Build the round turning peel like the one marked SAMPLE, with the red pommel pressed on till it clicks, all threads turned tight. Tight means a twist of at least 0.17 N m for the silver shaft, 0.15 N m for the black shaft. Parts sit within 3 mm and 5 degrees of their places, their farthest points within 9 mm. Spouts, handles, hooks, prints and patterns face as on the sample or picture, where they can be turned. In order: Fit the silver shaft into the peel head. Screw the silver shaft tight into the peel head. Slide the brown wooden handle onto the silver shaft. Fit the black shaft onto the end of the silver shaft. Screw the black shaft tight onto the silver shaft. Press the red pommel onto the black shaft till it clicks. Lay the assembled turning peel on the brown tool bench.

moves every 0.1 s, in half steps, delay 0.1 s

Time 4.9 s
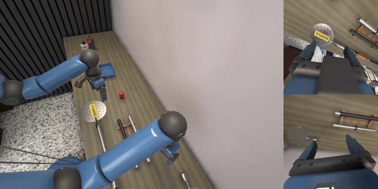C551 R527646297500600500433500574094e459611262 L452653374500600500567500426094e382614340

hold
B501502498
B505506494
B511511489
B517517483
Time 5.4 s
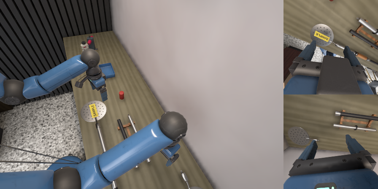C551 R527646297500600500434500575094e459611263 L452653374500600500566500425094e383614341

B521522478
B525526474
B528529471
B531531468
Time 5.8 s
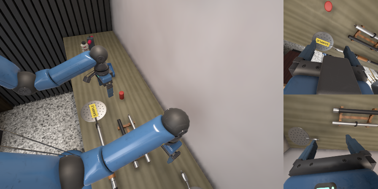C551 R529646300500600500440500580094e459611270 L461653383500600500560500420094e388614353

B532533466
B533533466
B532533466
B531532467
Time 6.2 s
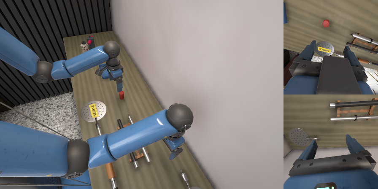C551 R533646304500600500448500586094e460611281 L474653394500600500552500414094e398614371

R500500500 B529530470
B526526473
B522523476
B517518481
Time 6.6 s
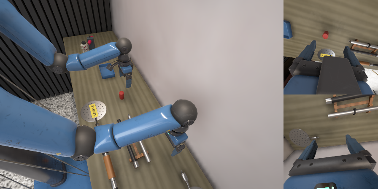C551 R536646307500600500456500590094e461611291 L485653401500600500544500410094e409613386

B513514486
B508508492
hold
hold
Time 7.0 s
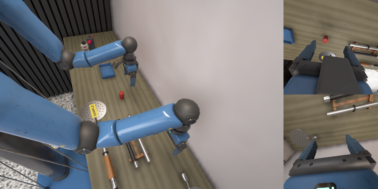C551 R539647308500600500460500592094e463611296 L491653405500600500540500408094e414613393

hold
hold
hold
hold
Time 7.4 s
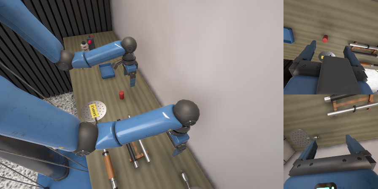C551 R538646307500600500460500592094e463611296 L491653404500600500540500408094e414613393

R501502503 L501502503
R500510500e500510500 L500510500e500510500
R498524499e500526500 L498524499e500526500
R499540497e500538500 L499538497e500538500
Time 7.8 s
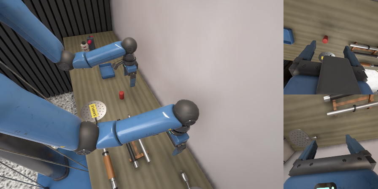C551 R538648308500600500460500592094e463612296 L491655405500600500540500408094e414614393

R501550498e498542499 L501550498e498542499
R500548500e498542499 L500548500e498542499
R499540502e500540500 L499542502e500540500
R499538502e500540500 L499540502e500540500
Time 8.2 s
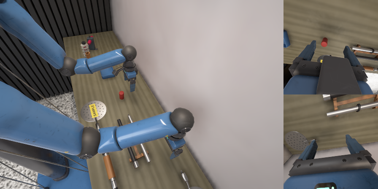C551 R538659308500600500460500592094e462621296 L491666404500600500540500408094e414623393

R498538499e500540500 L500540500e500540500
R498534499e500540500 L498534499e500540500
R500524500e504536502 L498522499e502538501
L500508500
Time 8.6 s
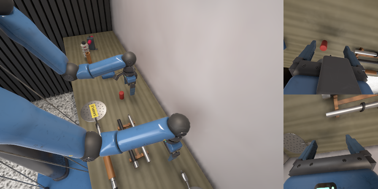C551 R538667308500600500460500592094e462630296 L491674404500600500540500408094e414632393

hold
hold
hold
hold
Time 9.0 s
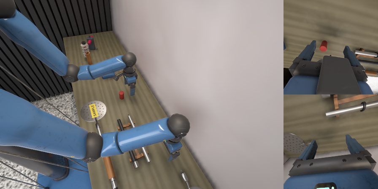C551 R538668308500600500460500592094e463632296 L491674404500600500540500408094e414635393

R505504493500490500460
R514508487500478500460
R524512480500464500460
R531518472500448500500
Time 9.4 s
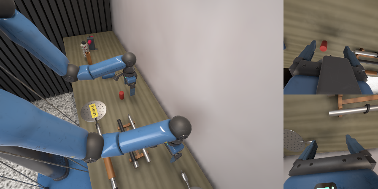C551 R540669306500600500449500586094e464632296 L491674404500600500540500408094e414635393

R540524462500434500500
R546526457501426498469
R547526455501422498500
R546526457498420499500
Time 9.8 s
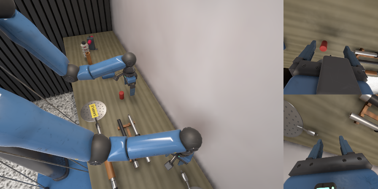C551 R550674298500600501413500549053e470628293 L491674404500600500540500408094e414635393

R548526457498420499500
R548526457501422498500
R542522461501428498500
R535518469499440497500
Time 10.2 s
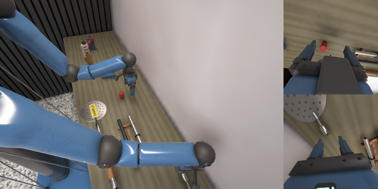C551 R560681288500600500400500491050e479621289 L491674404500600500540500408094e414635393

R525514476498458499500
R515508485500472500500
R507502494
hold
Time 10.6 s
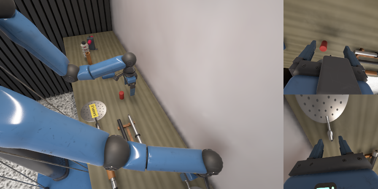C551 R565683283500600500407500462050e486615287 L491674404500600500540500408094e414635393

hold
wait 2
R499500497500498500500
hold
hold
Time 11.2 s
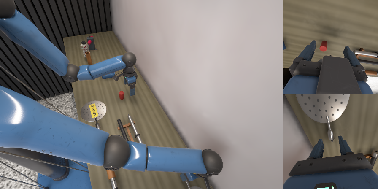C551 R565683283500600500408500462050e486615287 L491674404500600500540500408094e414635393

hold
R499508502
R499522502
R499536502
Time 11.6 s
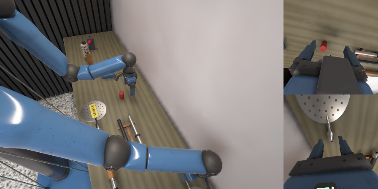C551 R565685283500600500408500462050e486615287 L491674404500600500540500408094e414635393

R498544504
R498546504
R500542500
R500530500
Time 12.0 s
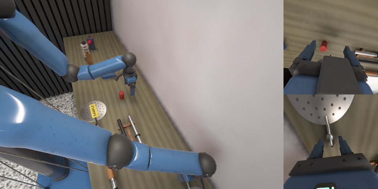C551 R565694284500600500408500462050e489612287 L491674404500600500540500408094e414635393

R498518499
R500508500
hold
hold
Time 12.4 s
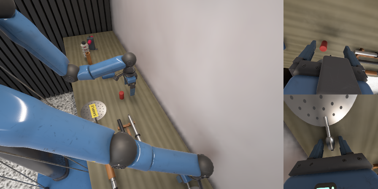C551 R565698284500600500408500462050e491609287 L491674404500600500540500408094e414635393

R500498500498498499463
hold
R500500500500500500500
hold
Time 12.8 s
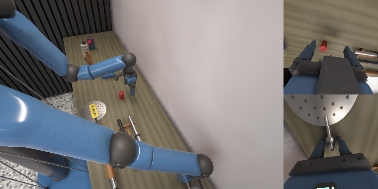C551 R565698284500600499408500461037e491609287 L491674404500600500540500408094e414635393

hold
hold
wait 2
R498490499 L503500488498508499460
R499478502 L507502473496516498460
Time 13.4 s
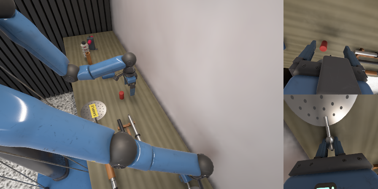C551 R565698284500600500408500461024e491608287 L491674404500600500540500408094e414635393

R498462504501500498500 L511504453495526496460
R494448508502498496500 L516506435493538495460
R486438518502498494500 L520506417492548492466
R481432531504496491500 L522506405491554490500
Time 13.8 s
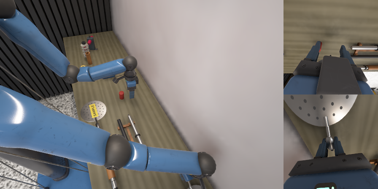C551 R565691285501600501408501461024e486615287 L494676394502600496521496402059e415634391

R471432544507494488500 L524508402489556489500
R464434554511494485500 L526508402489556489500
R463434558510494482500 L526508402490556487500
R464434561510492482500 L523508403493556486500
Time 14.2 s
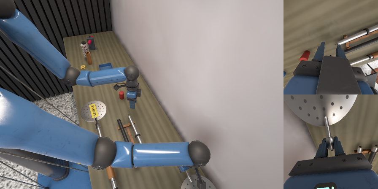C551 R558676294510599507410512458024e473626289 L499677373506599487478489403040e417633385

R463436563511492483500 L523508403494556484500
R461436562511494483500 L526508402493556482500
R462434560510494482500 L526508402493554480500
R463434563510492482500 L523508403493554480500
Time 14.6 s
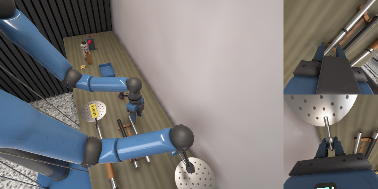C551 R551664306521597515414525455024e462633292 L504679354509598480442489419040e421631379

R463434563510492482500 L523506414494548482500
R464434559510494482500 L519504430495540485500
R467442553509494484500 L513502449496528488500
R472450547508494486500 L509502469499518491500
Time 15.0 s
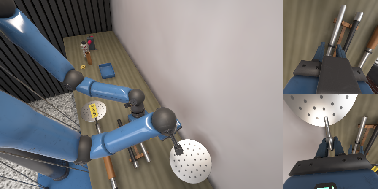C551 R542650319532592524421540454024e454636295 L510681333513595472414496448040e426627373

R480462533505496489500 L504500486500508496500
R487476521503498493500 L502498496
R494488510
hold
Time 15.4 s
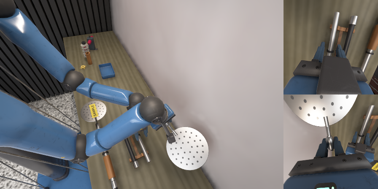C551 R536640328539587530426549454024e451637296 L511682327514594469409500459040e427626371

hold
R500498500497500497500
hold
R498498499
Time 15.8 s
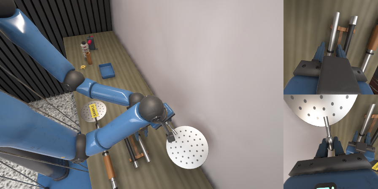C551 R536640329540586530427550454024e451637296 L511682327514594469409500459040e427626371

hold
hold
L498498499
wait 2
L497508497500502500500
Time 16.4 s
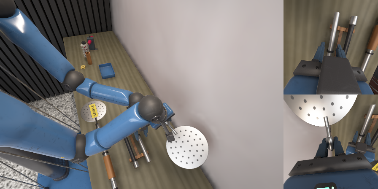C551 R536640329540586530427550454024e451637296 L511682327514594469409500458040e427626371

L496520494
L498534490
L499542487
L502542486
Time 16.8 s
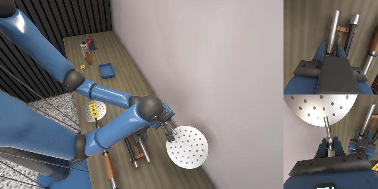C551 R536640329540586530427550454024e451637296 L511688325514594469409500459040e427625370

L504538486
L504528491
L502516494
L499508497
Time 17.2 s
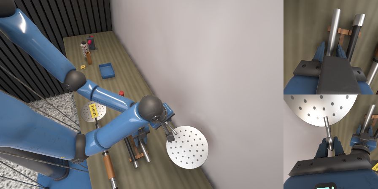C551 R536640329540586530427550454024e451637296 L512695323514594469409500459040e430623368

hold
hold
L499498502500500500469
hold
hold
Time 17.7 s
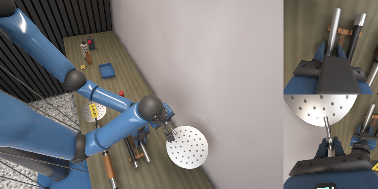C551 R536640329540586530427550454024e451637296 L512696323514594469409500459040e430623368

hold
hold
hold
hold
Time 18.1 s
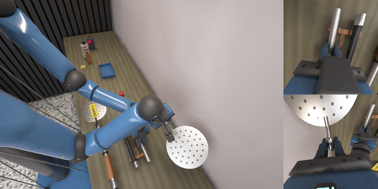C551 R536640329540586530427550454024e451637296 L512696323514594469409500459020e430623368

hold
L500490500
L500478500
L498462504
L498448510501500498500
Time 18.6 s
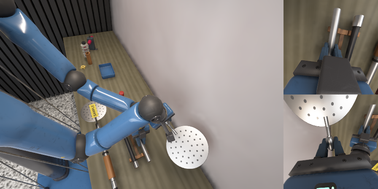C551 R536640329540586530427550454024e451637296 L512694323514594469409500459020e430623368

L500434520502498494500
L499428532505496493500
L500426546508494492500
L501426555508494490500
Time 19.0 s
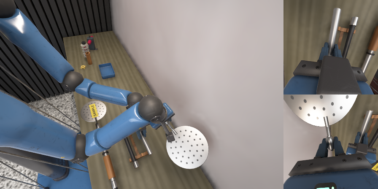C551 R536640329540586530427550454024e451637296 L512678329519594472410505457020e426627371

L500426561508494490500
L502426564508492490500
L502424564509492489500
L500426563509494489500
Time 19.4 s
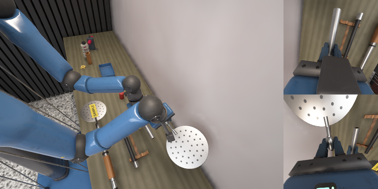C551 R536640329540586530427550454024e451637296 L512661342528594479413515453020e422629375

L500426561509494489500
L502426562509492489500
L505434550509494489500
L509444534506494490500
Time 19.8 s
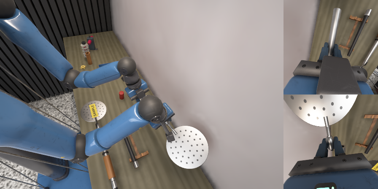C551 R536640329540586530427550454024e451637296 L512646356537592486417526450020e422630378

L513458516505496493500
L512474503503498497500
L511488494
L509494489
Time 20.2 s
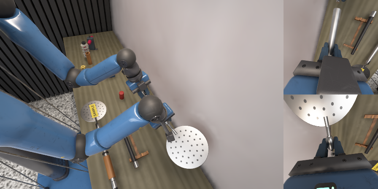C551 R536640329540586530427550454024e451637296 L515638358541591490420530448020e425628378

hold
hold
hold
L501498498
L503498493
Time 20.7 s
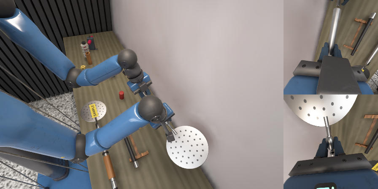C551 R536640329540586530427550454024e451637296 L516638357541591490420531448020e426628377

L502498490
L502498490501498498500
L504498491
L504498491
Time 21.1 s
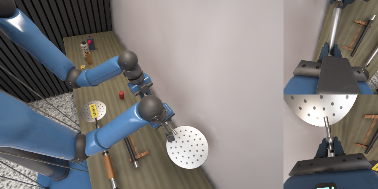C551 R536640329540586530427550454024e451637296 L517638355542590490420531448020e426627376

L504498491
L504498491
L505498489
L504498491
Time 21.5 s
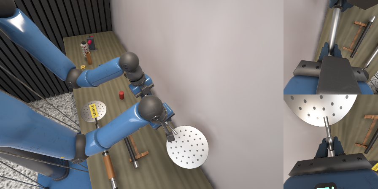C551 R536640329540587530427550453024e451637296 L518638353542590491421531448020e427626375

R497498501 L497498501
hold
hold
L498498499500500500500
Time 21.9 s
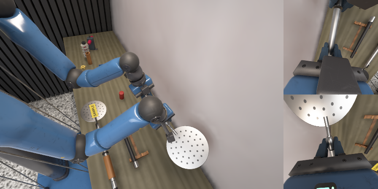C551 R536640328540586530427550453024e450637296 L518638353542590491420531448020e427626375

hold
hold
L500498500510502487500
L500498500517502475500
L500496500519502471500
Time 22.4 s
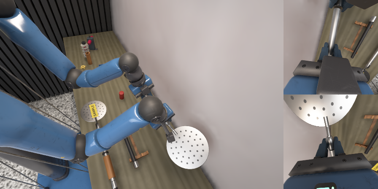C551 R536640328540586530427550453024e450637296 L518638353543590491421533449020e426627375

L500496500521502470500
R498496499 L501496498521502470500
L503496499521502470500
L503496499521502470500
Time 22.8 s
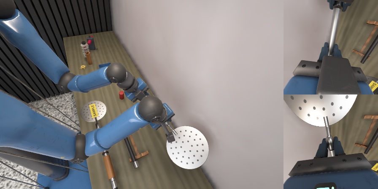C551 R536640328540587530427550453024e451637296 L519638353564576505432560457020e416633374

L502498501521500470500
L502496501521500472500
L500496500518502473500
L497496501511502483500
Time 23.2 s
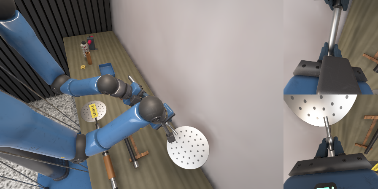C551 R537640328540586530427550453024e451637296 L519637354580558515448580469020e406637375

L496496505
L494498508
L494500510
hold
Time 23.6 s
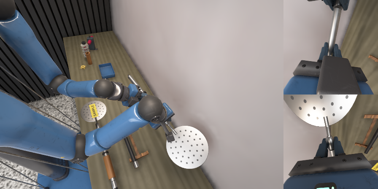C551 R536640329540586530427550453024e450637296 L519637354584551517454585473020e403638376

L493498506
hold
hold
L499500502501500498540
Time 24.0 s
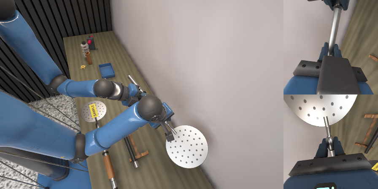C551 R536640329540587530427550453024e450637297 L519637355584551517454585473020e403638376

L502500496
hold
hold
L497498503
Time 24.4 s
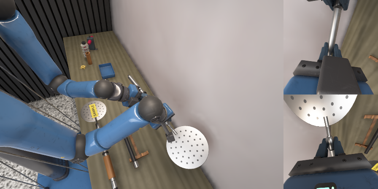C551 R536640329540586530427550453024e450637296 L519637354585550518455585474020e403638375

L496500505499500502500
L490500513496500505500
L484500522490502509500
L474500537483506515500
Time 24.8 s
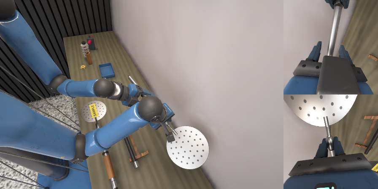C551 R536640328541587529427550453024e450637296 L518637355584552517453584472060e403638376

L464500550476508520500
L457500562468510525500
L452498567463512526500
L456498559460514522500
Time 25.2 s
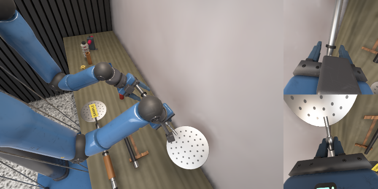C551 R536640328541586529427550453024e450637296 L511637366575566501440570461060e400639382

L463500547458516517500
L473500534455518509500
L480498522451518503500
L482498516450518501500
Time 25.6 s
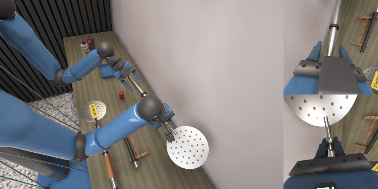C551 R536640328541587529427550453024e450637296 L503637377565570470427547451060e398640390

L485498515449516498500
L486496513447514497500
L486494512445512496500
L487492510443510496500
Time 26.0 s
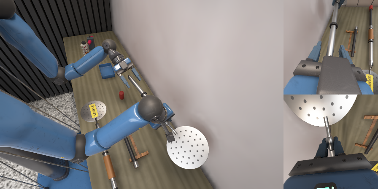C551 R536640328541587529427550453024e450637296 L499637381559551438420526445060e396641394

L489490511444508494500
L490490509450504496500
L491490507458504497500
L493492506468502498500
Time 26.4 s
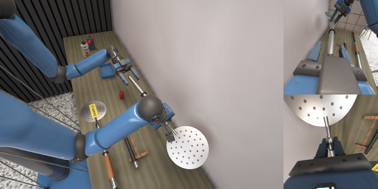C551 R536640328541587529427550453024e450637296 L497635383557519420418505443060e394641396

L496494505479500498500
hold
L498500499498502499500
hold
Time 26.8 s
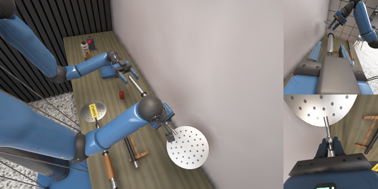C551 R536640328541587529427550453024e450637296 L496634385556504417417497444060e393641396

L498498499500500500500
L498498499496500505480
L498500499476498536500
L500502500454498568500
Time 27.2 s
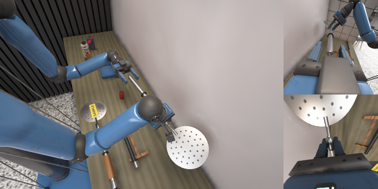C551 R536640328541587529427550453024e450637296 L496634384555503417417495444060e393641396

L501502498447498580500
L501502498446496582500
L500502500444496581500
L500502500444498581500
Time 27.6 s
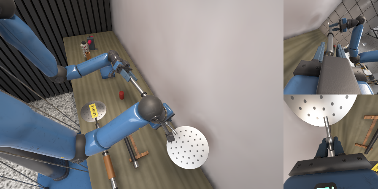C551 R536640328541587529427550453024e450637296 L497635384556503417440433457040e393641396

L500500500444498583500
L498498499445498583500
L498498499445498583500
L500498500444498581500
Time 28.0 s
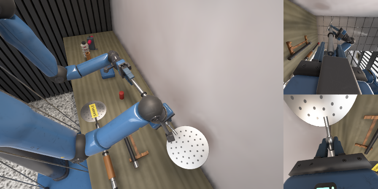C551 R536640328541587529427550453024e450637296 L497635384555503417496400494040e394641397

L500500500444496581500
L498500499445498583500
L498498499445498583500
L499498502445498583500
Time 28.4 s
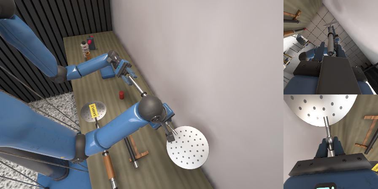C551 R536640328541587529427550453024e450637296 L497635384555503417555424534040e394641397

L497498501445498583500
L498498499444496583500
L498500499444496581500
L498500499446498582500
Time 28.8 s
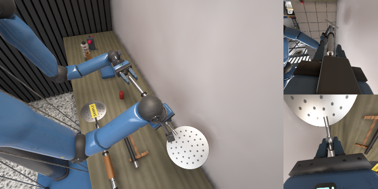C551 R536640328541587529427550453024e450637296 L497635384555503416582481553040e394641397

L498498499445498583500
L500498500445498583500
L500500500444498583500
L499500502449498576500
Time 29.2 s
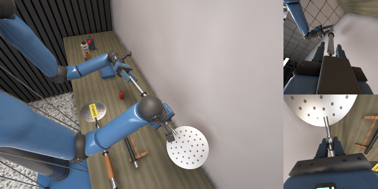C551 R536640328541587529427550453024e450637296 L497635384555502417565562545040e394641397

L497498501469498548500
L498498499
hold
hold
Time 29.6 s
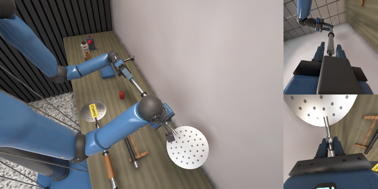C551 R536640328541587529427550453024e450637296 L497635384555502417535590526040e394641397

L498500499500500500473
hold
hold
hold
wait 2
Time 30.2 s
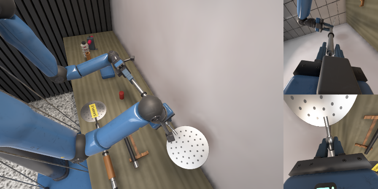C551 R536640328541587529427550453024e450637296 L497635384555502417535590526023e393641397

hold
hold
L499498502503500493500
L499498502527502457490
L498498499552502422500
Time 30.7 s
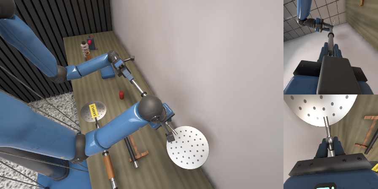C551 R536640328541586529427550453024e450637296 L497635384555502417537589527020e394641397

L498498499561502406500
L498498499563504403500
L499498502563504403500
L497498501563504403500
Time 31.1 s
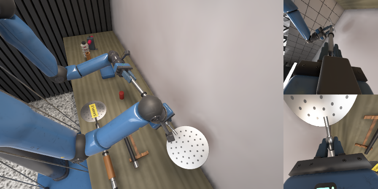C551 R536640328541586529427550453024e450637296 L497635384555503417576539552020e394641397

L497498501563502403500
L498498499563502403500
L498498499564504403500
L497498501565504402500
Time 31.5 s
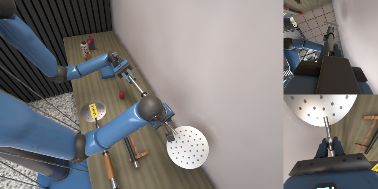C551 R536640328541586529427550453024e450637296 L497635384555503417570444544020e393641397

L497500501563504403500
L499500502563504403500
L497498501563504403500
L497498501564504403500
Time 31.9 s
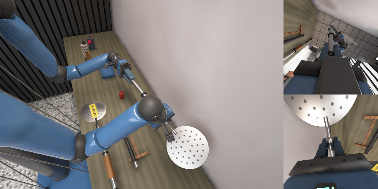C551 R536640328541587529427550453024e450637296 L497635384555503417508400502020e394641397

L497498501564504403500
L497498501563504403500
L497498501563504403500
L497498501563502403500
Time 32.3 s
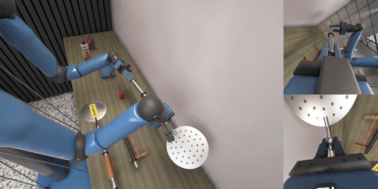C551 R536640329541586529427550453024e450637296 L497635384555503417440432458020e394641397

L497498501563502403500
L497498501563504403500
L497498501563504403500
L497498501563502403500
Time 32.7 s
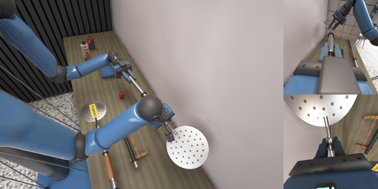C551 R536640329541586529427550453024e450637296 L497635384556503417417503444020e394641397

L497498501563502403500
L497498501563504403519
L497498501563504401500
L497498501558502407500
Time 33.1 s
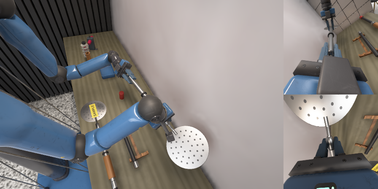C551 R536640329541586529427550453024e450637296 L497635384555503417456586474020e394641397

L497498501535502443500
L497498501512500481500
hold
hold
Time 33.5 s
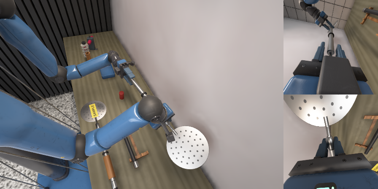C551 R536640328541587529427550453024e450637296 L497635384556503417498600501039e393641396

hold
hold
L500500500472500540500
L500500500444498583500
L498498499436498597500
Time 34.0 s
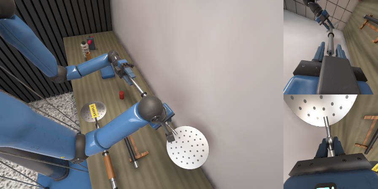C551 R536640328541587529427550453024e450637296 L497635384555502417476596486039e394641397

L498498499436498597500
L497498501436496597500
L497500501436496597500
L500500500436498597500
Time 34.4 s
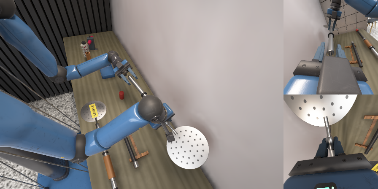C551 R536640328541587529427550453024e450637296 L497635384556502417423538449039e393641396

L500500500436498597500
L498498499436498597500
L498498499436498597500
L498498499436498597500
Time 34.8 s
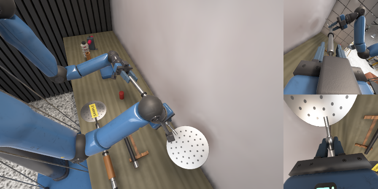C551 R536640328541587529427550453024e450637296 L497635384556502417428452450039e393641396

L498500499436498597500
L498500499436496595500
L500498500436496597500
L499498502436498597500
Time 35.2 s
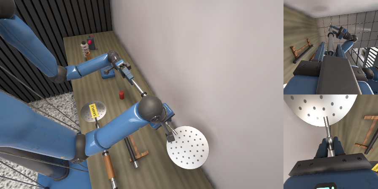C551 R536640328541587529427550453024e450637296 L497635384556503417478404482039e393641396

L497500501436498597500
L498500499436498597500
L498498499436498597500
L498498499436496597500
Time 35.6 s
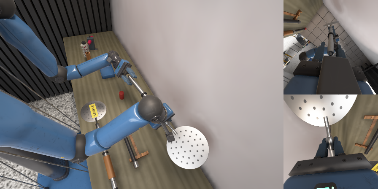C551 R536640328541587529427550453024e450637296 L497635384555503416556425535039e394641397

L500498500436496597500
L500498500436498597500
L498498499436498597500
L498500499436496597500
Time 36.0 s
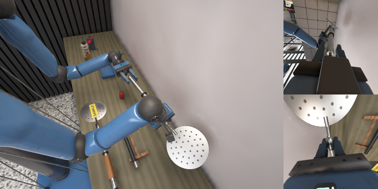C551 R536640328541587529427550453024e450637296 L497635384555502416583505555039e394641397

L498500499436496597474
L497498501436498597500
L499498502441498590500
L500498500463498556500
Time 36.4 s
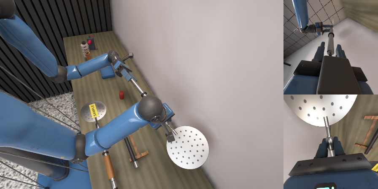C551 R536640328541587529427550453024e450637296 L497635384555502417555574538039e394641397

hold
hold
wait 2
L498500499498500499490
hold
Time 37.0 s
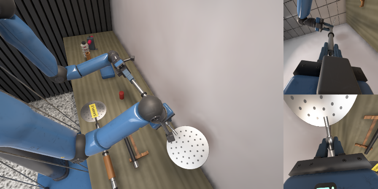C551 R536640328541586529427550453024e450637296 L497635384555503417534590526020e394641397

hold
hold
L498498499529502458500
L498498499555502417500
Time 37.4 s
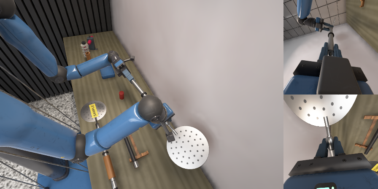C551 R536640328541587529427550453024e450637296 L497635384555502417538588528020e393641397

L498498499562504404500
L500498500564504403500
L500498500564504403500
L498500499563504403500
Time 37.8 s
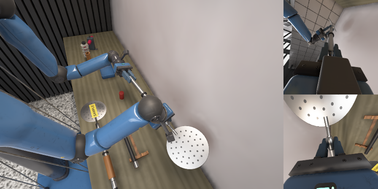C551 R536640328541586529427550453024e450637296 L497635384555503417582519554020e394641397

L498500499563502403500
L498498499563502401500
L500498500565504402500
L500498500564504403500
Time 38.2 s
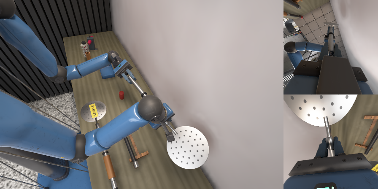C551 R536640328541586529427550453024e450637296 L497635384555503417565436541020e393641397

L498498499563502403500
R497496501500498500500 L497498501563502403500
L497498501564504403500
L500498500565504402500
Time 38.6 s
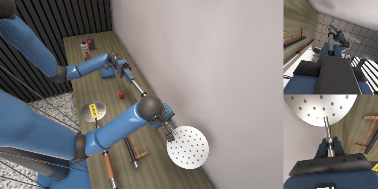C551 R536640329541587529427550453024e450637296 L497635384555503417500400496020e393641396

L500500500565504402500
L498498499563502403500
L498498499563502403500
L500498500564504403500
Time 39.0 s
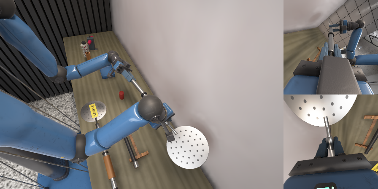C551 R536640329541587529427550453024e450637297 L497635384556503417435439454020e393641396

L500498500564504403500
L498498499563502403500
L498498499563502403500
L498498499565504402500
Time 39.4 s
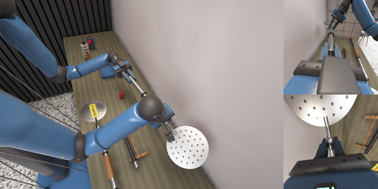C551 R536640329541587529427550453024e450637296 L497635384556503417417513445020e393641396

L498498499563504401500
L498500499563504403519
L497498501563504403500
R498498499502498501500 L497498501559504410500
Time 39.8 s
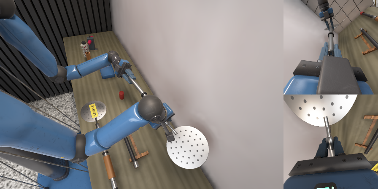C551 R536640329541587529427550453024e450637297 L497635384556503417464591479020e393641396

L498498499537502444500
hold
hold
hold
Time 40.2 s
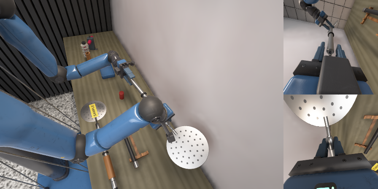C551 R536640328540587530427550453024e451637296 L497635384555502417497600501039e393641396

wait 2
L499498502472498540500
L500498500444498581500
L498500499436498595500
R500496500 L498500499436498597500
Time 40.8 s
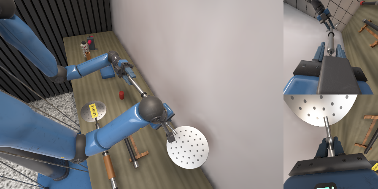C551 R536640328540587530427550453024e451637296 L497635384556502417467592480039e393641397

L498498499436498597500
L498498499436498597500
L498500499436498597500
L497500501436498597500
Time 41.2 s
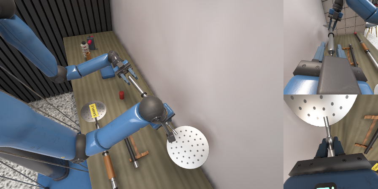C551 R536640329540587530427550453024e451637296 L497635384556502417420528447039e393641396

L499498502437498597500
L500498500437498597500
L498500499436496597500
L498500499436496597500
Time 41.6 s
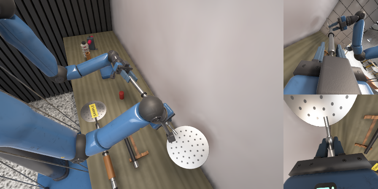C551 R536640328540587530427550453024e451637296 L497635384555503417433443453039e394641397

L498498499436498597500
L498498499436498597500
L500500500436496597500
L500498500436496597500
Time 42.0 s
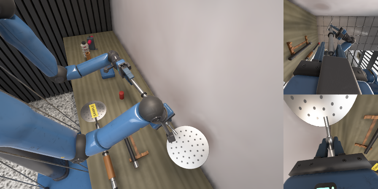C551 R536640328540587530427550453024e451637296 L497635384555503417496400494039e394641397

L498498499436498597500
L498498499436498597500
L497500501436496597500
L499500502436496597500
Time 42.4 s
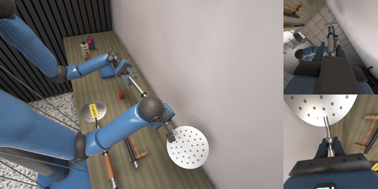C551 R536640328540587530427550453024e451637296 L497635384555503416563433539039e394641397

L500498500436496597500
L498498499436496597500
L498498499436498597500
L498498499436498597474
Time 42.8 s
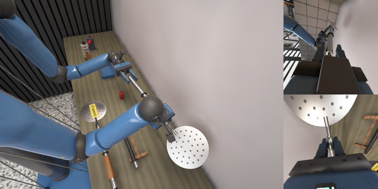C551 R536640329540587530427550453024e451637296 L497635384555503417582516555039e394641397

L500500500436496595500
L500500500441496590500
L498498499463498556500
L497498501488500519500
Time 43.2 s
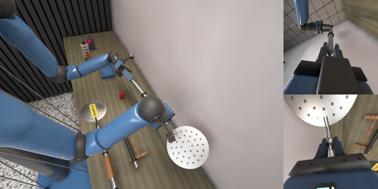C551 R536640328540587530427550453024e451637296 L497635384555502417549580534025e394641397

hold
hold
L498500499498500499490
hold
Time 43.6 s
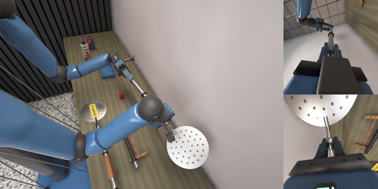C551 R536640329540587530427550453024e451637296 L497635384555503417534590526020e394641397

L498498499
hold
hold
L498498499527502457500
L498498499555504415500
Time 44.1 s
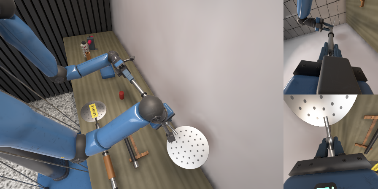C551 R536640328540587530427550453024e451637296 L497635384556502417534591525020e393641396

L500498500564504403500
L498498499563504403500
L498498499563504403500
L498498499563504403500
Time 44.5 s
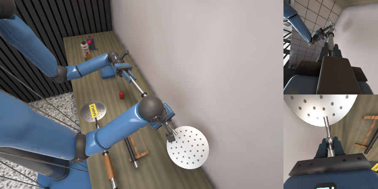C551 R536640328540587530427550453024e451637296 L497635384555503417581519555020e394641397

L498498499563504403500
L498498499563504403500
L499498502565504402500
L499498502563504401500
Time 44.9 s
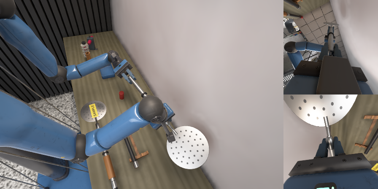C551 R536640328540587530427550453024e451637296 L497635384555503417565436541020e393641397

L498500499563504403500
L498498499563504403500
L498498499564504403500
L497498501564504403500
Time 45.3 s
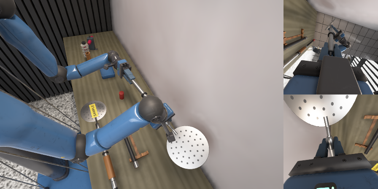C551 R536640329540587530427550453024e451637296 L497635384555503417509400502020e394641397

L497500501563504403500
L499500502563504403500
L499498502563504403500
L497498501563502403500
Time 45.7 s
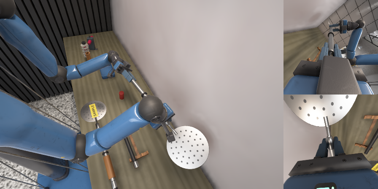C551 R536640329540587530427550453024e451637296 L497635384555503417435440454020e394641397

L498498499563502401500
L498496499565504402500
L497496501565504402500
L497498501563504403500
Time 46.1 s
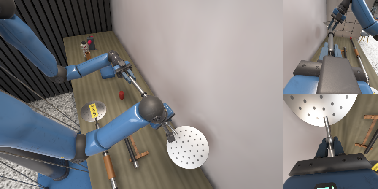C551 R536640329540587530427550453024e451637296 L497635384556503417417514445020e393641397

L497500501563504403500
R498496499 L497498501563504403519
L497498501563504403500
L497498501558504407500
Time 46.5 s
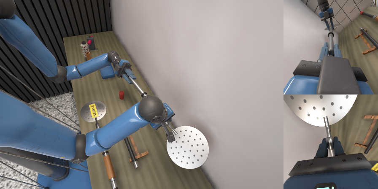C551 R536640329540587530427550453024e451637296 L497635384556503417464591479020e393641396

L497498501535502443500
L498500499512500481500
hold
hold
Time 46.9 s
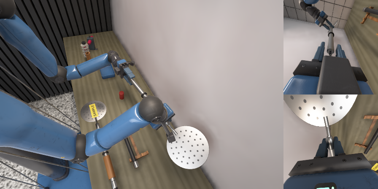C551 R536640328540587530427550453024e451637296 L497635384556502417498600501039e393641396

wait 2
L500498500472500540500
L500498500444498583500
L498500499436498597500
L498500499436498597500
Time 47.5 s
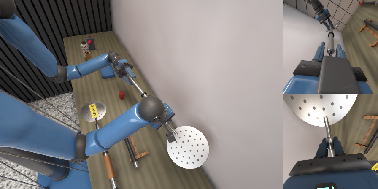C551 R536640328540587530427550453024e451637296 L497635384555502417468593481039e394641397

L497498501436498597500
L497498501436496597500
L500500500437496597500
L500500500436498597500
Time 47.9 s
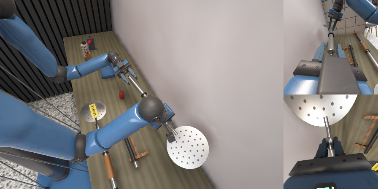C551 R536640328540587530427550453024e451637296 L497635384556502417420528447039e393641396

L498498499436498597500
L498498499436498597500
L498498499436498597500
L498500499436498597500
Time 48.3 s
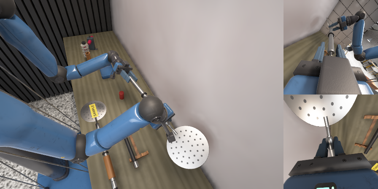C551 R536640328540587530427550453024e451637296 L497635384556503417433443453039e393641396

L500500500436496597500
L500498500436496597500
L498498499436498597500
L497498501436498597500
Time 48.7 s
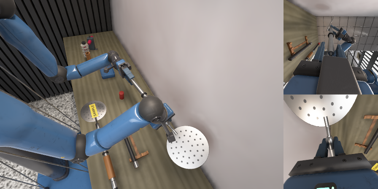C551 R536640328540587530427550453024e451637296 L497635384556503417497400494039e394641397

L497500501436496597500
L498498499436496597500
L498498499436498597500
L500498500436498597500
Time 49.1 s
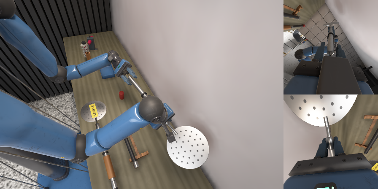C551 R536640328540587530427550453024e451637296 L497635384555503417563433539039e393641397

L500500500436496597500
L500500500436496597500
L498498499436496597500
L498498499436498597474
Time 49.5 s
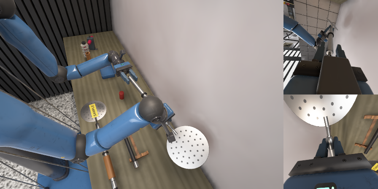C551 R536640328540587530427550453024e451637296 L497635384555503417582516555039e394641397

L497500501436498597500
L499498502441496590500
L498498499463498556500
L498500499488500519500
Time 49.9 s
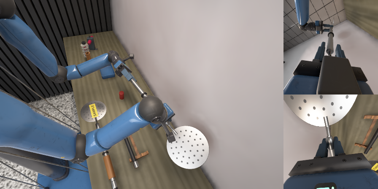C551 R536640328540587530427550453024e451637296 L497635384555502417542586530029e394641397

hold
hold
L498498499
L498498499500500500490
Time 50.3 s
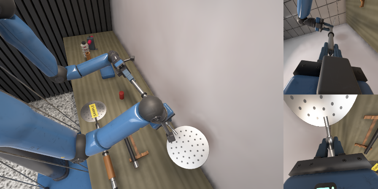C551 R536640328540587530428550453024e451637296 L497635384555503417534591525020e394641397

hold
hold
L498500499527502457500
L498500499555504417500
L498498499562504404500
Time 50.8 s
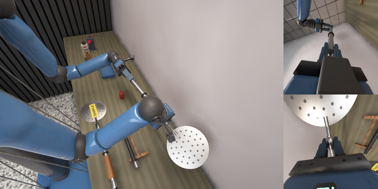C551 R536640328540587530428550452024e451637296 L497635384555503417546583533020e393641397

L498498499563504403500
L498498499565504402500
L498498499565504402500
L500500500563504403500
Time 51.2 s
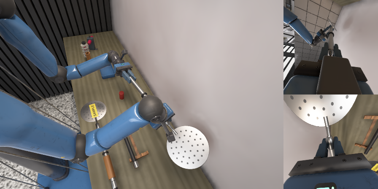C551 R536640328540587530427550453024e451637296 L497635384555503417583508555020e394641397

L500500500563504403500
L497498501564504403500
L497498501561504406500
R498498499500500500500 L498498499494500508500
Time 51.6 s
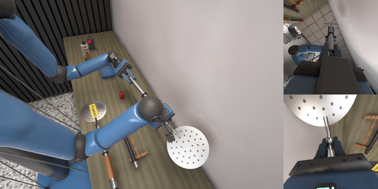C551 R536640329541586530428551453024e450637296 L497635384556503417559428537020e393641397

L500498500
hold
hold
R498496499499500497500
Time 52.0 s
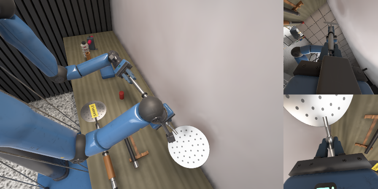C551 R536640329540586531427550453024e451637296 L497635384555503417562431539020e394641397

hold
R498496499 L498498499506500490500
L498498499516500478500
L498498499518500473500
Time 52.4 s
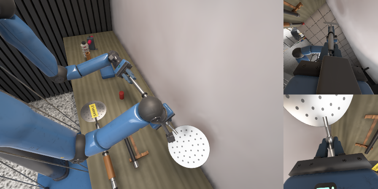C551 R536640329541586531428551453024e450637296 L497635384555503417558427536020e394641397

R498498499496500498500 L500500500518500473500
L500500500518500473500
L500498500518500473500
L500498500513500479500
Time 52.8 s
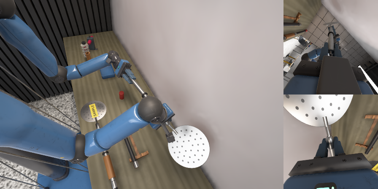C551 R537640329541586531428551454024e450637296 L497635384555503417542413525020e394641397

R498496499
hold
L498498499
L498498499
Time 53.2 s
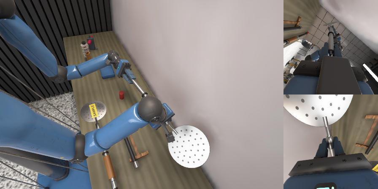C551 R536639329541586531428551454024e450637296 L497635384555503417537410521020e394641397

R498498499 L498498499507500488500
L498498499516500477500
L500498500519500471500
L500498500519500471500
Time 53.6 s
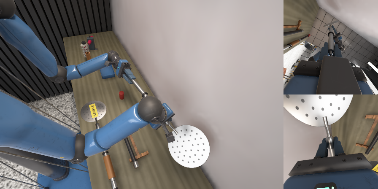C551 R537640329542586531428552454024e450637296 L497635384555503417530406517020e393641397

R496498498495498502500 L498498499513500479500
L498498499506500490500
R498498499
hold
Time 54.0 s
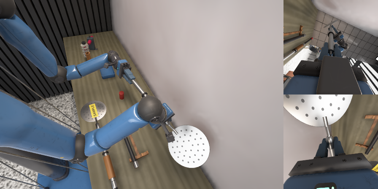C551 R536640329541586530428551454024e450637296 L497635384556503417517402508020e393641396

L500498500502500496540
hold
hold
hold
hold
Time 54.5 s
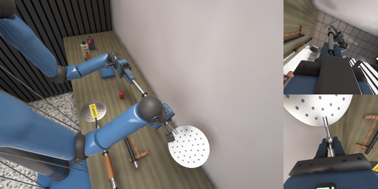C551 R536640329541586530428551453024e450637296 L497635384555503417516402507027e394641397

hold
hold
hold
hold
hold
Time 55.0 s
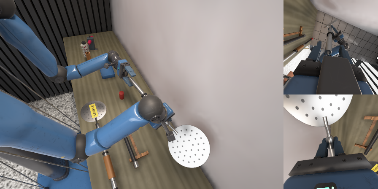C551 R536640329541587529428550452024e451637297 L497635384556503417516401507060e394641397

hold
L497498501
L497498503
R500496496503500499500 L492498510
R502496490504500495500 L487498516
R507494483506502492500 L479500530499500502500
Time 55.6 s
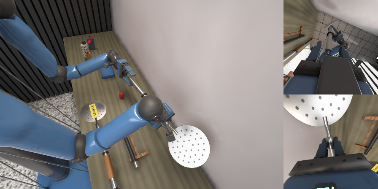C551 R537640328541586530428550452024e450637296 L496635385556503417516401507060e393641397

R510494476507502488500 L468502545502498505506
R512494472508500486500 L456506558506496511500
R512494472510500487500 L444512566510494517500
R509494478506502490500 L437520573515488526500
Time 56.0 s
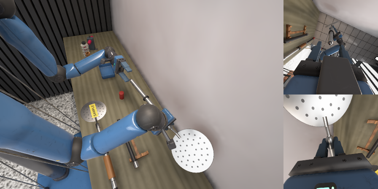C551 R539639323548581534432558455024e447639293 L489636395557507418520402505060e391641398

R504496484505502493500 L433526576519484532500
R501496492 L431530577521482537500
L428530578523480538500
R500496500501500498500 L427530580524476536500
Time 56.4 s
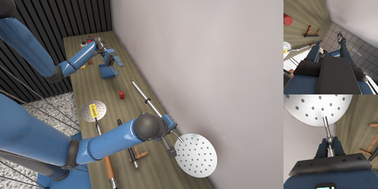C551 R541639320552577537435564458024e445639292 L475641412561531427542409496066e386642398

L428530583525472534500
R498496499503500499500 L428530583524468532500
L428530585525464528500
L426528584528464527500
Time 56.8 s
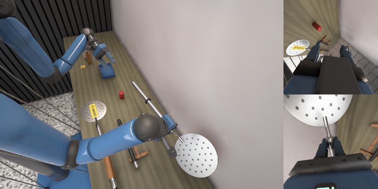C551 R541639320553576537436564459024e444639292 L459648430563559449565424493066e382642397

L426528584530464528500
L425528586529466529500
L423526585526468531500
L421526584524470532500
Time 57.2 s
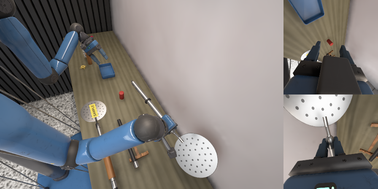C551 R541639320553576538436565459024e444639292 L442654449558579480580441499066e380642394

L421526586521470533500
L419524583522470531500
L419522583522470531500
L419522585523468527500
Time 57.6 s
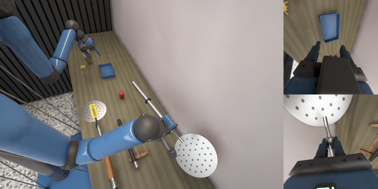C551 R541639320553576538436565459024e444639292 L425660467539592505591460511066e380642396

L421522584525466523500
L427518576525470519500
L438514565523474516500
L453510550521480513500
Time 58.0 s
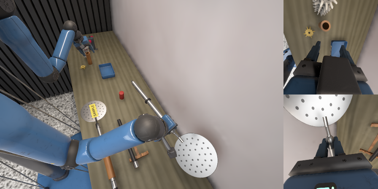C551 R541639320553576538436565459024e444639292 L408665485519594528592473527066e379642397

L469506533514486508500
L484502517509492504500
hold
hold
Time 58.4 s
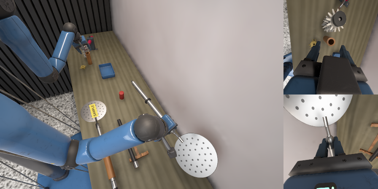C551 R541639320553576538436565459024e444639292 L401666492509592539590476535066e379642397

hold
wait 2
R497496501 L499500502
hold
hold
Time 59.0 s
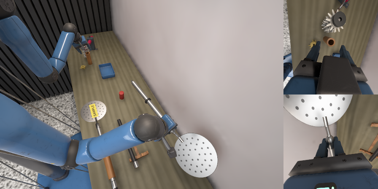C551 R541639320553576538436565459024e444639292 L401666493509591540590476535066e379642396

L499510502
L501520503498500499500
L502532505
L502540510
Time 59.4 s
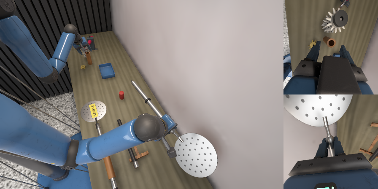C551 R541639320553576538436565459024e444639292 L401670493509591540590476535066e379642396

L504542512
L505538515
L503528514
L501518509
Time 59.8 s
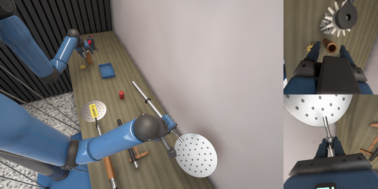C551 R541639320553576538436565459024e444639292 L402679496509591539590476535066e379642397

hold
hold
L498500499500500500460
L498500499500500500460
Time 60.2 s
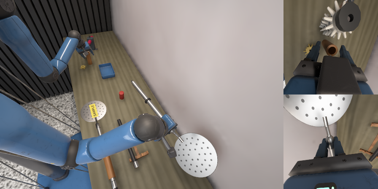C551 R541639320553576538436565459024e444639292 L402680497509591540590476535066e379642397

L498500499500500500460
L500500500500500500460
hold
hold
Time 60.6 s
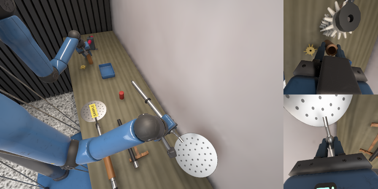C551 R541639320553576538436565459024e444639292 L402680497509591540590476535033e379642397

R499498502
hold
hold
hold
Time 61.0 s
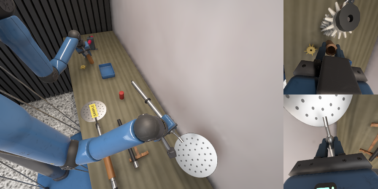C551 R541639320553576538436565459024e444639292 L402680497508591540591477535032e379642397

L502506501
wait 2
L502496501
L503484499
L507466494497502497500
L513454484492502494500
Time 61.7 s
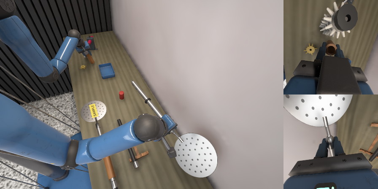C551 R541639320553576538436565459024e444640292 L402679497509591540590476535031e379642398

L527450468486502492500
L542450452479502487500
L559458436474502480500
L570466425469504476500
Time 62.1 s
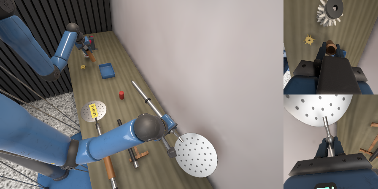C551 R541639320553576538436565459024e444639292 L408668490516594530589474536031e380642400

L575470421468504473500
L575470419469502470500
L576468417470502468500
L576466417468502467500
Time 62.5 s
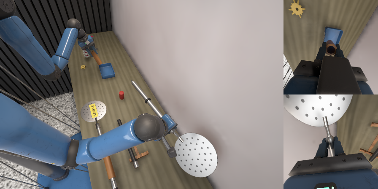C551 R541639320553576538436565459024e444639292 L424661473535593508584465542031e381642400

L577466415466502468500
L577466415462502471500
L577464415459504474500
L574464416455508477500
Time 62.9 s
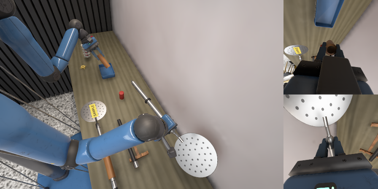C551 R541639320553576538436565459024e444639292 L439654457553584488577459549031e381642398

L571462415453512482500
L571462415452514484500
L571462415453516487500
L568462416454518490500
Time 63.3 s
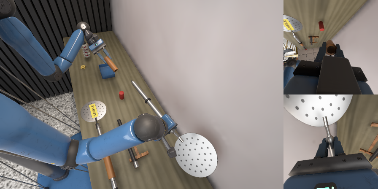C551 R541639320553576538436565459024e444639292 L458645435562564455575467557031e384642400

L564464421460516492500
L560470425466514494500
L549478436474510494500
L536484450483506495500
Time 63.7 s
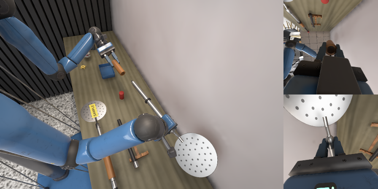C551 R541639320553576538436565459024e444639292 L472638418558543431581480555031e389641402

L523492466490502498500
L512496481496500498500
L506498492
hold
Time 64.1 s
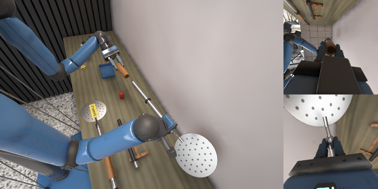C551 R541639320553576538436565459024e444639292 L478636410557536426582482555031e390641401

hold
hold
L506500490498500499500
L516500478
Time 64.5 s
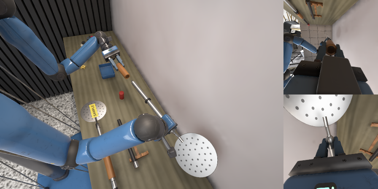C551 R541639320553576538436565459024e444639292 L478636409557536426582482555031e390641401

L522500468
L527498461498502499500
L524498464
L518500473
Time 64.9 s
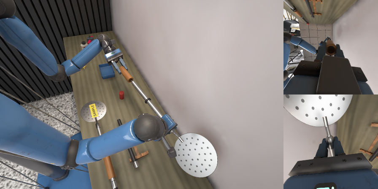C551 R541639320553576538436565459024e444639292 L483636403556535425582483554031e391641399

L510500480
L507498483
L508498486
L507500488
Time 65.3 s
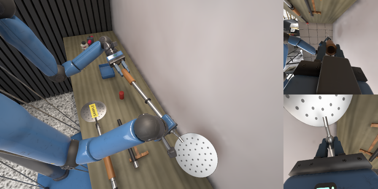C551 R541639320553576537436565459024e444639292 L487636398556535425582483554031e391641398

L506500490
L503498493
hold
hold
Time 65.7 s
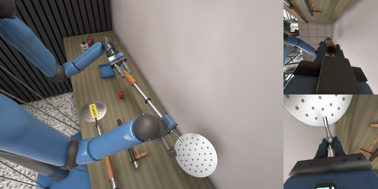C551 R541639320553576537436565459024e444640292 L488636395556535425582483554031e392641398

L498500499
hold
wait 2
L506498492
L512500481
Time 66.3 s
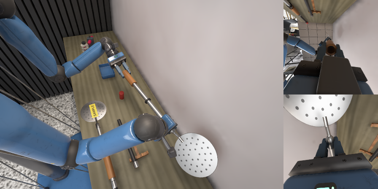C551 R541639320553576537436565459024e444640292 L488636395556535425582483554031e392641398

L521500465
L528500453
L533500447
L534500445
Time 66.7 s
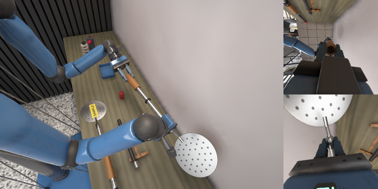C551 R541639320553576537436565459024e444640292 L494636387556535425582483554031e393641396

L533500447
L529500451
L522500464
L515500476499500497531
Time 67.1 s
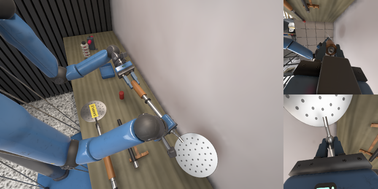C551 R541639320553576537436564458024e444640292 L501637375556535425582483554031e396640395

hold
L499498497500500500500
L498498499
hold
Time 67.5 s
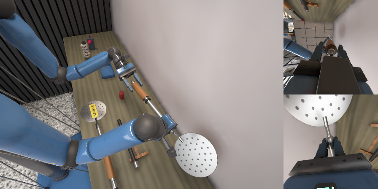C551 R541639320553576537436565459024e444640292 L503637373557534425582482554050e397640394

hold
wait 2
R502496490503500497500 L492500508
R507496477506500496500 L486498518
R516496461508502492500 L478498532
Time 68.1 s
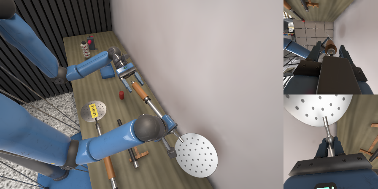C551 R541639319553576538436565459024e444640291 L502637374557534425582482554062e396640394

R522494447510502487500 L471500542
R529494432511500485500 L468502539506504496500
R534496423513502484500 L469506528514508488484
R532496429513502484500 L479516504524514480500
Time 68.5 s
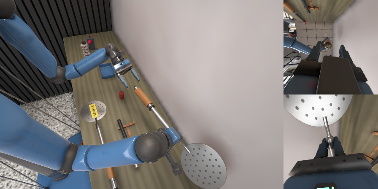C551 R546639308559568543442573464024e443640288 L497637382556535425583480553062e394641395

R526496439510502487500 L488526478534522471500
R519494456506502490500 L498532449546528463500
R510496472505502493500 L505538431553534457500
R504496486 L508540423554540455500
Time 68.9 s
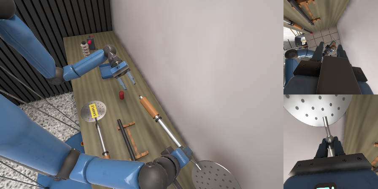C551 R553639294566559548450581470024e444639283 L494642377553542427582451531046e391641393

L508540423554542453500
L508540423554546455500
L507542421551548456500
L509540421549550456500
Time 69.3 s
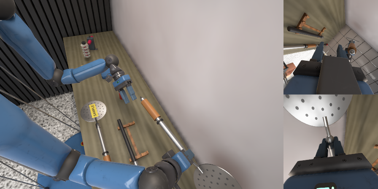C551 R553639293567557548450582471024e444639283 L496651362548553430564425486046e393641390

L509540421548552457500
R498496499 L507538422548554459500
L507538422545556460500
L508538423544558462500
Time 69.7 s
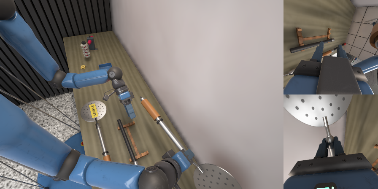C551 R553639293567557548450582471024e444639283 L498661342539566436517427434046e398640386

L508540423542560461500
L508540423541564463500
L507538422540564467500
L507538422537566468500
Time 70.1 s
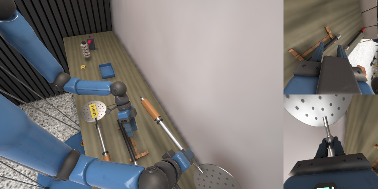C551 R553639293567557548450582471024e444639283 L500670327533575442469451419046e406638380

L508538425535566469500
L506532433531560474500
L505526446525552478500
L503518462517538485500
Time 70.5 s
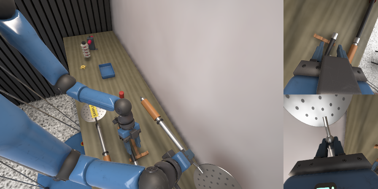C551 R553639293567557548450582471024e444639283 L502678309524583450423485438046e416632370

L502512475510524491500
L501504487504512495500
hold
hold
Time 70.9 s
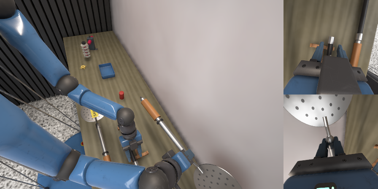C551 R553639293567557548450582471024e444639283 L503682301520587454409500459046e421628365

L497500501
hold
hold
L499508497
L500518496
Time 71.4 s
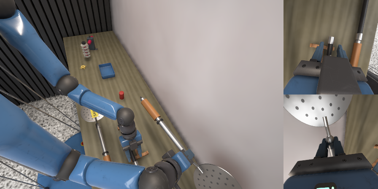C551 R553639293567557548450582471024e444639283 L503683301520587454409500459046e420628365

L502530490501502498500
L502538486
L503538482
L505532483
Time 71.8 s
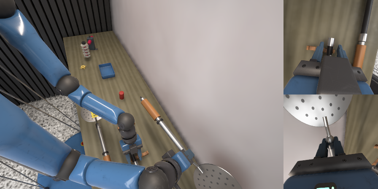C551 R553639293567557548450582471024e444639283 L504690299520587455408500460046e422627364

L505524489
L503514493
L500506496
hold
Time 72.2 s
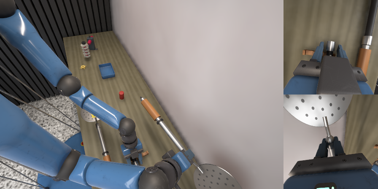C551 R553639293567557548450582471024e444639283 L505695296520587455408500460046e425624361

hold
L499500502500500500469
hold
L500498500
hold
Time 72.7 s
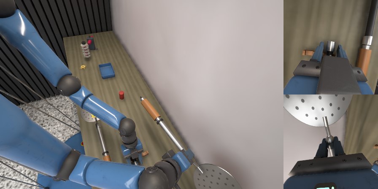C551 R553639293567557548450582471024e444639283 L505695296520587455408500460046e426624361

hold
hold
hold
hold
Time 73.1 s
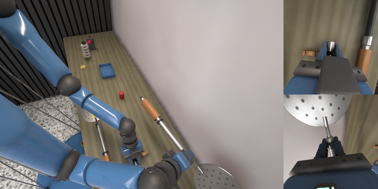C551 R553639293567557548450582471024e444639283 L505695296520587455408500460027e426624361

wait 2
L497488501
L497476501
L500462506
L497448516503500499500
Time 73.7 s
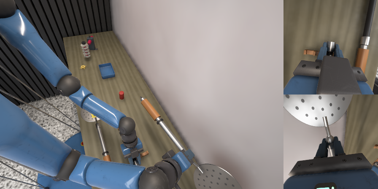C551 R553639293567557548450582471024e444639283 L505692296521586454408500460027e425624361

L495440533503498497500
L495436548504496495500
L494440565505496493500
L493442578505496493500
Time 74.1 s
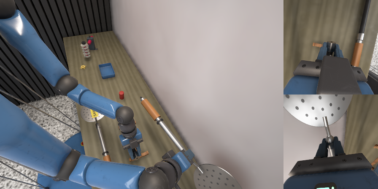C551 R553639293567557548450582471024e444639283 L504681303523587456409503458027e420629366

L493444584508496492500
L492444586508494492500
L492444586508494492500
L491444588508496492500
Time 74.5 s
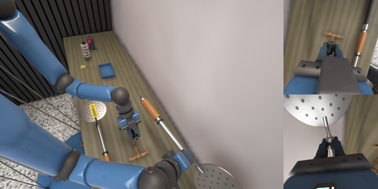C551 R553639293567557548450582471024e444639283 L503667323531587461412511454027e413634373

L491444588508496492500
L494444586508494490500
L494446586508494490500
L492444586508494492500
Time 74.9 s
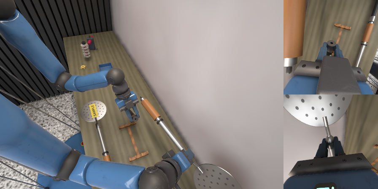C551 R553639293567557548450582471024e444639283 L501654342539586467415520452027e408637379

L491444588508494492500
L493444584508496492500
L497450570508496492500
L503456555508496492500
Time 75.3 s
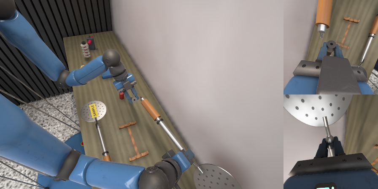C551 R553639293567557548450582471024e444639283 L500643361545585472418527449027e407637384

L508468534504496495500
L510480513503498497500
L510488498
L506494490
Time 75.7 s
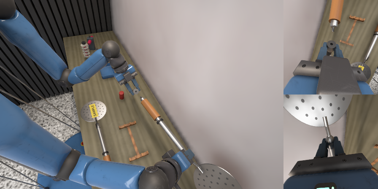C551 R553639293567557548450582471024e444639283 L502637367548584476420531448027e410637386

L503498493
hold
hold
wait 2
R499496502 L501498503503496497500
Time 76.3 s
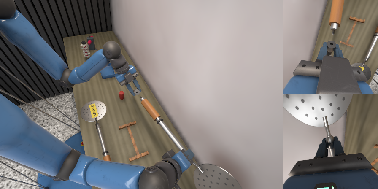C551 R553639293567557548450582471024e444639283 L503637366548584476420531449027e411636385

R500496504 L504498506506490496500
R502496510 L507496509511486494500
R504498512503502499500 L511496515515482491500
R507498514503504499500 L516498520520476489500
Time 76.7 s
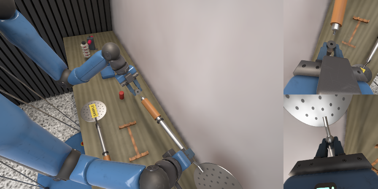C551 R554639294567557548450582471024e445639283 L504637367552584483424536445027e410636384

R508498516 L519498523522472488500
R508496516500502500500 L519498523524474489500
R508496516500504500500 L517498522525476491500
R508498516 L516496524529478493500
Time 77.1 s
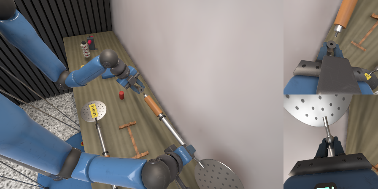C551 R556639297568557546450582472024e445639284 L508637372560580507439551439027e409637381

R507498518503502499500 L516496524531478493500
R508498516503504499500 L516496524530480495500
R507498518502504501500 L515496521532482496500
R507496518500504500500 L515496521533484499500
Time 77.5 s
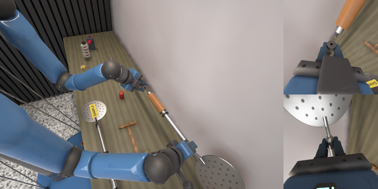C551 R559639301569557544449582474024e446639286 L512637377560572534452567443027e411635377

R506496516 L512496522534484501500
R505498513503502499500 L510494522538486503500
R505498513503502499500 L511494520538486503500
R502496510 L511494515537488505500
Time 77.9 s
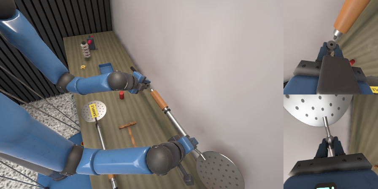C551 R561640305570557542448582476024e447639287 L516637382555560558458580457027e415633374

R500496504 L508494512534490508500
R499496502 L507494505527492507500
L508494497521494507500
L508496490513496505500
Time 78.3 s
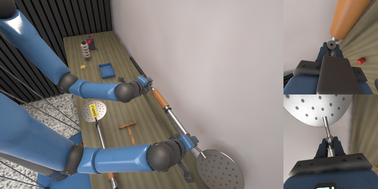C551 R562640306571557542448582476024e447639287 L518636385547547574457586473027e420630370

L505498487
L503498488504500502500
L501498492
hold
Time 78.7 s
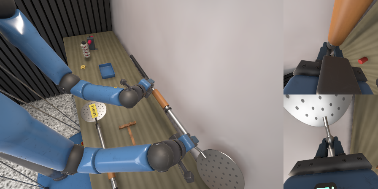C551 R562640307571557542448582476024e447639287 L520636382544542579455587478027e423628368

hold
L498498499
hold
L498496499503500499500
L498496499506500496500
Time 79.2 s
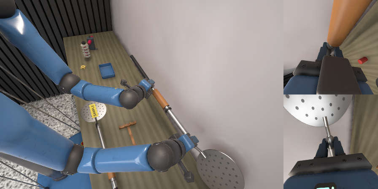C551 R562640307571557542448582476024e447639287 L521636382544542579455587478027e423627367

L496496498510498491500
L494494500513496484500
L494494498517494479500
L494494498520494478500
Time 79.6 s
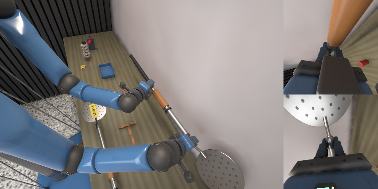C551 R562640307571557542448582476024e447639287 L520635382546532583464592484027e422628367

L494494498517494479500
L496496500513496484500
L496496500511498489500
hold
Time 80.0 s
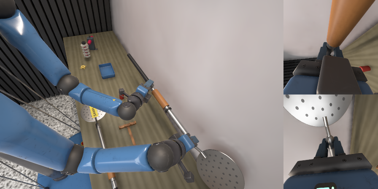C551 R562640306571557542448582476024e447639287 L520635381546516587478597493027e421628366

L498496499503500499500
hold
hold
hold
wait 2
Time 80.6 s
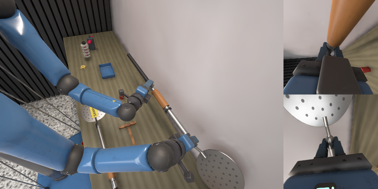C551 R562640307571557542448582476024e447639287 L520635381546515587480598494027e421628366

L496496500
hold
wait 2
L499498497
L500498494502498501500
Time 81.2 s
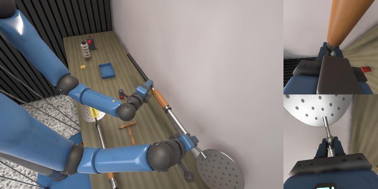C551 R562640307571557542448582476024e447639287 L520635381546515587480598494027e421628366

L501498492
L502498490
L505498489
R497496503502502501500 L505496487
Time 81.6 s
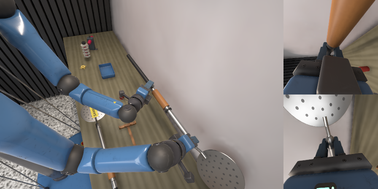C551 R562640306571557542448582476024e447639287 L520635380545515588480598494027e422627365

R497496503502500501500 L495496502
L495496502502502501500
hold
R496496500501500498500
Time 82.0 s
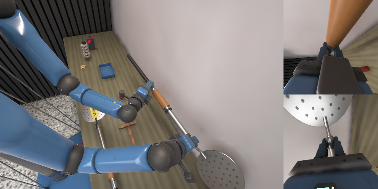C551 R562640306571557542448582476024e447639287 L520635380545515588480598494027e422627365

hold
hold
L497496501502502501500
L495494502
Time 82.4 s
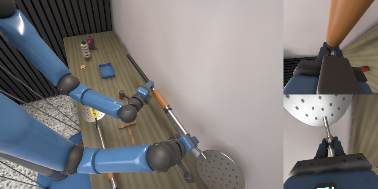C551 R562640306571557542448582476024e447639287 L520635380545515588480598494027e423627365

L495494502502502501500
L496496500
L497498497
L501498492
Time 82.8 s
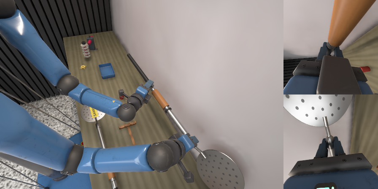C551 R562640306571557542448582476024e447639287 L520634380546516587479598493027e421628365

L505496489
L505496487
R497496501 L497498501
L495496502
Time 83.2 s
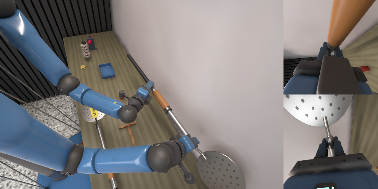C551 R562640305571557541448582476024e447639287 L521635379545515588479598494027e423627364

hold
hold
hold
hold
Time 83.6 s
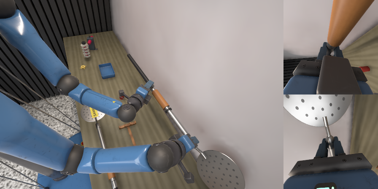C551 R562640306571557542448582476024e447639287 L520635380546516587479598494027e422627365

hold
L500498504
L504500506503500499500
hold
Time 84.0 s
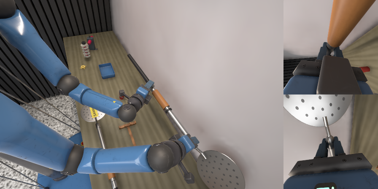C551 R562640306571557542448582476024e447639287 L521635380546515587480598494027e422627365

hold
L500496496
L502498490
L503498488
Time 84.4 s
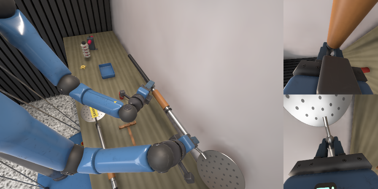C551 R562640306571557542448582476024e447639287 L521635380546515588480598494027e423627365

R498496499 L498498499502500501500
L497496503
hold
hold
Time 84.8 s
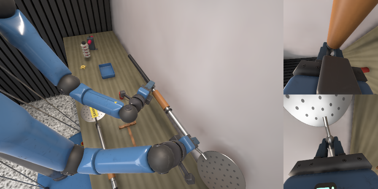C551 R562640305571557542448582476024e447639287 L522635380546515588480598493027e423627365

hold
hold
L491496496
L485496494
L488496497
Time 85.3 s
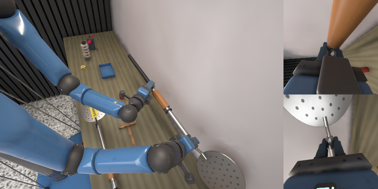C551 R562640305571557542448582476024e447639287 L521635380546515588480598494027e423627365

R496496500 L494496500502500501500
hold
hold
L500498500
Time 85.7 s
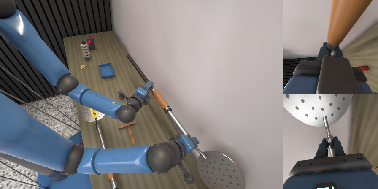C551 R562640305571557542448582476024e447639287 L520635379546515588480598493027e422627365

L501498498
L502498496
L500498496
L500498494
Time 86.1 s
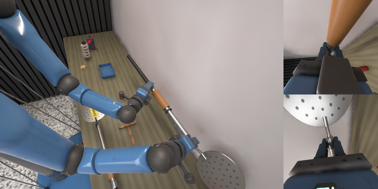C551 R562640305571557542448582476024e447639287 L520635379546515588480598493027e422627364

L500498494
L500496494
L500496494
hold
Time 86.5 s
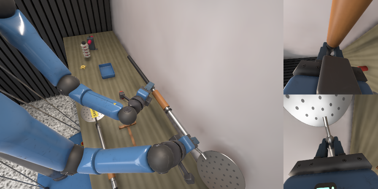C551 R562640305571557542448582476024e447639287 L521635377546515588480598493027e423626364

L498498499
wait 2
L498498499497500512500
L499498497491500520500
L500496496488500523500
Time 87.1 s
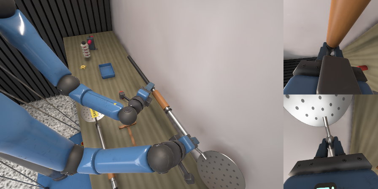C551 R562640305571557542448582476024e447639287 L521635377545518587476597492027e424626363

L499496497490498520500
L501496498502500501500
L499498497513502479500
L499498497518502468500
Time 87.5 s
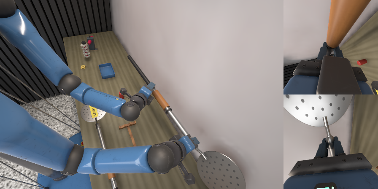C551 R562640305571557542448582476024e447639287 L521635377542528586466593487027e425624363

L499494497518502468500
L499494497518502468500
L499496497518502467500
L499496497518502467500
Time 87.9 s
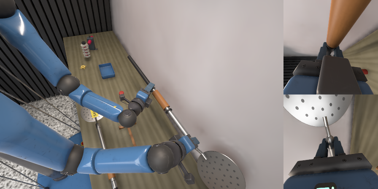C551 R562640305571557541449582476024e447639287 L521635377547506588489599499027e423626363

L499494497518502468500
L499494497518502468500
L499494497517502470500
L497496501512502481500
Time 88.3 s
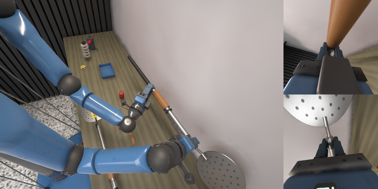C551 R562640305571557541449582476024e447639287 L521635376547482587514598512027e426624362

L496496505
L492496508
L492496510
hold
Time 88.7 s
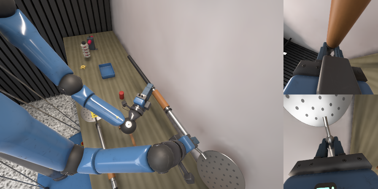C551 R562640306571557542448582476024e447639287 L521635377546474585522596517027e427623362

hold
L497498507
hold
L496498505496498498511
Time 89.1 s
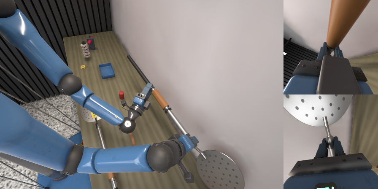C551 R562640306571557542448582476024e447639287 L521635377546474585522596517027e426624362

L497498501
L501496498
hold
R498496499504500500500
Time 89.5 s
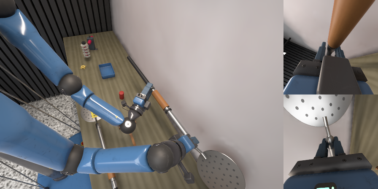C551 R562640305571557541449582475024e447639287 L521635377546475585522596516038e427623362

R500494500508502490500
R499492502514502482500
R497492501517502479500
R497492501517504479500
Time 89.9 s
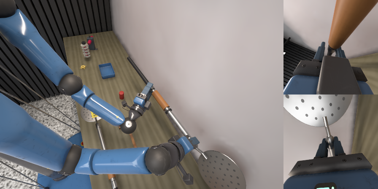C551 R562640306575550544455587478024e444640287 L521635377546476586522596516038e427623362

R498494499514504488500 L498498499
hold
hold
hold
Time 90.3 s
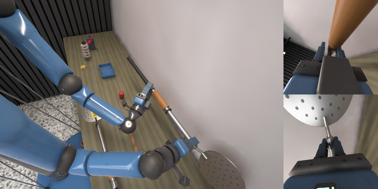C551 R562639306580539546465592484024e439641287 L521635377546475586522596516038e427623362

hold
L496500500500500500522
L494502504
L494502508498504504500
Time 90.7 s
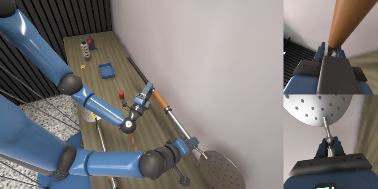C551 R562639306580539545465592483024e439641287 L521635377546476586522596516039e427623362

L494500515496510509500
L489500526494518515500
R496494500508502501500 L484500532490524518500
R496494500 L479500539488530523500
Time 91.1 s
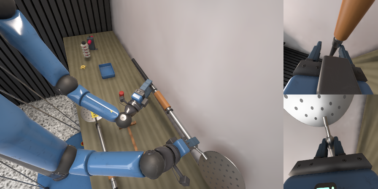C551 R563639306580539545465592483024e439641287 L520636381556484581515598510060e418630367

L478500543487534527500
L477500545486536529500
L476500546483538530500
L474500546481538529500
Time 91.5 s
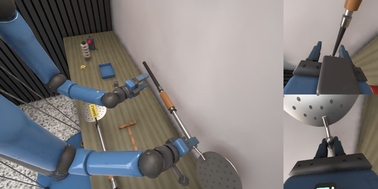C551 R562639306581539544465592483025e439641287 L516636390574503567497600499060e398640380

L474500546480536526500
L475500544478534526500
L475500539475532522500
L475500539472530521500
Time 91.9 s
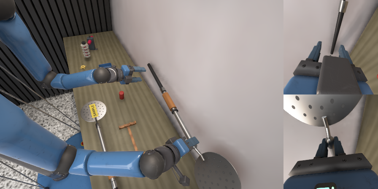C551 R562639306580540545464592482024e439641287 L510637400586530542473596487060e384642387

L475502539472528521500
L475502539470528520500
L475500539469528522500
L474500537467530521500
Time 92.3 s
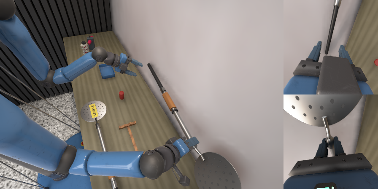C551 R562639306580540545464592482024e439641287 L504637411585551510453584473060e383642389

L475500533464530519500
L476500531462528519500
L480500526456528516500
L482500523453528515500
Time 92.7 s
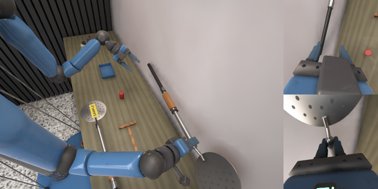C551 R562639306580540545464592482024e439641287 L499637418575561475434567465060e393641396

L483500519449526513500
L484498517445524512500
L485496515443522511500
L485492515442518510500
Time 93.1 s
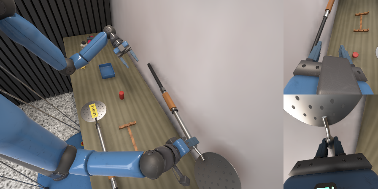C551 R562639306580540545464592482024e439641287 L495637423561550439421543456060e402637409

L487490514438516509500
L488490512440512508500
L489492511447508508500
L490492509456506506500
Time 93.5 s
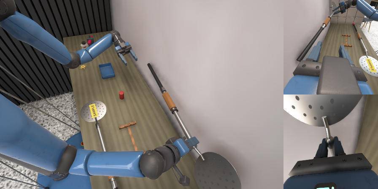C551 R562639306580540545464592482024e439641287 L493636426551519416414516452060e407632418

L494492504469504502500
L495496502481504503500
L497498501493502501500
hold
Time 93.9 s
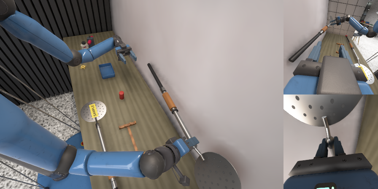C551 R562639306580540545464592482024e440641287 L492635427548502412412503453060e408630421

hold
L498500499500500500500
hold
L498498499498500504500
R498494499510504496500 L498494499494500510500
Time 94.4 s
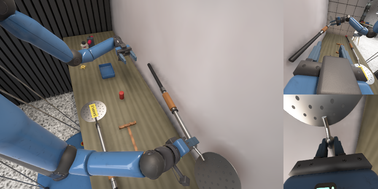C551 R562639306580540545464592482024e440641287 L492635427548502412412503452060e409630421

R500494500513502490500 L496492498486498522500
R500494500513502486500 L496488498480498537500
R498492499515502480500 L496486498472498551500
R498492499516500477500 L496484498466498561500
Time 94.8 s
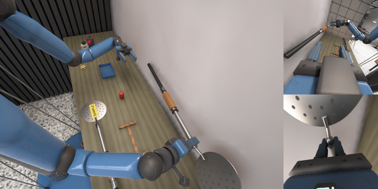C551 R563639306582533547471594484024e438641287 L492633427548502412414483452060e408631421

R501490498518498477500 L496482500462498569500
R502486494519496482500 L496480500461496572500
R504482491519492486500 L494480498459496572500
R505476487518490493500 L494480498459498572500
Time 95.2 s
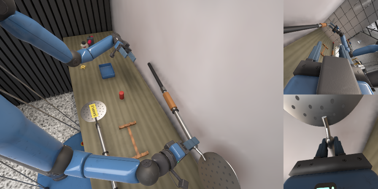C551 R563638305585516551489599489024e435641287 L491630427549503413438431463060e407631420

R506474485518488499500 L496480498459498572500
R509472484519484501500 L496480498459496572500
R510472482519484501500 L494482498462496569500
R510472482518486503500 L496482498466498561500
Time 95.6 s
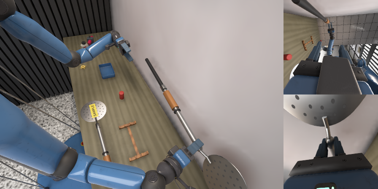C551 R565634302579508560493600495024e441640284 L491626427550503413487402489060e407632420

R510474482518488503500 L496486498473498549500
R509478484516490503500 L496490498482498533500
R505480489516492504500 L498494499487500521500
R501484492514494504500 L497496501
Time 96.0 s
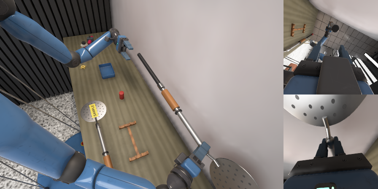C551 R568629298572504569492600502024e449638280 L491623426550504414525404510060e407632420

R500488494512496503500
hold
hold
hold
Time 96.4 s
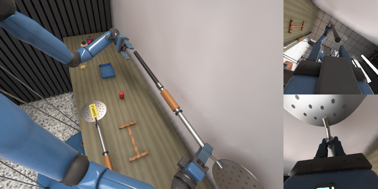C551 R568628297569503572492600504024e452636279 L490622426550504413528405512060e407632420

R497494501509500504500
hold
L498498499496500509500
R494494498 L499498497490500520500
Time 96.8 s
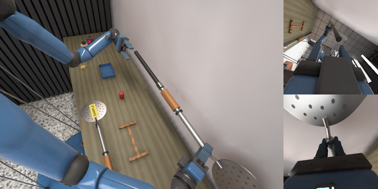C551 R568628297569503572491600504024e452637279 L490622427550504413528405512060e407632420

R489494495 L502496496481500535500
R484496496509498504500 L502494496475498550500
R481494494 L502492496469498559500
R480494491 L502492494467500564500
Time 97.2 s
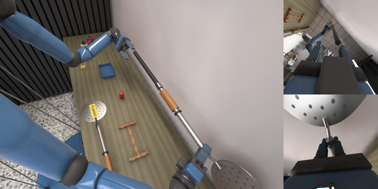C551 R567628296569503572491600504024e451637279 L491622426549505413552418524060e408631420

R482494492 L502494494465500568500
R483496493 L502494496466498566500
R487494495 L502492496467498564500
R493494497 L502492496468500560500
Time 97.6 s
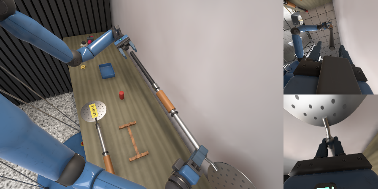C551 R563628294569503572491599504024e448638279 L492621425547506412583462541060e409630421

R496496498 L502494496474500546500
L501496498482500532500
L498498499491500516500
R496494500 L498498499498500506500
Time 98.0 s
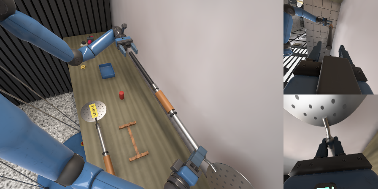C551 R562628294569503573491599504024e447638279 L493620424545506411589500545060e410630421

hold
hold
hold
hold
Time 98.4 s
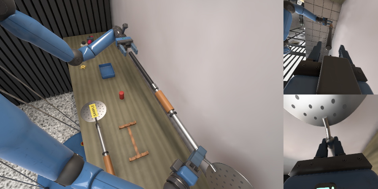C551 R562628294569503572491599504024e447638279 L493620424544506411589506545060e411629421

L500498489484496532480
L504498480468494567500
L504496476462494575500
L505496474461494577500
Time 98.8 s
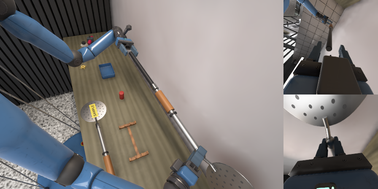C551 R562628294569503572491599504024e447638279 L494619421545506411580541543058e410630420

L506496476461494577500
L505498478463494571472
L502498486477496545500
hold
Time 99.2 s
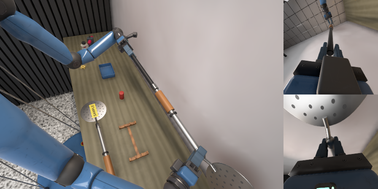C551 R562628294569503572491599504024e447638279 L495619416545506411543586528021e410632417

hold
hold
hold
L498498499522502459500
L498498499543504418500
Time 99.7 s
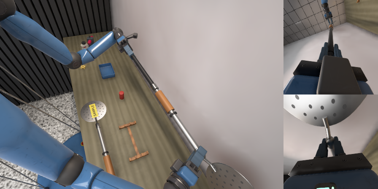C551 R562628294569503572491599504024e447638279 L495619416545506411545584529020e410632417

L498498499548506405500
L500498500549506404500
L498498499550506402500
L498498499550506402500
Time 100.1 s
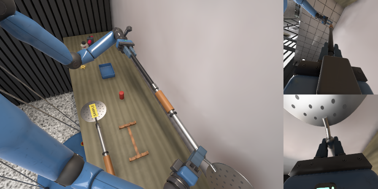C551 R562628294569503573491599505024e447638279 L495619416546507411587519546020e409632417

L498498499547508403500
L498498499547508403500
L498498499547508403500
L498498499549508404500
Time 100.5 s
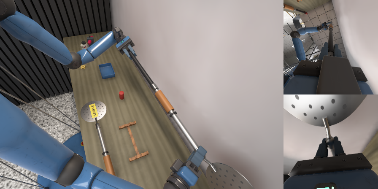C551 R562628294569503573491599504024e447638279 L495619416546507412572439533020e409632417

L496498498549508404500
L496498498549508404500
L498498499549508404500
L498498499549508404500
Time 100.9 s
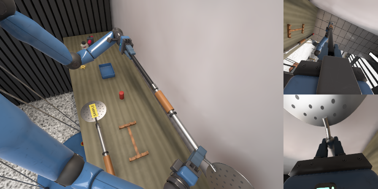C551 R562628294569503573491599504024e447638279 L495619416546506412510401498020e409632416

L496500498549508404500
L496500498549508404500
L498498499550508402500
L498498499552510402500
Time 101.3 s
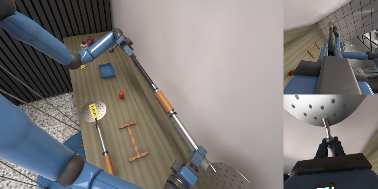C551 R562628294569503573491600504024e447638279 L495619416546506412441427464020e409632416

L496498500551508404500
L496500500550508406500
L498500499551508404500
L498500499551508404500
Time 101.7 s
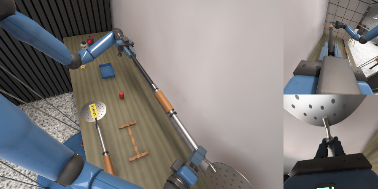C551 R562628294569503573491600504024e447638279 L495619416546506411411502454020e409632416

L498498499551508404500
L497498501551508404500
L497500501552508402500
L497500501552506402519
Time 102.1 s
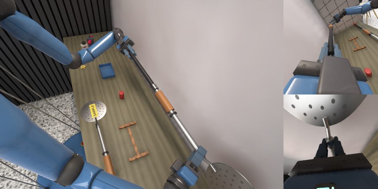C551 R562628294569503572491600504024e447638279 L495619416546506411440576474020e410632417

L497498501551506404500
R498494499 L497498501546506411500
L498498499530504445500
hold
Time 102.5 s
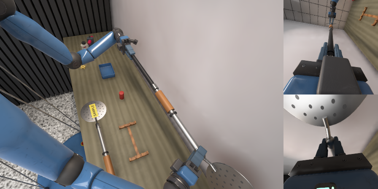C551 R562628294569503572491600504024e447638279 L495619416546506411502600508030e410632417

hold
L497500501500500500500
hold
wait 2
L498498499478496543500
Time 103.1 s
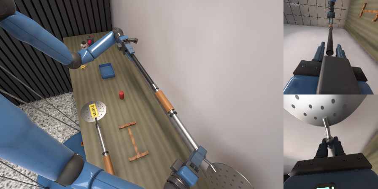C551 R562628294569503572491599504024e447638279 L495619416546507411505599510039e410632417

L498498499455494587500
L496498498447494601500
L498498499446492603500
L497498501448492604500
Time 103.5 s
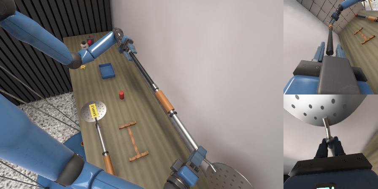C551 R562628294569503572491599504024e447638279 L495619416545506411446581478039e410632417

L497498501448494604500
L498498499446494603500
L498500499446492603500
L498500499448492604500
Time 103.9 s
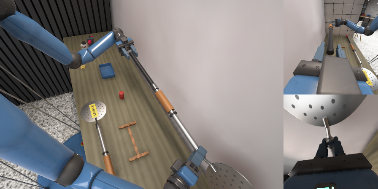C551 R562628294569503572491599504024e447638279 L495619416545506411411505455039e410632417

L497498501448494602500
L497498501447494601500
L498498499446492603500
L498498499448492604500
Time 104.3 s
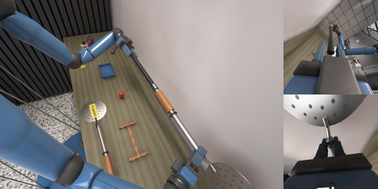C551 R562628294569503572491599504024e447638279 L495619416545506411442426466039e410632417

L498498499448492604500
L497498501446492603500
L496498500447494601500
L496500498447494601500
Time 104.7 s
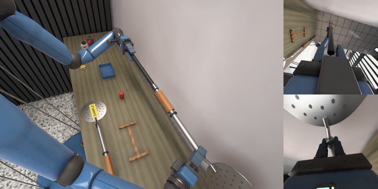C551 R562628294569503572491599504024e447638279 L495619416546506411518402502039e409632417

L498500499446492603500
L498498499446492603500
L497498501448492604500
L497498501448494604500
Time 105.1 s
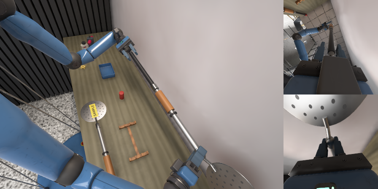C551 R562628294569503572491599504024e447638279 L495619416546506411579451538039e409632416

L498498499446492603500
L498498499447492601500
L498500499447492601472
L497498501446494603500
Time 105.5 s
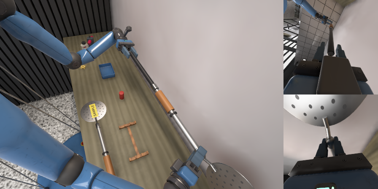C551 R562628294569503572491599504024e447638279 L495619416546506411581538545039e409632416

L497498501451494596500
L498498499471496559500
L498500499490498520500
hold
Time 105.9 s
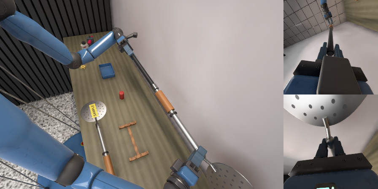C551 R562628294569503572491599504024e447638279 L495619416546507411544585529021e410632417

hold
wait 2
L497498501523502455500
L498498499546506411500
L498498499552506398500
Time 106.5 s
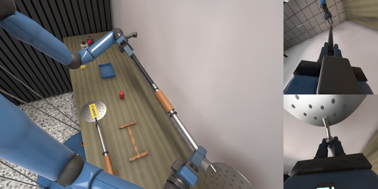C551 R562628294569503572491599504024e447638279 L495619416546506411555576534020e409632417

L498498499552508396500
L497498501552508396500
L497498501552508396500
L497498501552508396500
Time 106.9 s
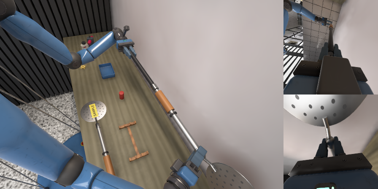C551 R562628294569503573491599504024e447638279 L495619416546507411589498546020e409632417

L496498498552508396500
L496498498552508396500
L498498499552508396500
L497498501552508396500
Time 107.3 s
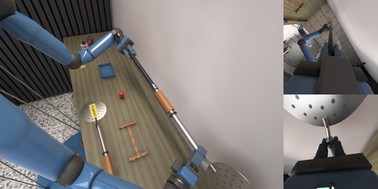C551 R562628294568503573491600504024e447638279 L495619416546506412556420524020e409632416

R498494499509502504500 L496498500552508396500
L496498500552508396500
L497498501554510397500
R500496500 L497498501553510399500
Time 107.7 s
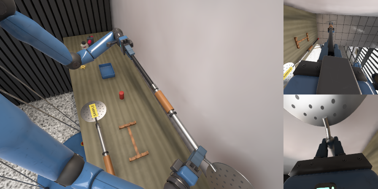C551 R562628294568503573491600504024e447638279 L495619416546506412481403483020e409632416

L496500500554508397500
L496500498554508397500
L497498501554510397500
L497498501554510397500
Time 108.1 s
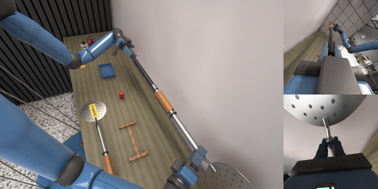C551 R562628294568503573491600504024e447638279 L495619416546506412421458456020e409632416

L496500500554508397500
L496500500554508397500
L497498501554508397500
L497498501554508397500
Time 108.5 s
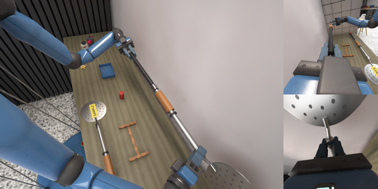C551 R562628294569503573491600504024e447638279 L495619416546506411420545461020e409632416

L497498501554508397519
L497498501554508397500
L497498501551506404500
L496500500531504441500
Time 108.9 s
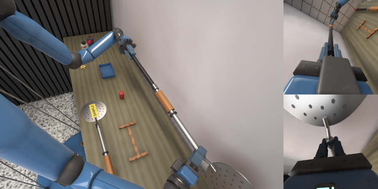C551 R562628294569503572491599504024e447638279 L495619416546506411479598496020e410632417

L496500500510502480500
hold
hold
hold
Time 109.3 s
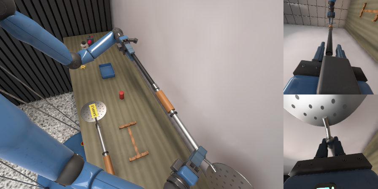C551 R562628294569503572491599505024e447638279 L495619416546507411505599510039e409632417

hold
L498498499477498545500
L498498499455494587500
L498498499447492601500
L498498499446492603500
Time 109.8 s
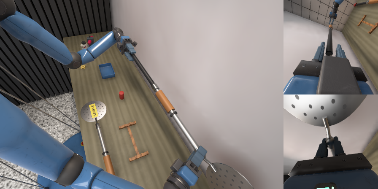C551 R562628294569503572491599505024e447638279 L495619416545507411472596493039e410632417

L497498501448494604500
L497498501448494604500
L498498499448492602500
L498500499447492601500
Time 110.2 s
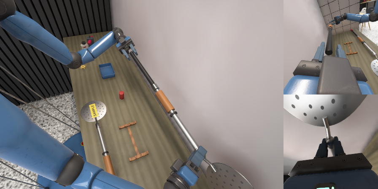C551 R562628294569503572491599505024e447638279 L495619416545506411416538460039e410632417

L498498499446492603500
L497498501446494603500
L497498501446494603500
L498498499448492604500
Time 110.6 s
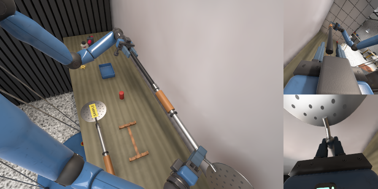C551 R562628294569503572491599505024e447638279 L495619416545506411423452458039e410632417

L498498499448492604500
L498500499446494603500
L497500501447494601500
L497498501447492601500
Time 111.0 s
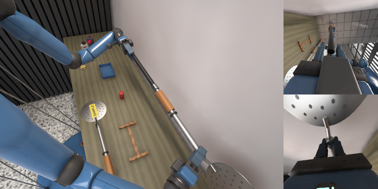C551 R562628294569503572491599505024e447638279 L495619416546506411488402487039e410632417

L498498499448492604500
L498498499448494604500
L498498499446492603500
L497498501446492603500
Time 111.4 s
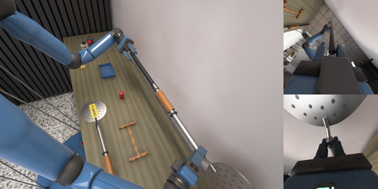C551 R562628294569503572491599505024e447638279 L495619416546506411561425526039e410632417

L496498500446492603500
L498498499447492601500
L498500499447494601500
L498500499446494603472
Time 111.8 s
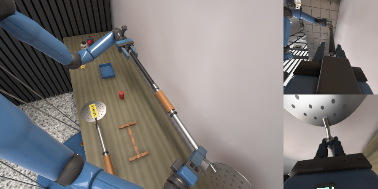C551 R562628294569503572491599505024e447638279 L495619416546506412588505547039e409632416

L497498501448492604500
L497498501451494596500
L498498499469496559500
L498498499490498520500
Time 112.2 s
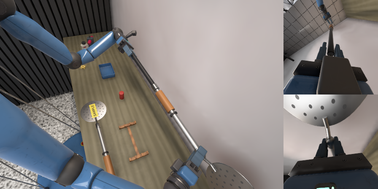C551 R562628294569503572491599505024e447638279 L495619416546506411551580532022e409632417

hold
hold
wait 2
L498500499523502455500
L498498499546506411500
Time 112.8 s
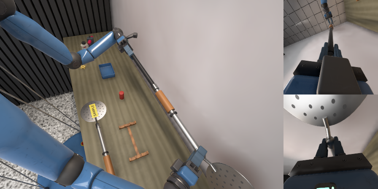C551 R562628294569503572491599504024e447638279 L495619416546506411544585528020e410632417

L498498499553506399500
L498498499554506397500
L498500499552508396500
L498498499552508396500
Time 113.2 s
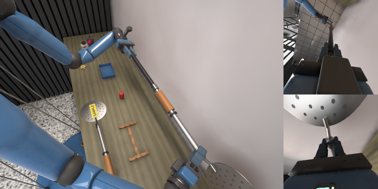C551 R562628294569503573491599505024e447638279 L495619416546507411586520546020e409632417

R498494499 L498498499552508396500
L498498499552508396500
L496498498552508396500
L496498498552508396500
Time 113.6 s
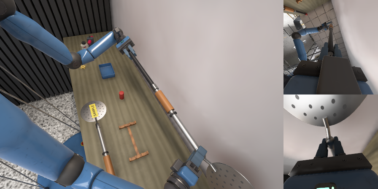C551 R562628294568503573491599504024e447638279 L495619416546507411570436532020e410632417

L496498498552508396500
R498494499510504502500 L498498499552508396500
L497498501552508396500
L497498501552508396500
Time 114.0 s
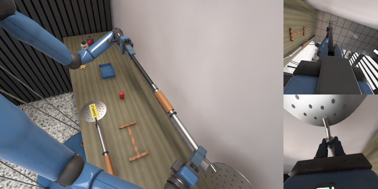C551 R562628294568503573491600504024e447638279 L495619416546506412501400493020e409632416

L496498498552508396500
L496498498552510396500
L496498498554510397500
L496498500555508395500
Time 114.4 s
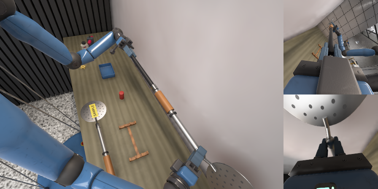C551 R562628294569503573492600504024e447638279 L495619416546506412431439460020e409632416

L497500501554508397500
R498494499509502504500 L498498499496500509500
R498494499
hold
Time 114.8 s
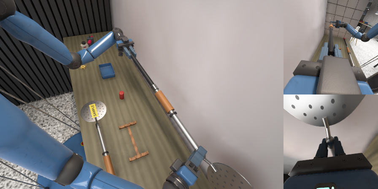C551 R562628294570502571493600505024e446638280 L495619416546507411412487454021e409632416

hold
L497500501500500500500
hold
R497494501510500502500 L497498501505500489500
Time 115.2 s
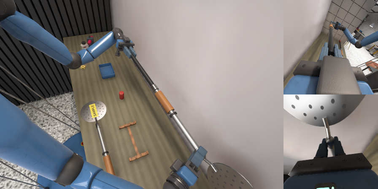C551 R562627294570502571493600505024e447638279 L495619416546506411415475454020e409632416

L498498499512502477500
L498498499514502471500
L498498499514502471500
L498498499515502469500
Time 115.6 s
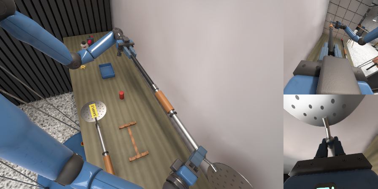C551 R562627294570501571493600505024e446638280 L495619416546506411412487454020e409632416

L498498499515502469500
L496498498510502480500
R497498501508498508500
L498500499502500496500
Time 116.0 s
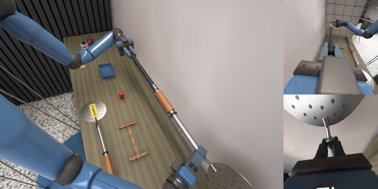C551 R562627294570500571494600506024e446638280 L495619416546506411411511455021e409632416

hold
hold
L498498499501500498539
hold
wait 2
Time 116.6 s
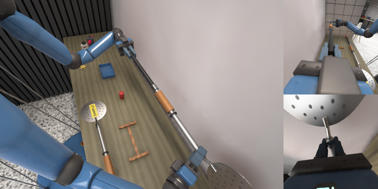C551 R562628294570501571493600505024e446638280 L495619416546506411412511455020e409632416

hold
hold
R498494499508500501500 L497498501
hold
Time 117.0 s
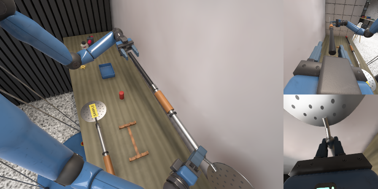C551 R562628294570502572492600505024e447638279 L495619416546506412412512455059e409632416

hold
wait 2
L497498501
L497498503
R503492497 L492498510
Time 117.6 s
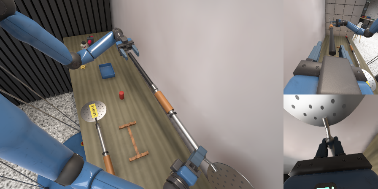C551 R562627294569502572493600505024e447638279 L495619416546506412412512455059e409632416

R509490495507500503500 L489498517
R517486490 L484498528501500503500
R525482487506500502500 L478502536500500506506
R530478485 L477510534498496521500
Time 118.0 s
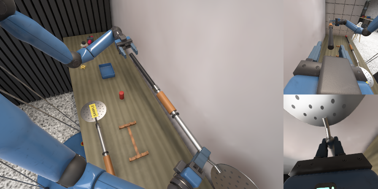C551 R565626292569502572493600504024e449637278 L492619421546507412412511455059e409631418

R530480485506500502500 L477520525498494536500
R522484488 L481532509498490551500
R515488491 L486542492495484568500
R506490496507502503500 L488548482495476574500
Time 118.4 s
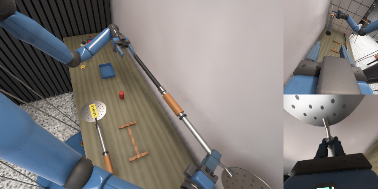C551 R571623290569503572493600502024e456634275 L489625425547521414416481449065e407631420

R501492498 L489552480496472576500
L490554478495468578500
R497494501509498504500 L490554478496462576500
L489552480498458573500
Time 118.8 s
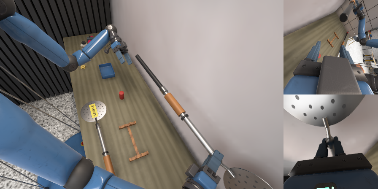C551 R572623289569504572493600502024e457634275 L487637421546546424455439435065e404635414

L489552480497454570500
L489552480497448568500
L489552480501446565500
L486552481502444562500
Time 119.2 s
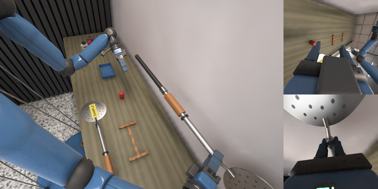C551 R572623289569504572493600502024e458633275 L485648417541567438510429430065e402637407

L486550481504440558500
L488550482507436555500
L488550482509434551500
L485550483510432548500
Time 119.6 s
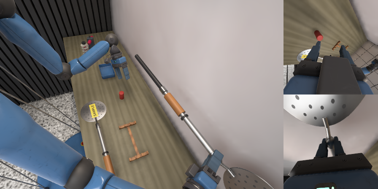C551 R572623289569504572493600502024e458633275 L482659413530585458568449447065e400639401

L485548483514430545500
L485546483517426542500
L485546483519426536500
L487540486519432527500
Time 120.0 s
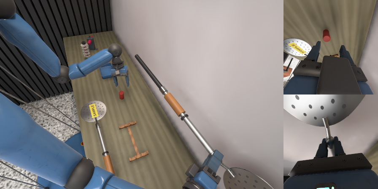C551 R572623289569504572493600502024e458633275 L479672408513598483599487498065e399640396

L488534488519440521500
L491524490515456515500
L494516493510472508500
L494508498505484504500
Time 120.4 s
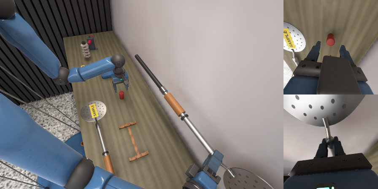C551 R572623289569504572493600502024e458633275 L477679405501600499593499536065e400640392

hold
L498498499
hold
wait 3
R496492500
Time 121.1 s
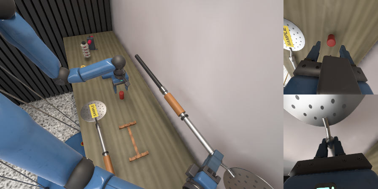C551 R572623289569504572493600502024e458633275 L477680405500600500591500541065e400640392

hold
hold
hold
L500508500
L500520500
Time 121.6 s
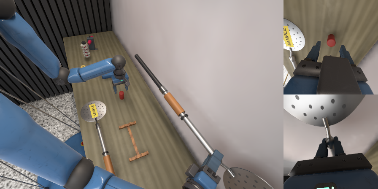C551 R572623289569504572493600502024e458634275 L477680405500600500591500541065e400640392

L499534502
L499544502
L499546502
L500540500498502499500
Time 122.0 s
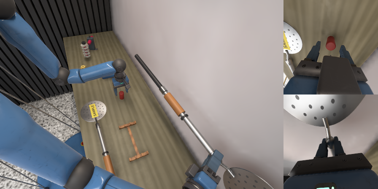C551 R572623289569504572493600502024e458634275 L477687406500600500591500541065e399640392

L498530499
L498518499500500500500
L498508499
hold
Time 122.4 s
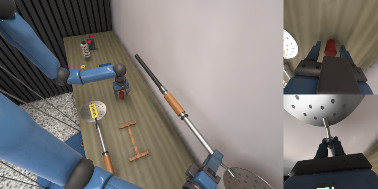C551 R572623289569504572493600502024e458634275 L477694406500600499592501540065e399640392

hold
L499498502500500500460
L499498502500500500460
L498498499500500500460
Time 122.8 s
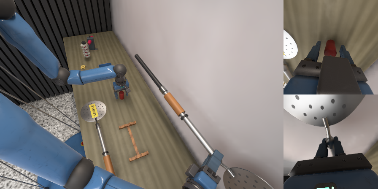C551 R572623289569504572493600502024e458634275 L478695406500600500592501540065e399640392

L498498499500500500463
hold
hold
hold
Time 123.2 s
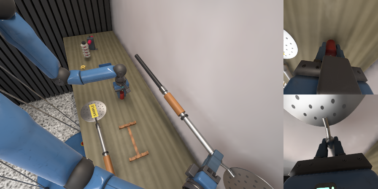C551 R572623289569504572493600502024e458634275 L478695406499600500592501540033e399640392

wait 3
L498490499
L498478499
L499462502497500497500
L501448507493500495500
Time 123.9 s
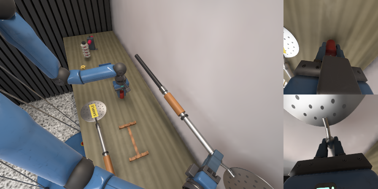C551 R572623289569504572493600502024e458634275 L478691406500600499592500540032e399640392

L504438512484502491500
L507432518475502487500
L511432524467502482500
L514432528460502477500
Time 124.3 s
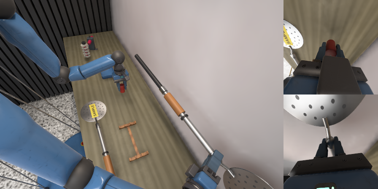C551 R572623289569504572493600502024e458634275 L479677409508598485592498539032e400640394

L515430532459502474500
L515428532458502471500
L515430532458500471500
L515428532458500471500
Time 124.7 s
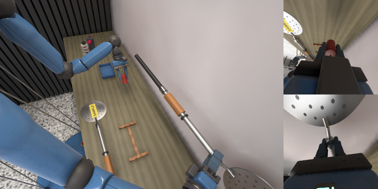C551 R572623289569504572493600502024e458634275 L482664415525587458592493539032e402638402

L514426534457502473500
L514424534457502473500
L513424536455502472500
L511424535455502472500
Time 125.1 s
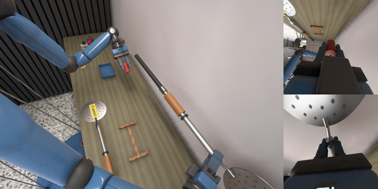C551 R572623289569504572493600502024e458634275 L486645423542558430590487542032e405635412

L511420537457504473500
L511422537456504475500
L512430529460504477500
R498496499 L512440518467504480500
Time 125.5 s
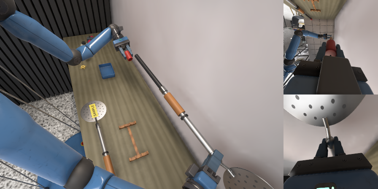C551 R572623289569504572493600502024e458634275 L489629432548522415588484545032e408630422

L511456505476504485500
L511472494484502491500
L510484487
L506494485
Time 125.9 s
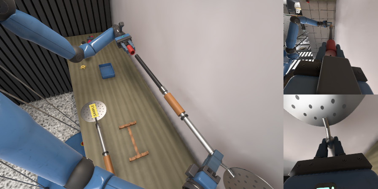C551 R572623289569504572493600502024e458634275 L492620433547504412587483546032e411627426

hold
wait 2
L498498499
hold
hold
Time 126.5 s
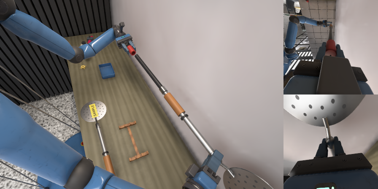C551 R572623289569504572493600502024e458634275 L493620431547504412587483546032e411628425

hold
L504494486499500497500
L509490473
L512490466498500499500
R498494499 L513492464
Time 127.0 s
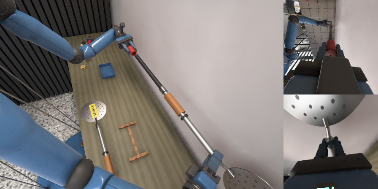C551 R572623289569504572493600502024e458634275 L494619429547503412587482546032e411628423

L512494470
L509496478
L507500483
L506500485
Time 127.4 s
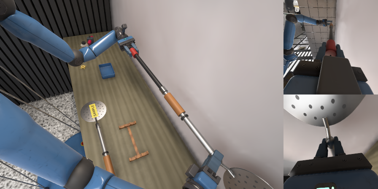C551 R572623289569504572493600502024e458633275 L498618421547503412587482546033e412629420

L504498486
L501498492
L500498496
hold
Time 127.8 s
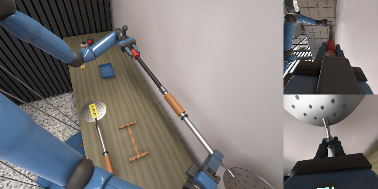C551 R572623289569504572493600501024e458633275 L499618419547503412587482546032e412630419

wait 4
L497498501
hold
hold
L500500496
L502502490
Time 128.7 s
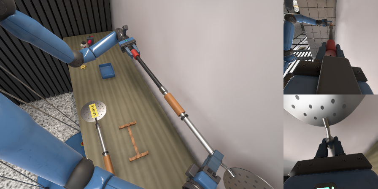C551 R572623289569504572493600501024e458633275 L499618419547503412587482546032e412630419

L504504486498500499500
L505502483
L505500483
L507498479
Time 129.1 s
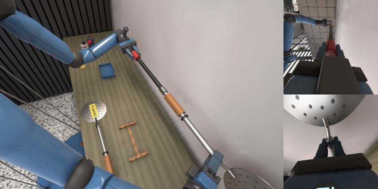C551 R572623288569504572493600501024e458633275 L500619416547502412587483546032e412630417

L509500478
L511500474
L511500470
L513498469
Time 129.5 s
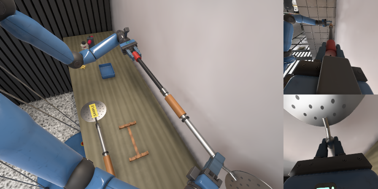C551 R573623287570504571493600501024e458633274 L501619415547502412587482546033e412631417

L514500467
L514500467
hold
hold
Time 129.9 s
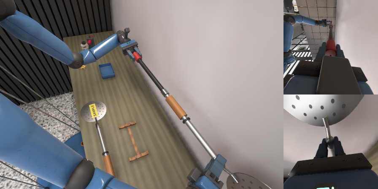C551 R573622285571504570493600501024e458633274 L502619414547502412587482546032e413631416

hold
L503498482
L499498493
L494500504
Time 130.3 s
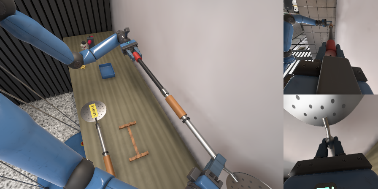C551 R573623286571504570493600501024e458633274 L502619414547502412587482546032e412631416

L490498513
L490498513
L492498510
R496494498511498505500
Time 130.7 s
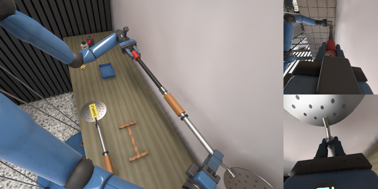C551 R572623289570504572494600501024e457634275 L500619417547502412587483546032e412630418

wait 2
R499494497
L497498503501500498533
L497498501
L498498499
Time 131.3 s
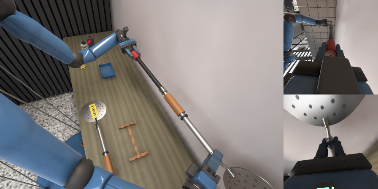C551 R572623289569504572494600501024e457634275 L500619417547502412587483546032e412630418

L499498497
L498498499
L496498500
L494498504
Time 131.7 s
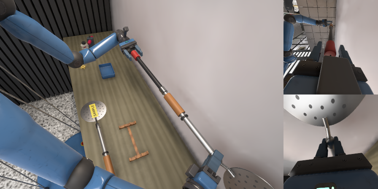C551 R572623289569504572493600501024e458633275 L500619417547502412587482546065e412630418

L491498511
L487498521
L482498533
L476498546502496501500
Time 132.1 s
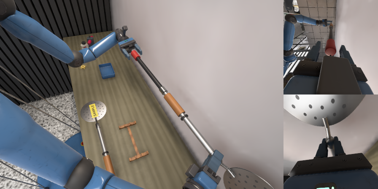C551 R572623289569504572493600501024e458633275 L499619419547502412587482546065e412630419

R493498506507502503500 L472498556508490506500
R487502510504502502500 L473498560514484508500
R482510516498502499500 L476498562521476511500
R477516523493502497500 L480500559527470513500
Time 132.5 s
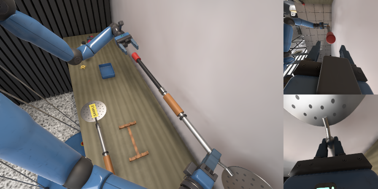C551 R571624290570505571494600499024e456634276 L494619431553509416584482551065e409629423

R471520529489504495500 L485500552527470513500
R468524534487504495500 L488498545523474512500
R468524534489504495500 L491498533518480508500
R471520529491504496500 L493500521511488505500
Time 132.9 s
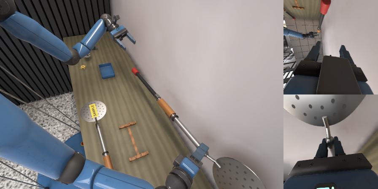C551 R565630297573513567501598480024e448638280 L490619444569532435572478566065e405631424

R477516523494502498500 L496498509506494502500
R484510517496502498500
R490504509500502500500
R494498504502500501500
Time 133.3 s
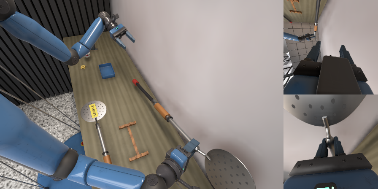C551 R561635302576518563505594467024e441640284 L490619446571535439570477568065e404631424

R495496502501500503500
R496496500501500503500
R498494499504502502500
R498494499506502502500
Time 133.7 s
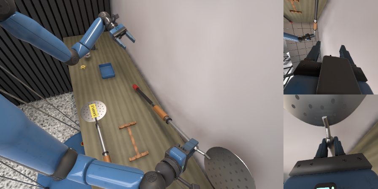C551 R560635302576522562505592461024e440640284 L490619446571535439570477568065e404631423

R498496499504500502500
R497496501503500499500
hold
hold
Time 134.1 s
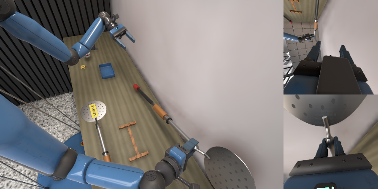C551 R560635302576522561505592461024e440640285 L490619446571535439570477568065e404631423

hold
R500502496502502505500
R501512492501504513500
R500524489500506522500
R499534487497508527500
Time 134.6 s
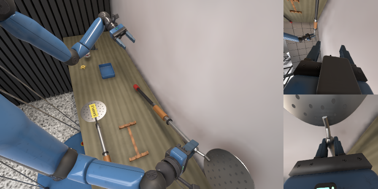C551 R561637301576528559498591460024e440640284 L490619446571535439570477568065e404631423

R501544483494510534500
R503550482490510539500
R503552484489510541500
R503552484488510543500
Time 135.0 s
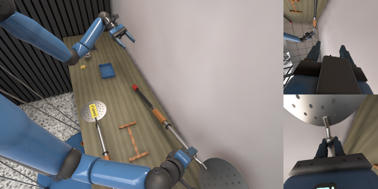C551 R562648297570551550469584456024e444639284 L490619446571535439570477568065e404631423

R503550484487508540500
R500550485487506540500
R499550487487506540500
R498548488487506540500
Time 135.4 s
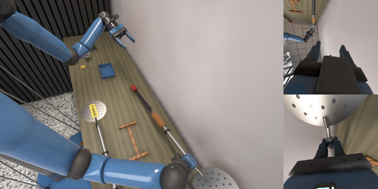C551 R562661294551575541440566454024e454636283 L490619446571535439570477568065e404631423

R498548488487506540500
R498550488486504538500
R498554488487504536500
R498556488490502535500
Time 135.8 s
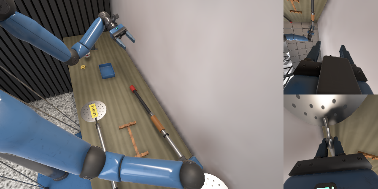C551 R562673292527591533421540454024e466630283 L490619446571535439570477568065e404631423

R499556491490502528500
R499556493493500523500
R498552495493500517500
R500546496494498510500
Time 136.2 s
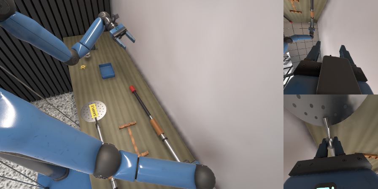C551 R562686290507595530413521455024e479621282 L490619446571535439570477568065e404631423

R499536497496498505500
R499528497497498501500
R499520497497498501500
R501512498
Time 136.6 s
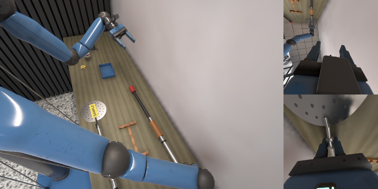C551 R562696290500595530412515455024e486614281 L490619446571535439570477568065e404631423

R501506498
R501504498497498497500
R501502498493498497500
R499500497
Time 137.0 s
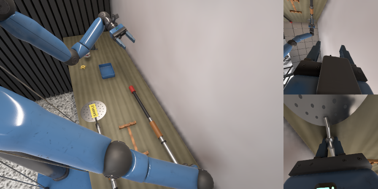C551 R562697290501595531412515455024e488612281 L490619446571535439570477568065e404631423

hold
hold
R501502498492498499526
hold
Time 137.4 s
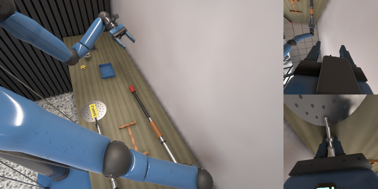C551 R562697290501596529412515455024e487613281 L490619446571535439570477568065e404631423

hold
hold
hold
hold
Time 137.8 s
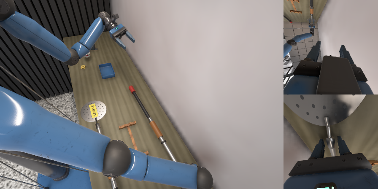C551 R563697290501596527412514454050e487613282 L490619446571535439570477568065e404631423

R497502501498500499500
hold
hold
hold
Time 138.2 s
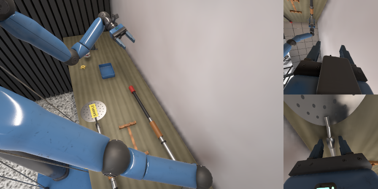C551 R563697290502597526412514454050e487614282 L490619446571535439570477568065e404631423

R498492499 L500500500
R497482501
R495468507498502499500
R490462518496506500508
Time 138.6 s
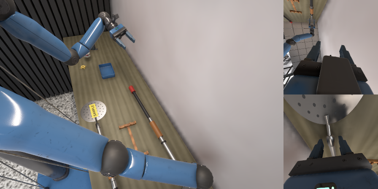C551 R562695290502597525412514454050e485615283 L490619446571535439570477568065e404631423

R481464535494508500500
R473472554491508501500
R464486570490506502500
R460496581490502502500
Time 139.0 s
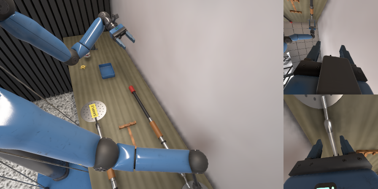C551 R557688299503598519410511459058e477623288 L490619446571535439570477568065e404631423

R457500586491496505500
R458500589493492506500
R456500588494490504500
R455498587492490503500
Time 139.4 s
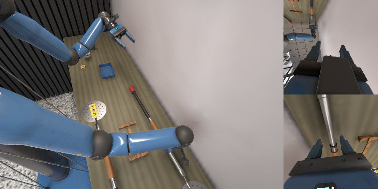C551 R548688319499599513411505455058e470628297 L490619446571535439570477568065e404631423

R453496586490492502500
R454494583489494500500
R458492574489496500500
R466494561489498500500
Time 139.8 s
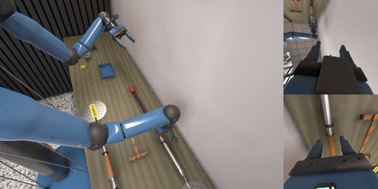C551 R538687337498600505414501450058e465630305 L490619446571535439570477568065e404631423

R475496544491500501500
R483498525496502500500
R491498511
R497500503500500500500
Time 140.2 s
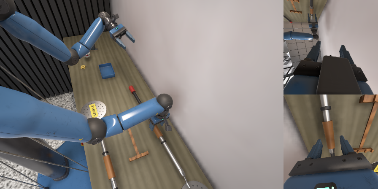C551 R533686346499600499413498450058e462630310 L490619446571535439570477568065e404631423

R500500500
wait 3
R500500500
R503502499
hold
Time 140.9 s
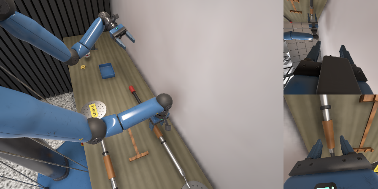C551 R533686346498600499413498450058e462630311 L490619446571535439570477568065e404631423

hold
hold
R500504500500502500500
R503512499501506498500
R506522496501508498500
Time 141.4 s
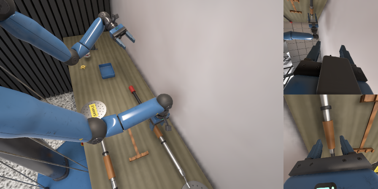C551 R533687346498600499413498450058e463629311 L490619446571535439570477568065e404631423

R505530493501506498500
R503534497501504498500
R501534498
R500526500
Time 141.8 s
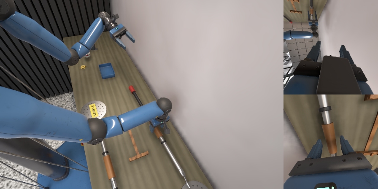C551 R534693345500600500411499455058e463629310 L490619446571535439570477568065e404631423

R500516500
R500506500
hold
hold
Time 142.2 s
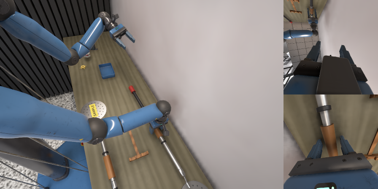C551 R534697345500600500411500455058e463629310 L490619446571535439570477568065e404631423

R500500500500500500470
hold
hold
hold
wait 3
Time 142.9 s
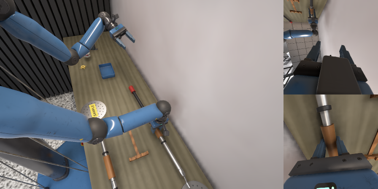C551 R534698345500600500411500455034e463629310 L490619446571535439570477568065e404631423

hold
R500498500500500500494
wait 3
R501500498
R502500496
R503498493
R505498489
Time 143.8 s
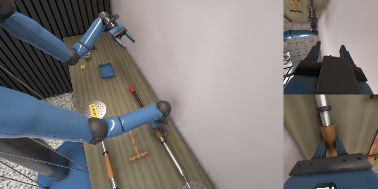C551 R535698345500600500411500455033e463629310 L490619446571535439570477568065e404631423

R505500489
R504500491
R503498493
R502498494
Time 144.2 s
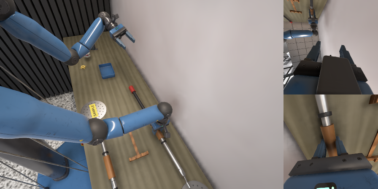C551 R536698343500600500411500455033e464629309 L490619446571535439570477568065e404631423

hold
hold
hold
R500500500500500500533
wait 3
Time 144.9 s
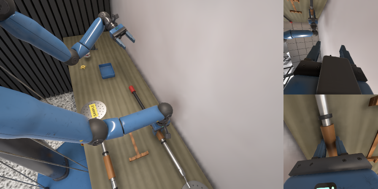C551 R536698342500600500411500455033e464629309 L490619446571535439570477568065e404631423

hold
hold
hold
hold
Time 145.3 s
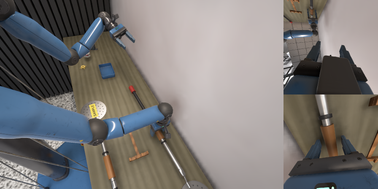C551 R536697342500600500411500455066e464629309 L490619446571535439570477568065e404631423

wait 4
R500498500
R500496500
R500490500
R498484499
R498472499
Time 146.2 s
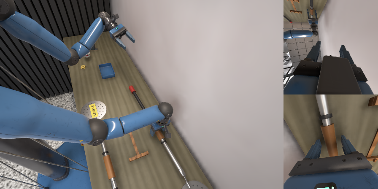C551 R536696342500600500411500455066e464629309 L490619446571535439570477568065e404631423

R496458498
R491442496
R485428494
R483426493
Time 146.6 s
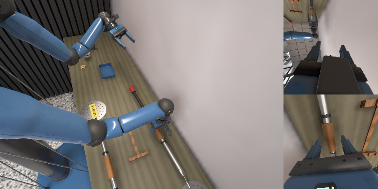C551 R535687342500600500411500455066e462630309 L490619446571535439570477568065e404631423

R480432491
R482446490
R488464493
R493480497
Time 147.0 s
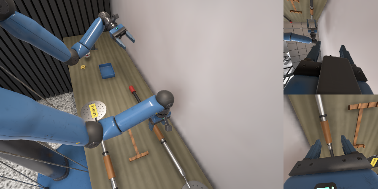C551 R531672340500600500411500455066e460631308 L489619446571535439570477568065e404631423

hold
hold
hold
hold
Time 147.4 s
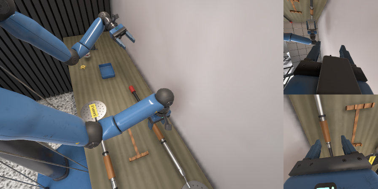C551 R530670339500600500411500455066e460632307 L490619446571535439570477568065e404631423

hold
hold
hold
hold
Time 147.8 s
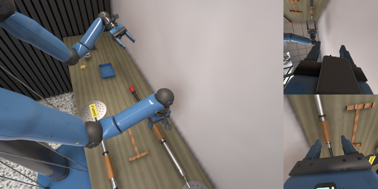C551 R530670340500600500411500455066e460632308 L490619446571535439570477568065e404631423

hold
hold
hold
hold
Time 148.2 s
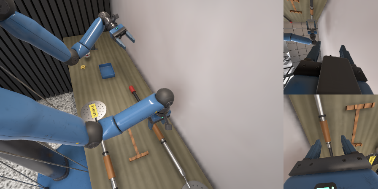C551 R530670340500600500411500455066e460632307 L490619446571535439570477568065e404631423

done
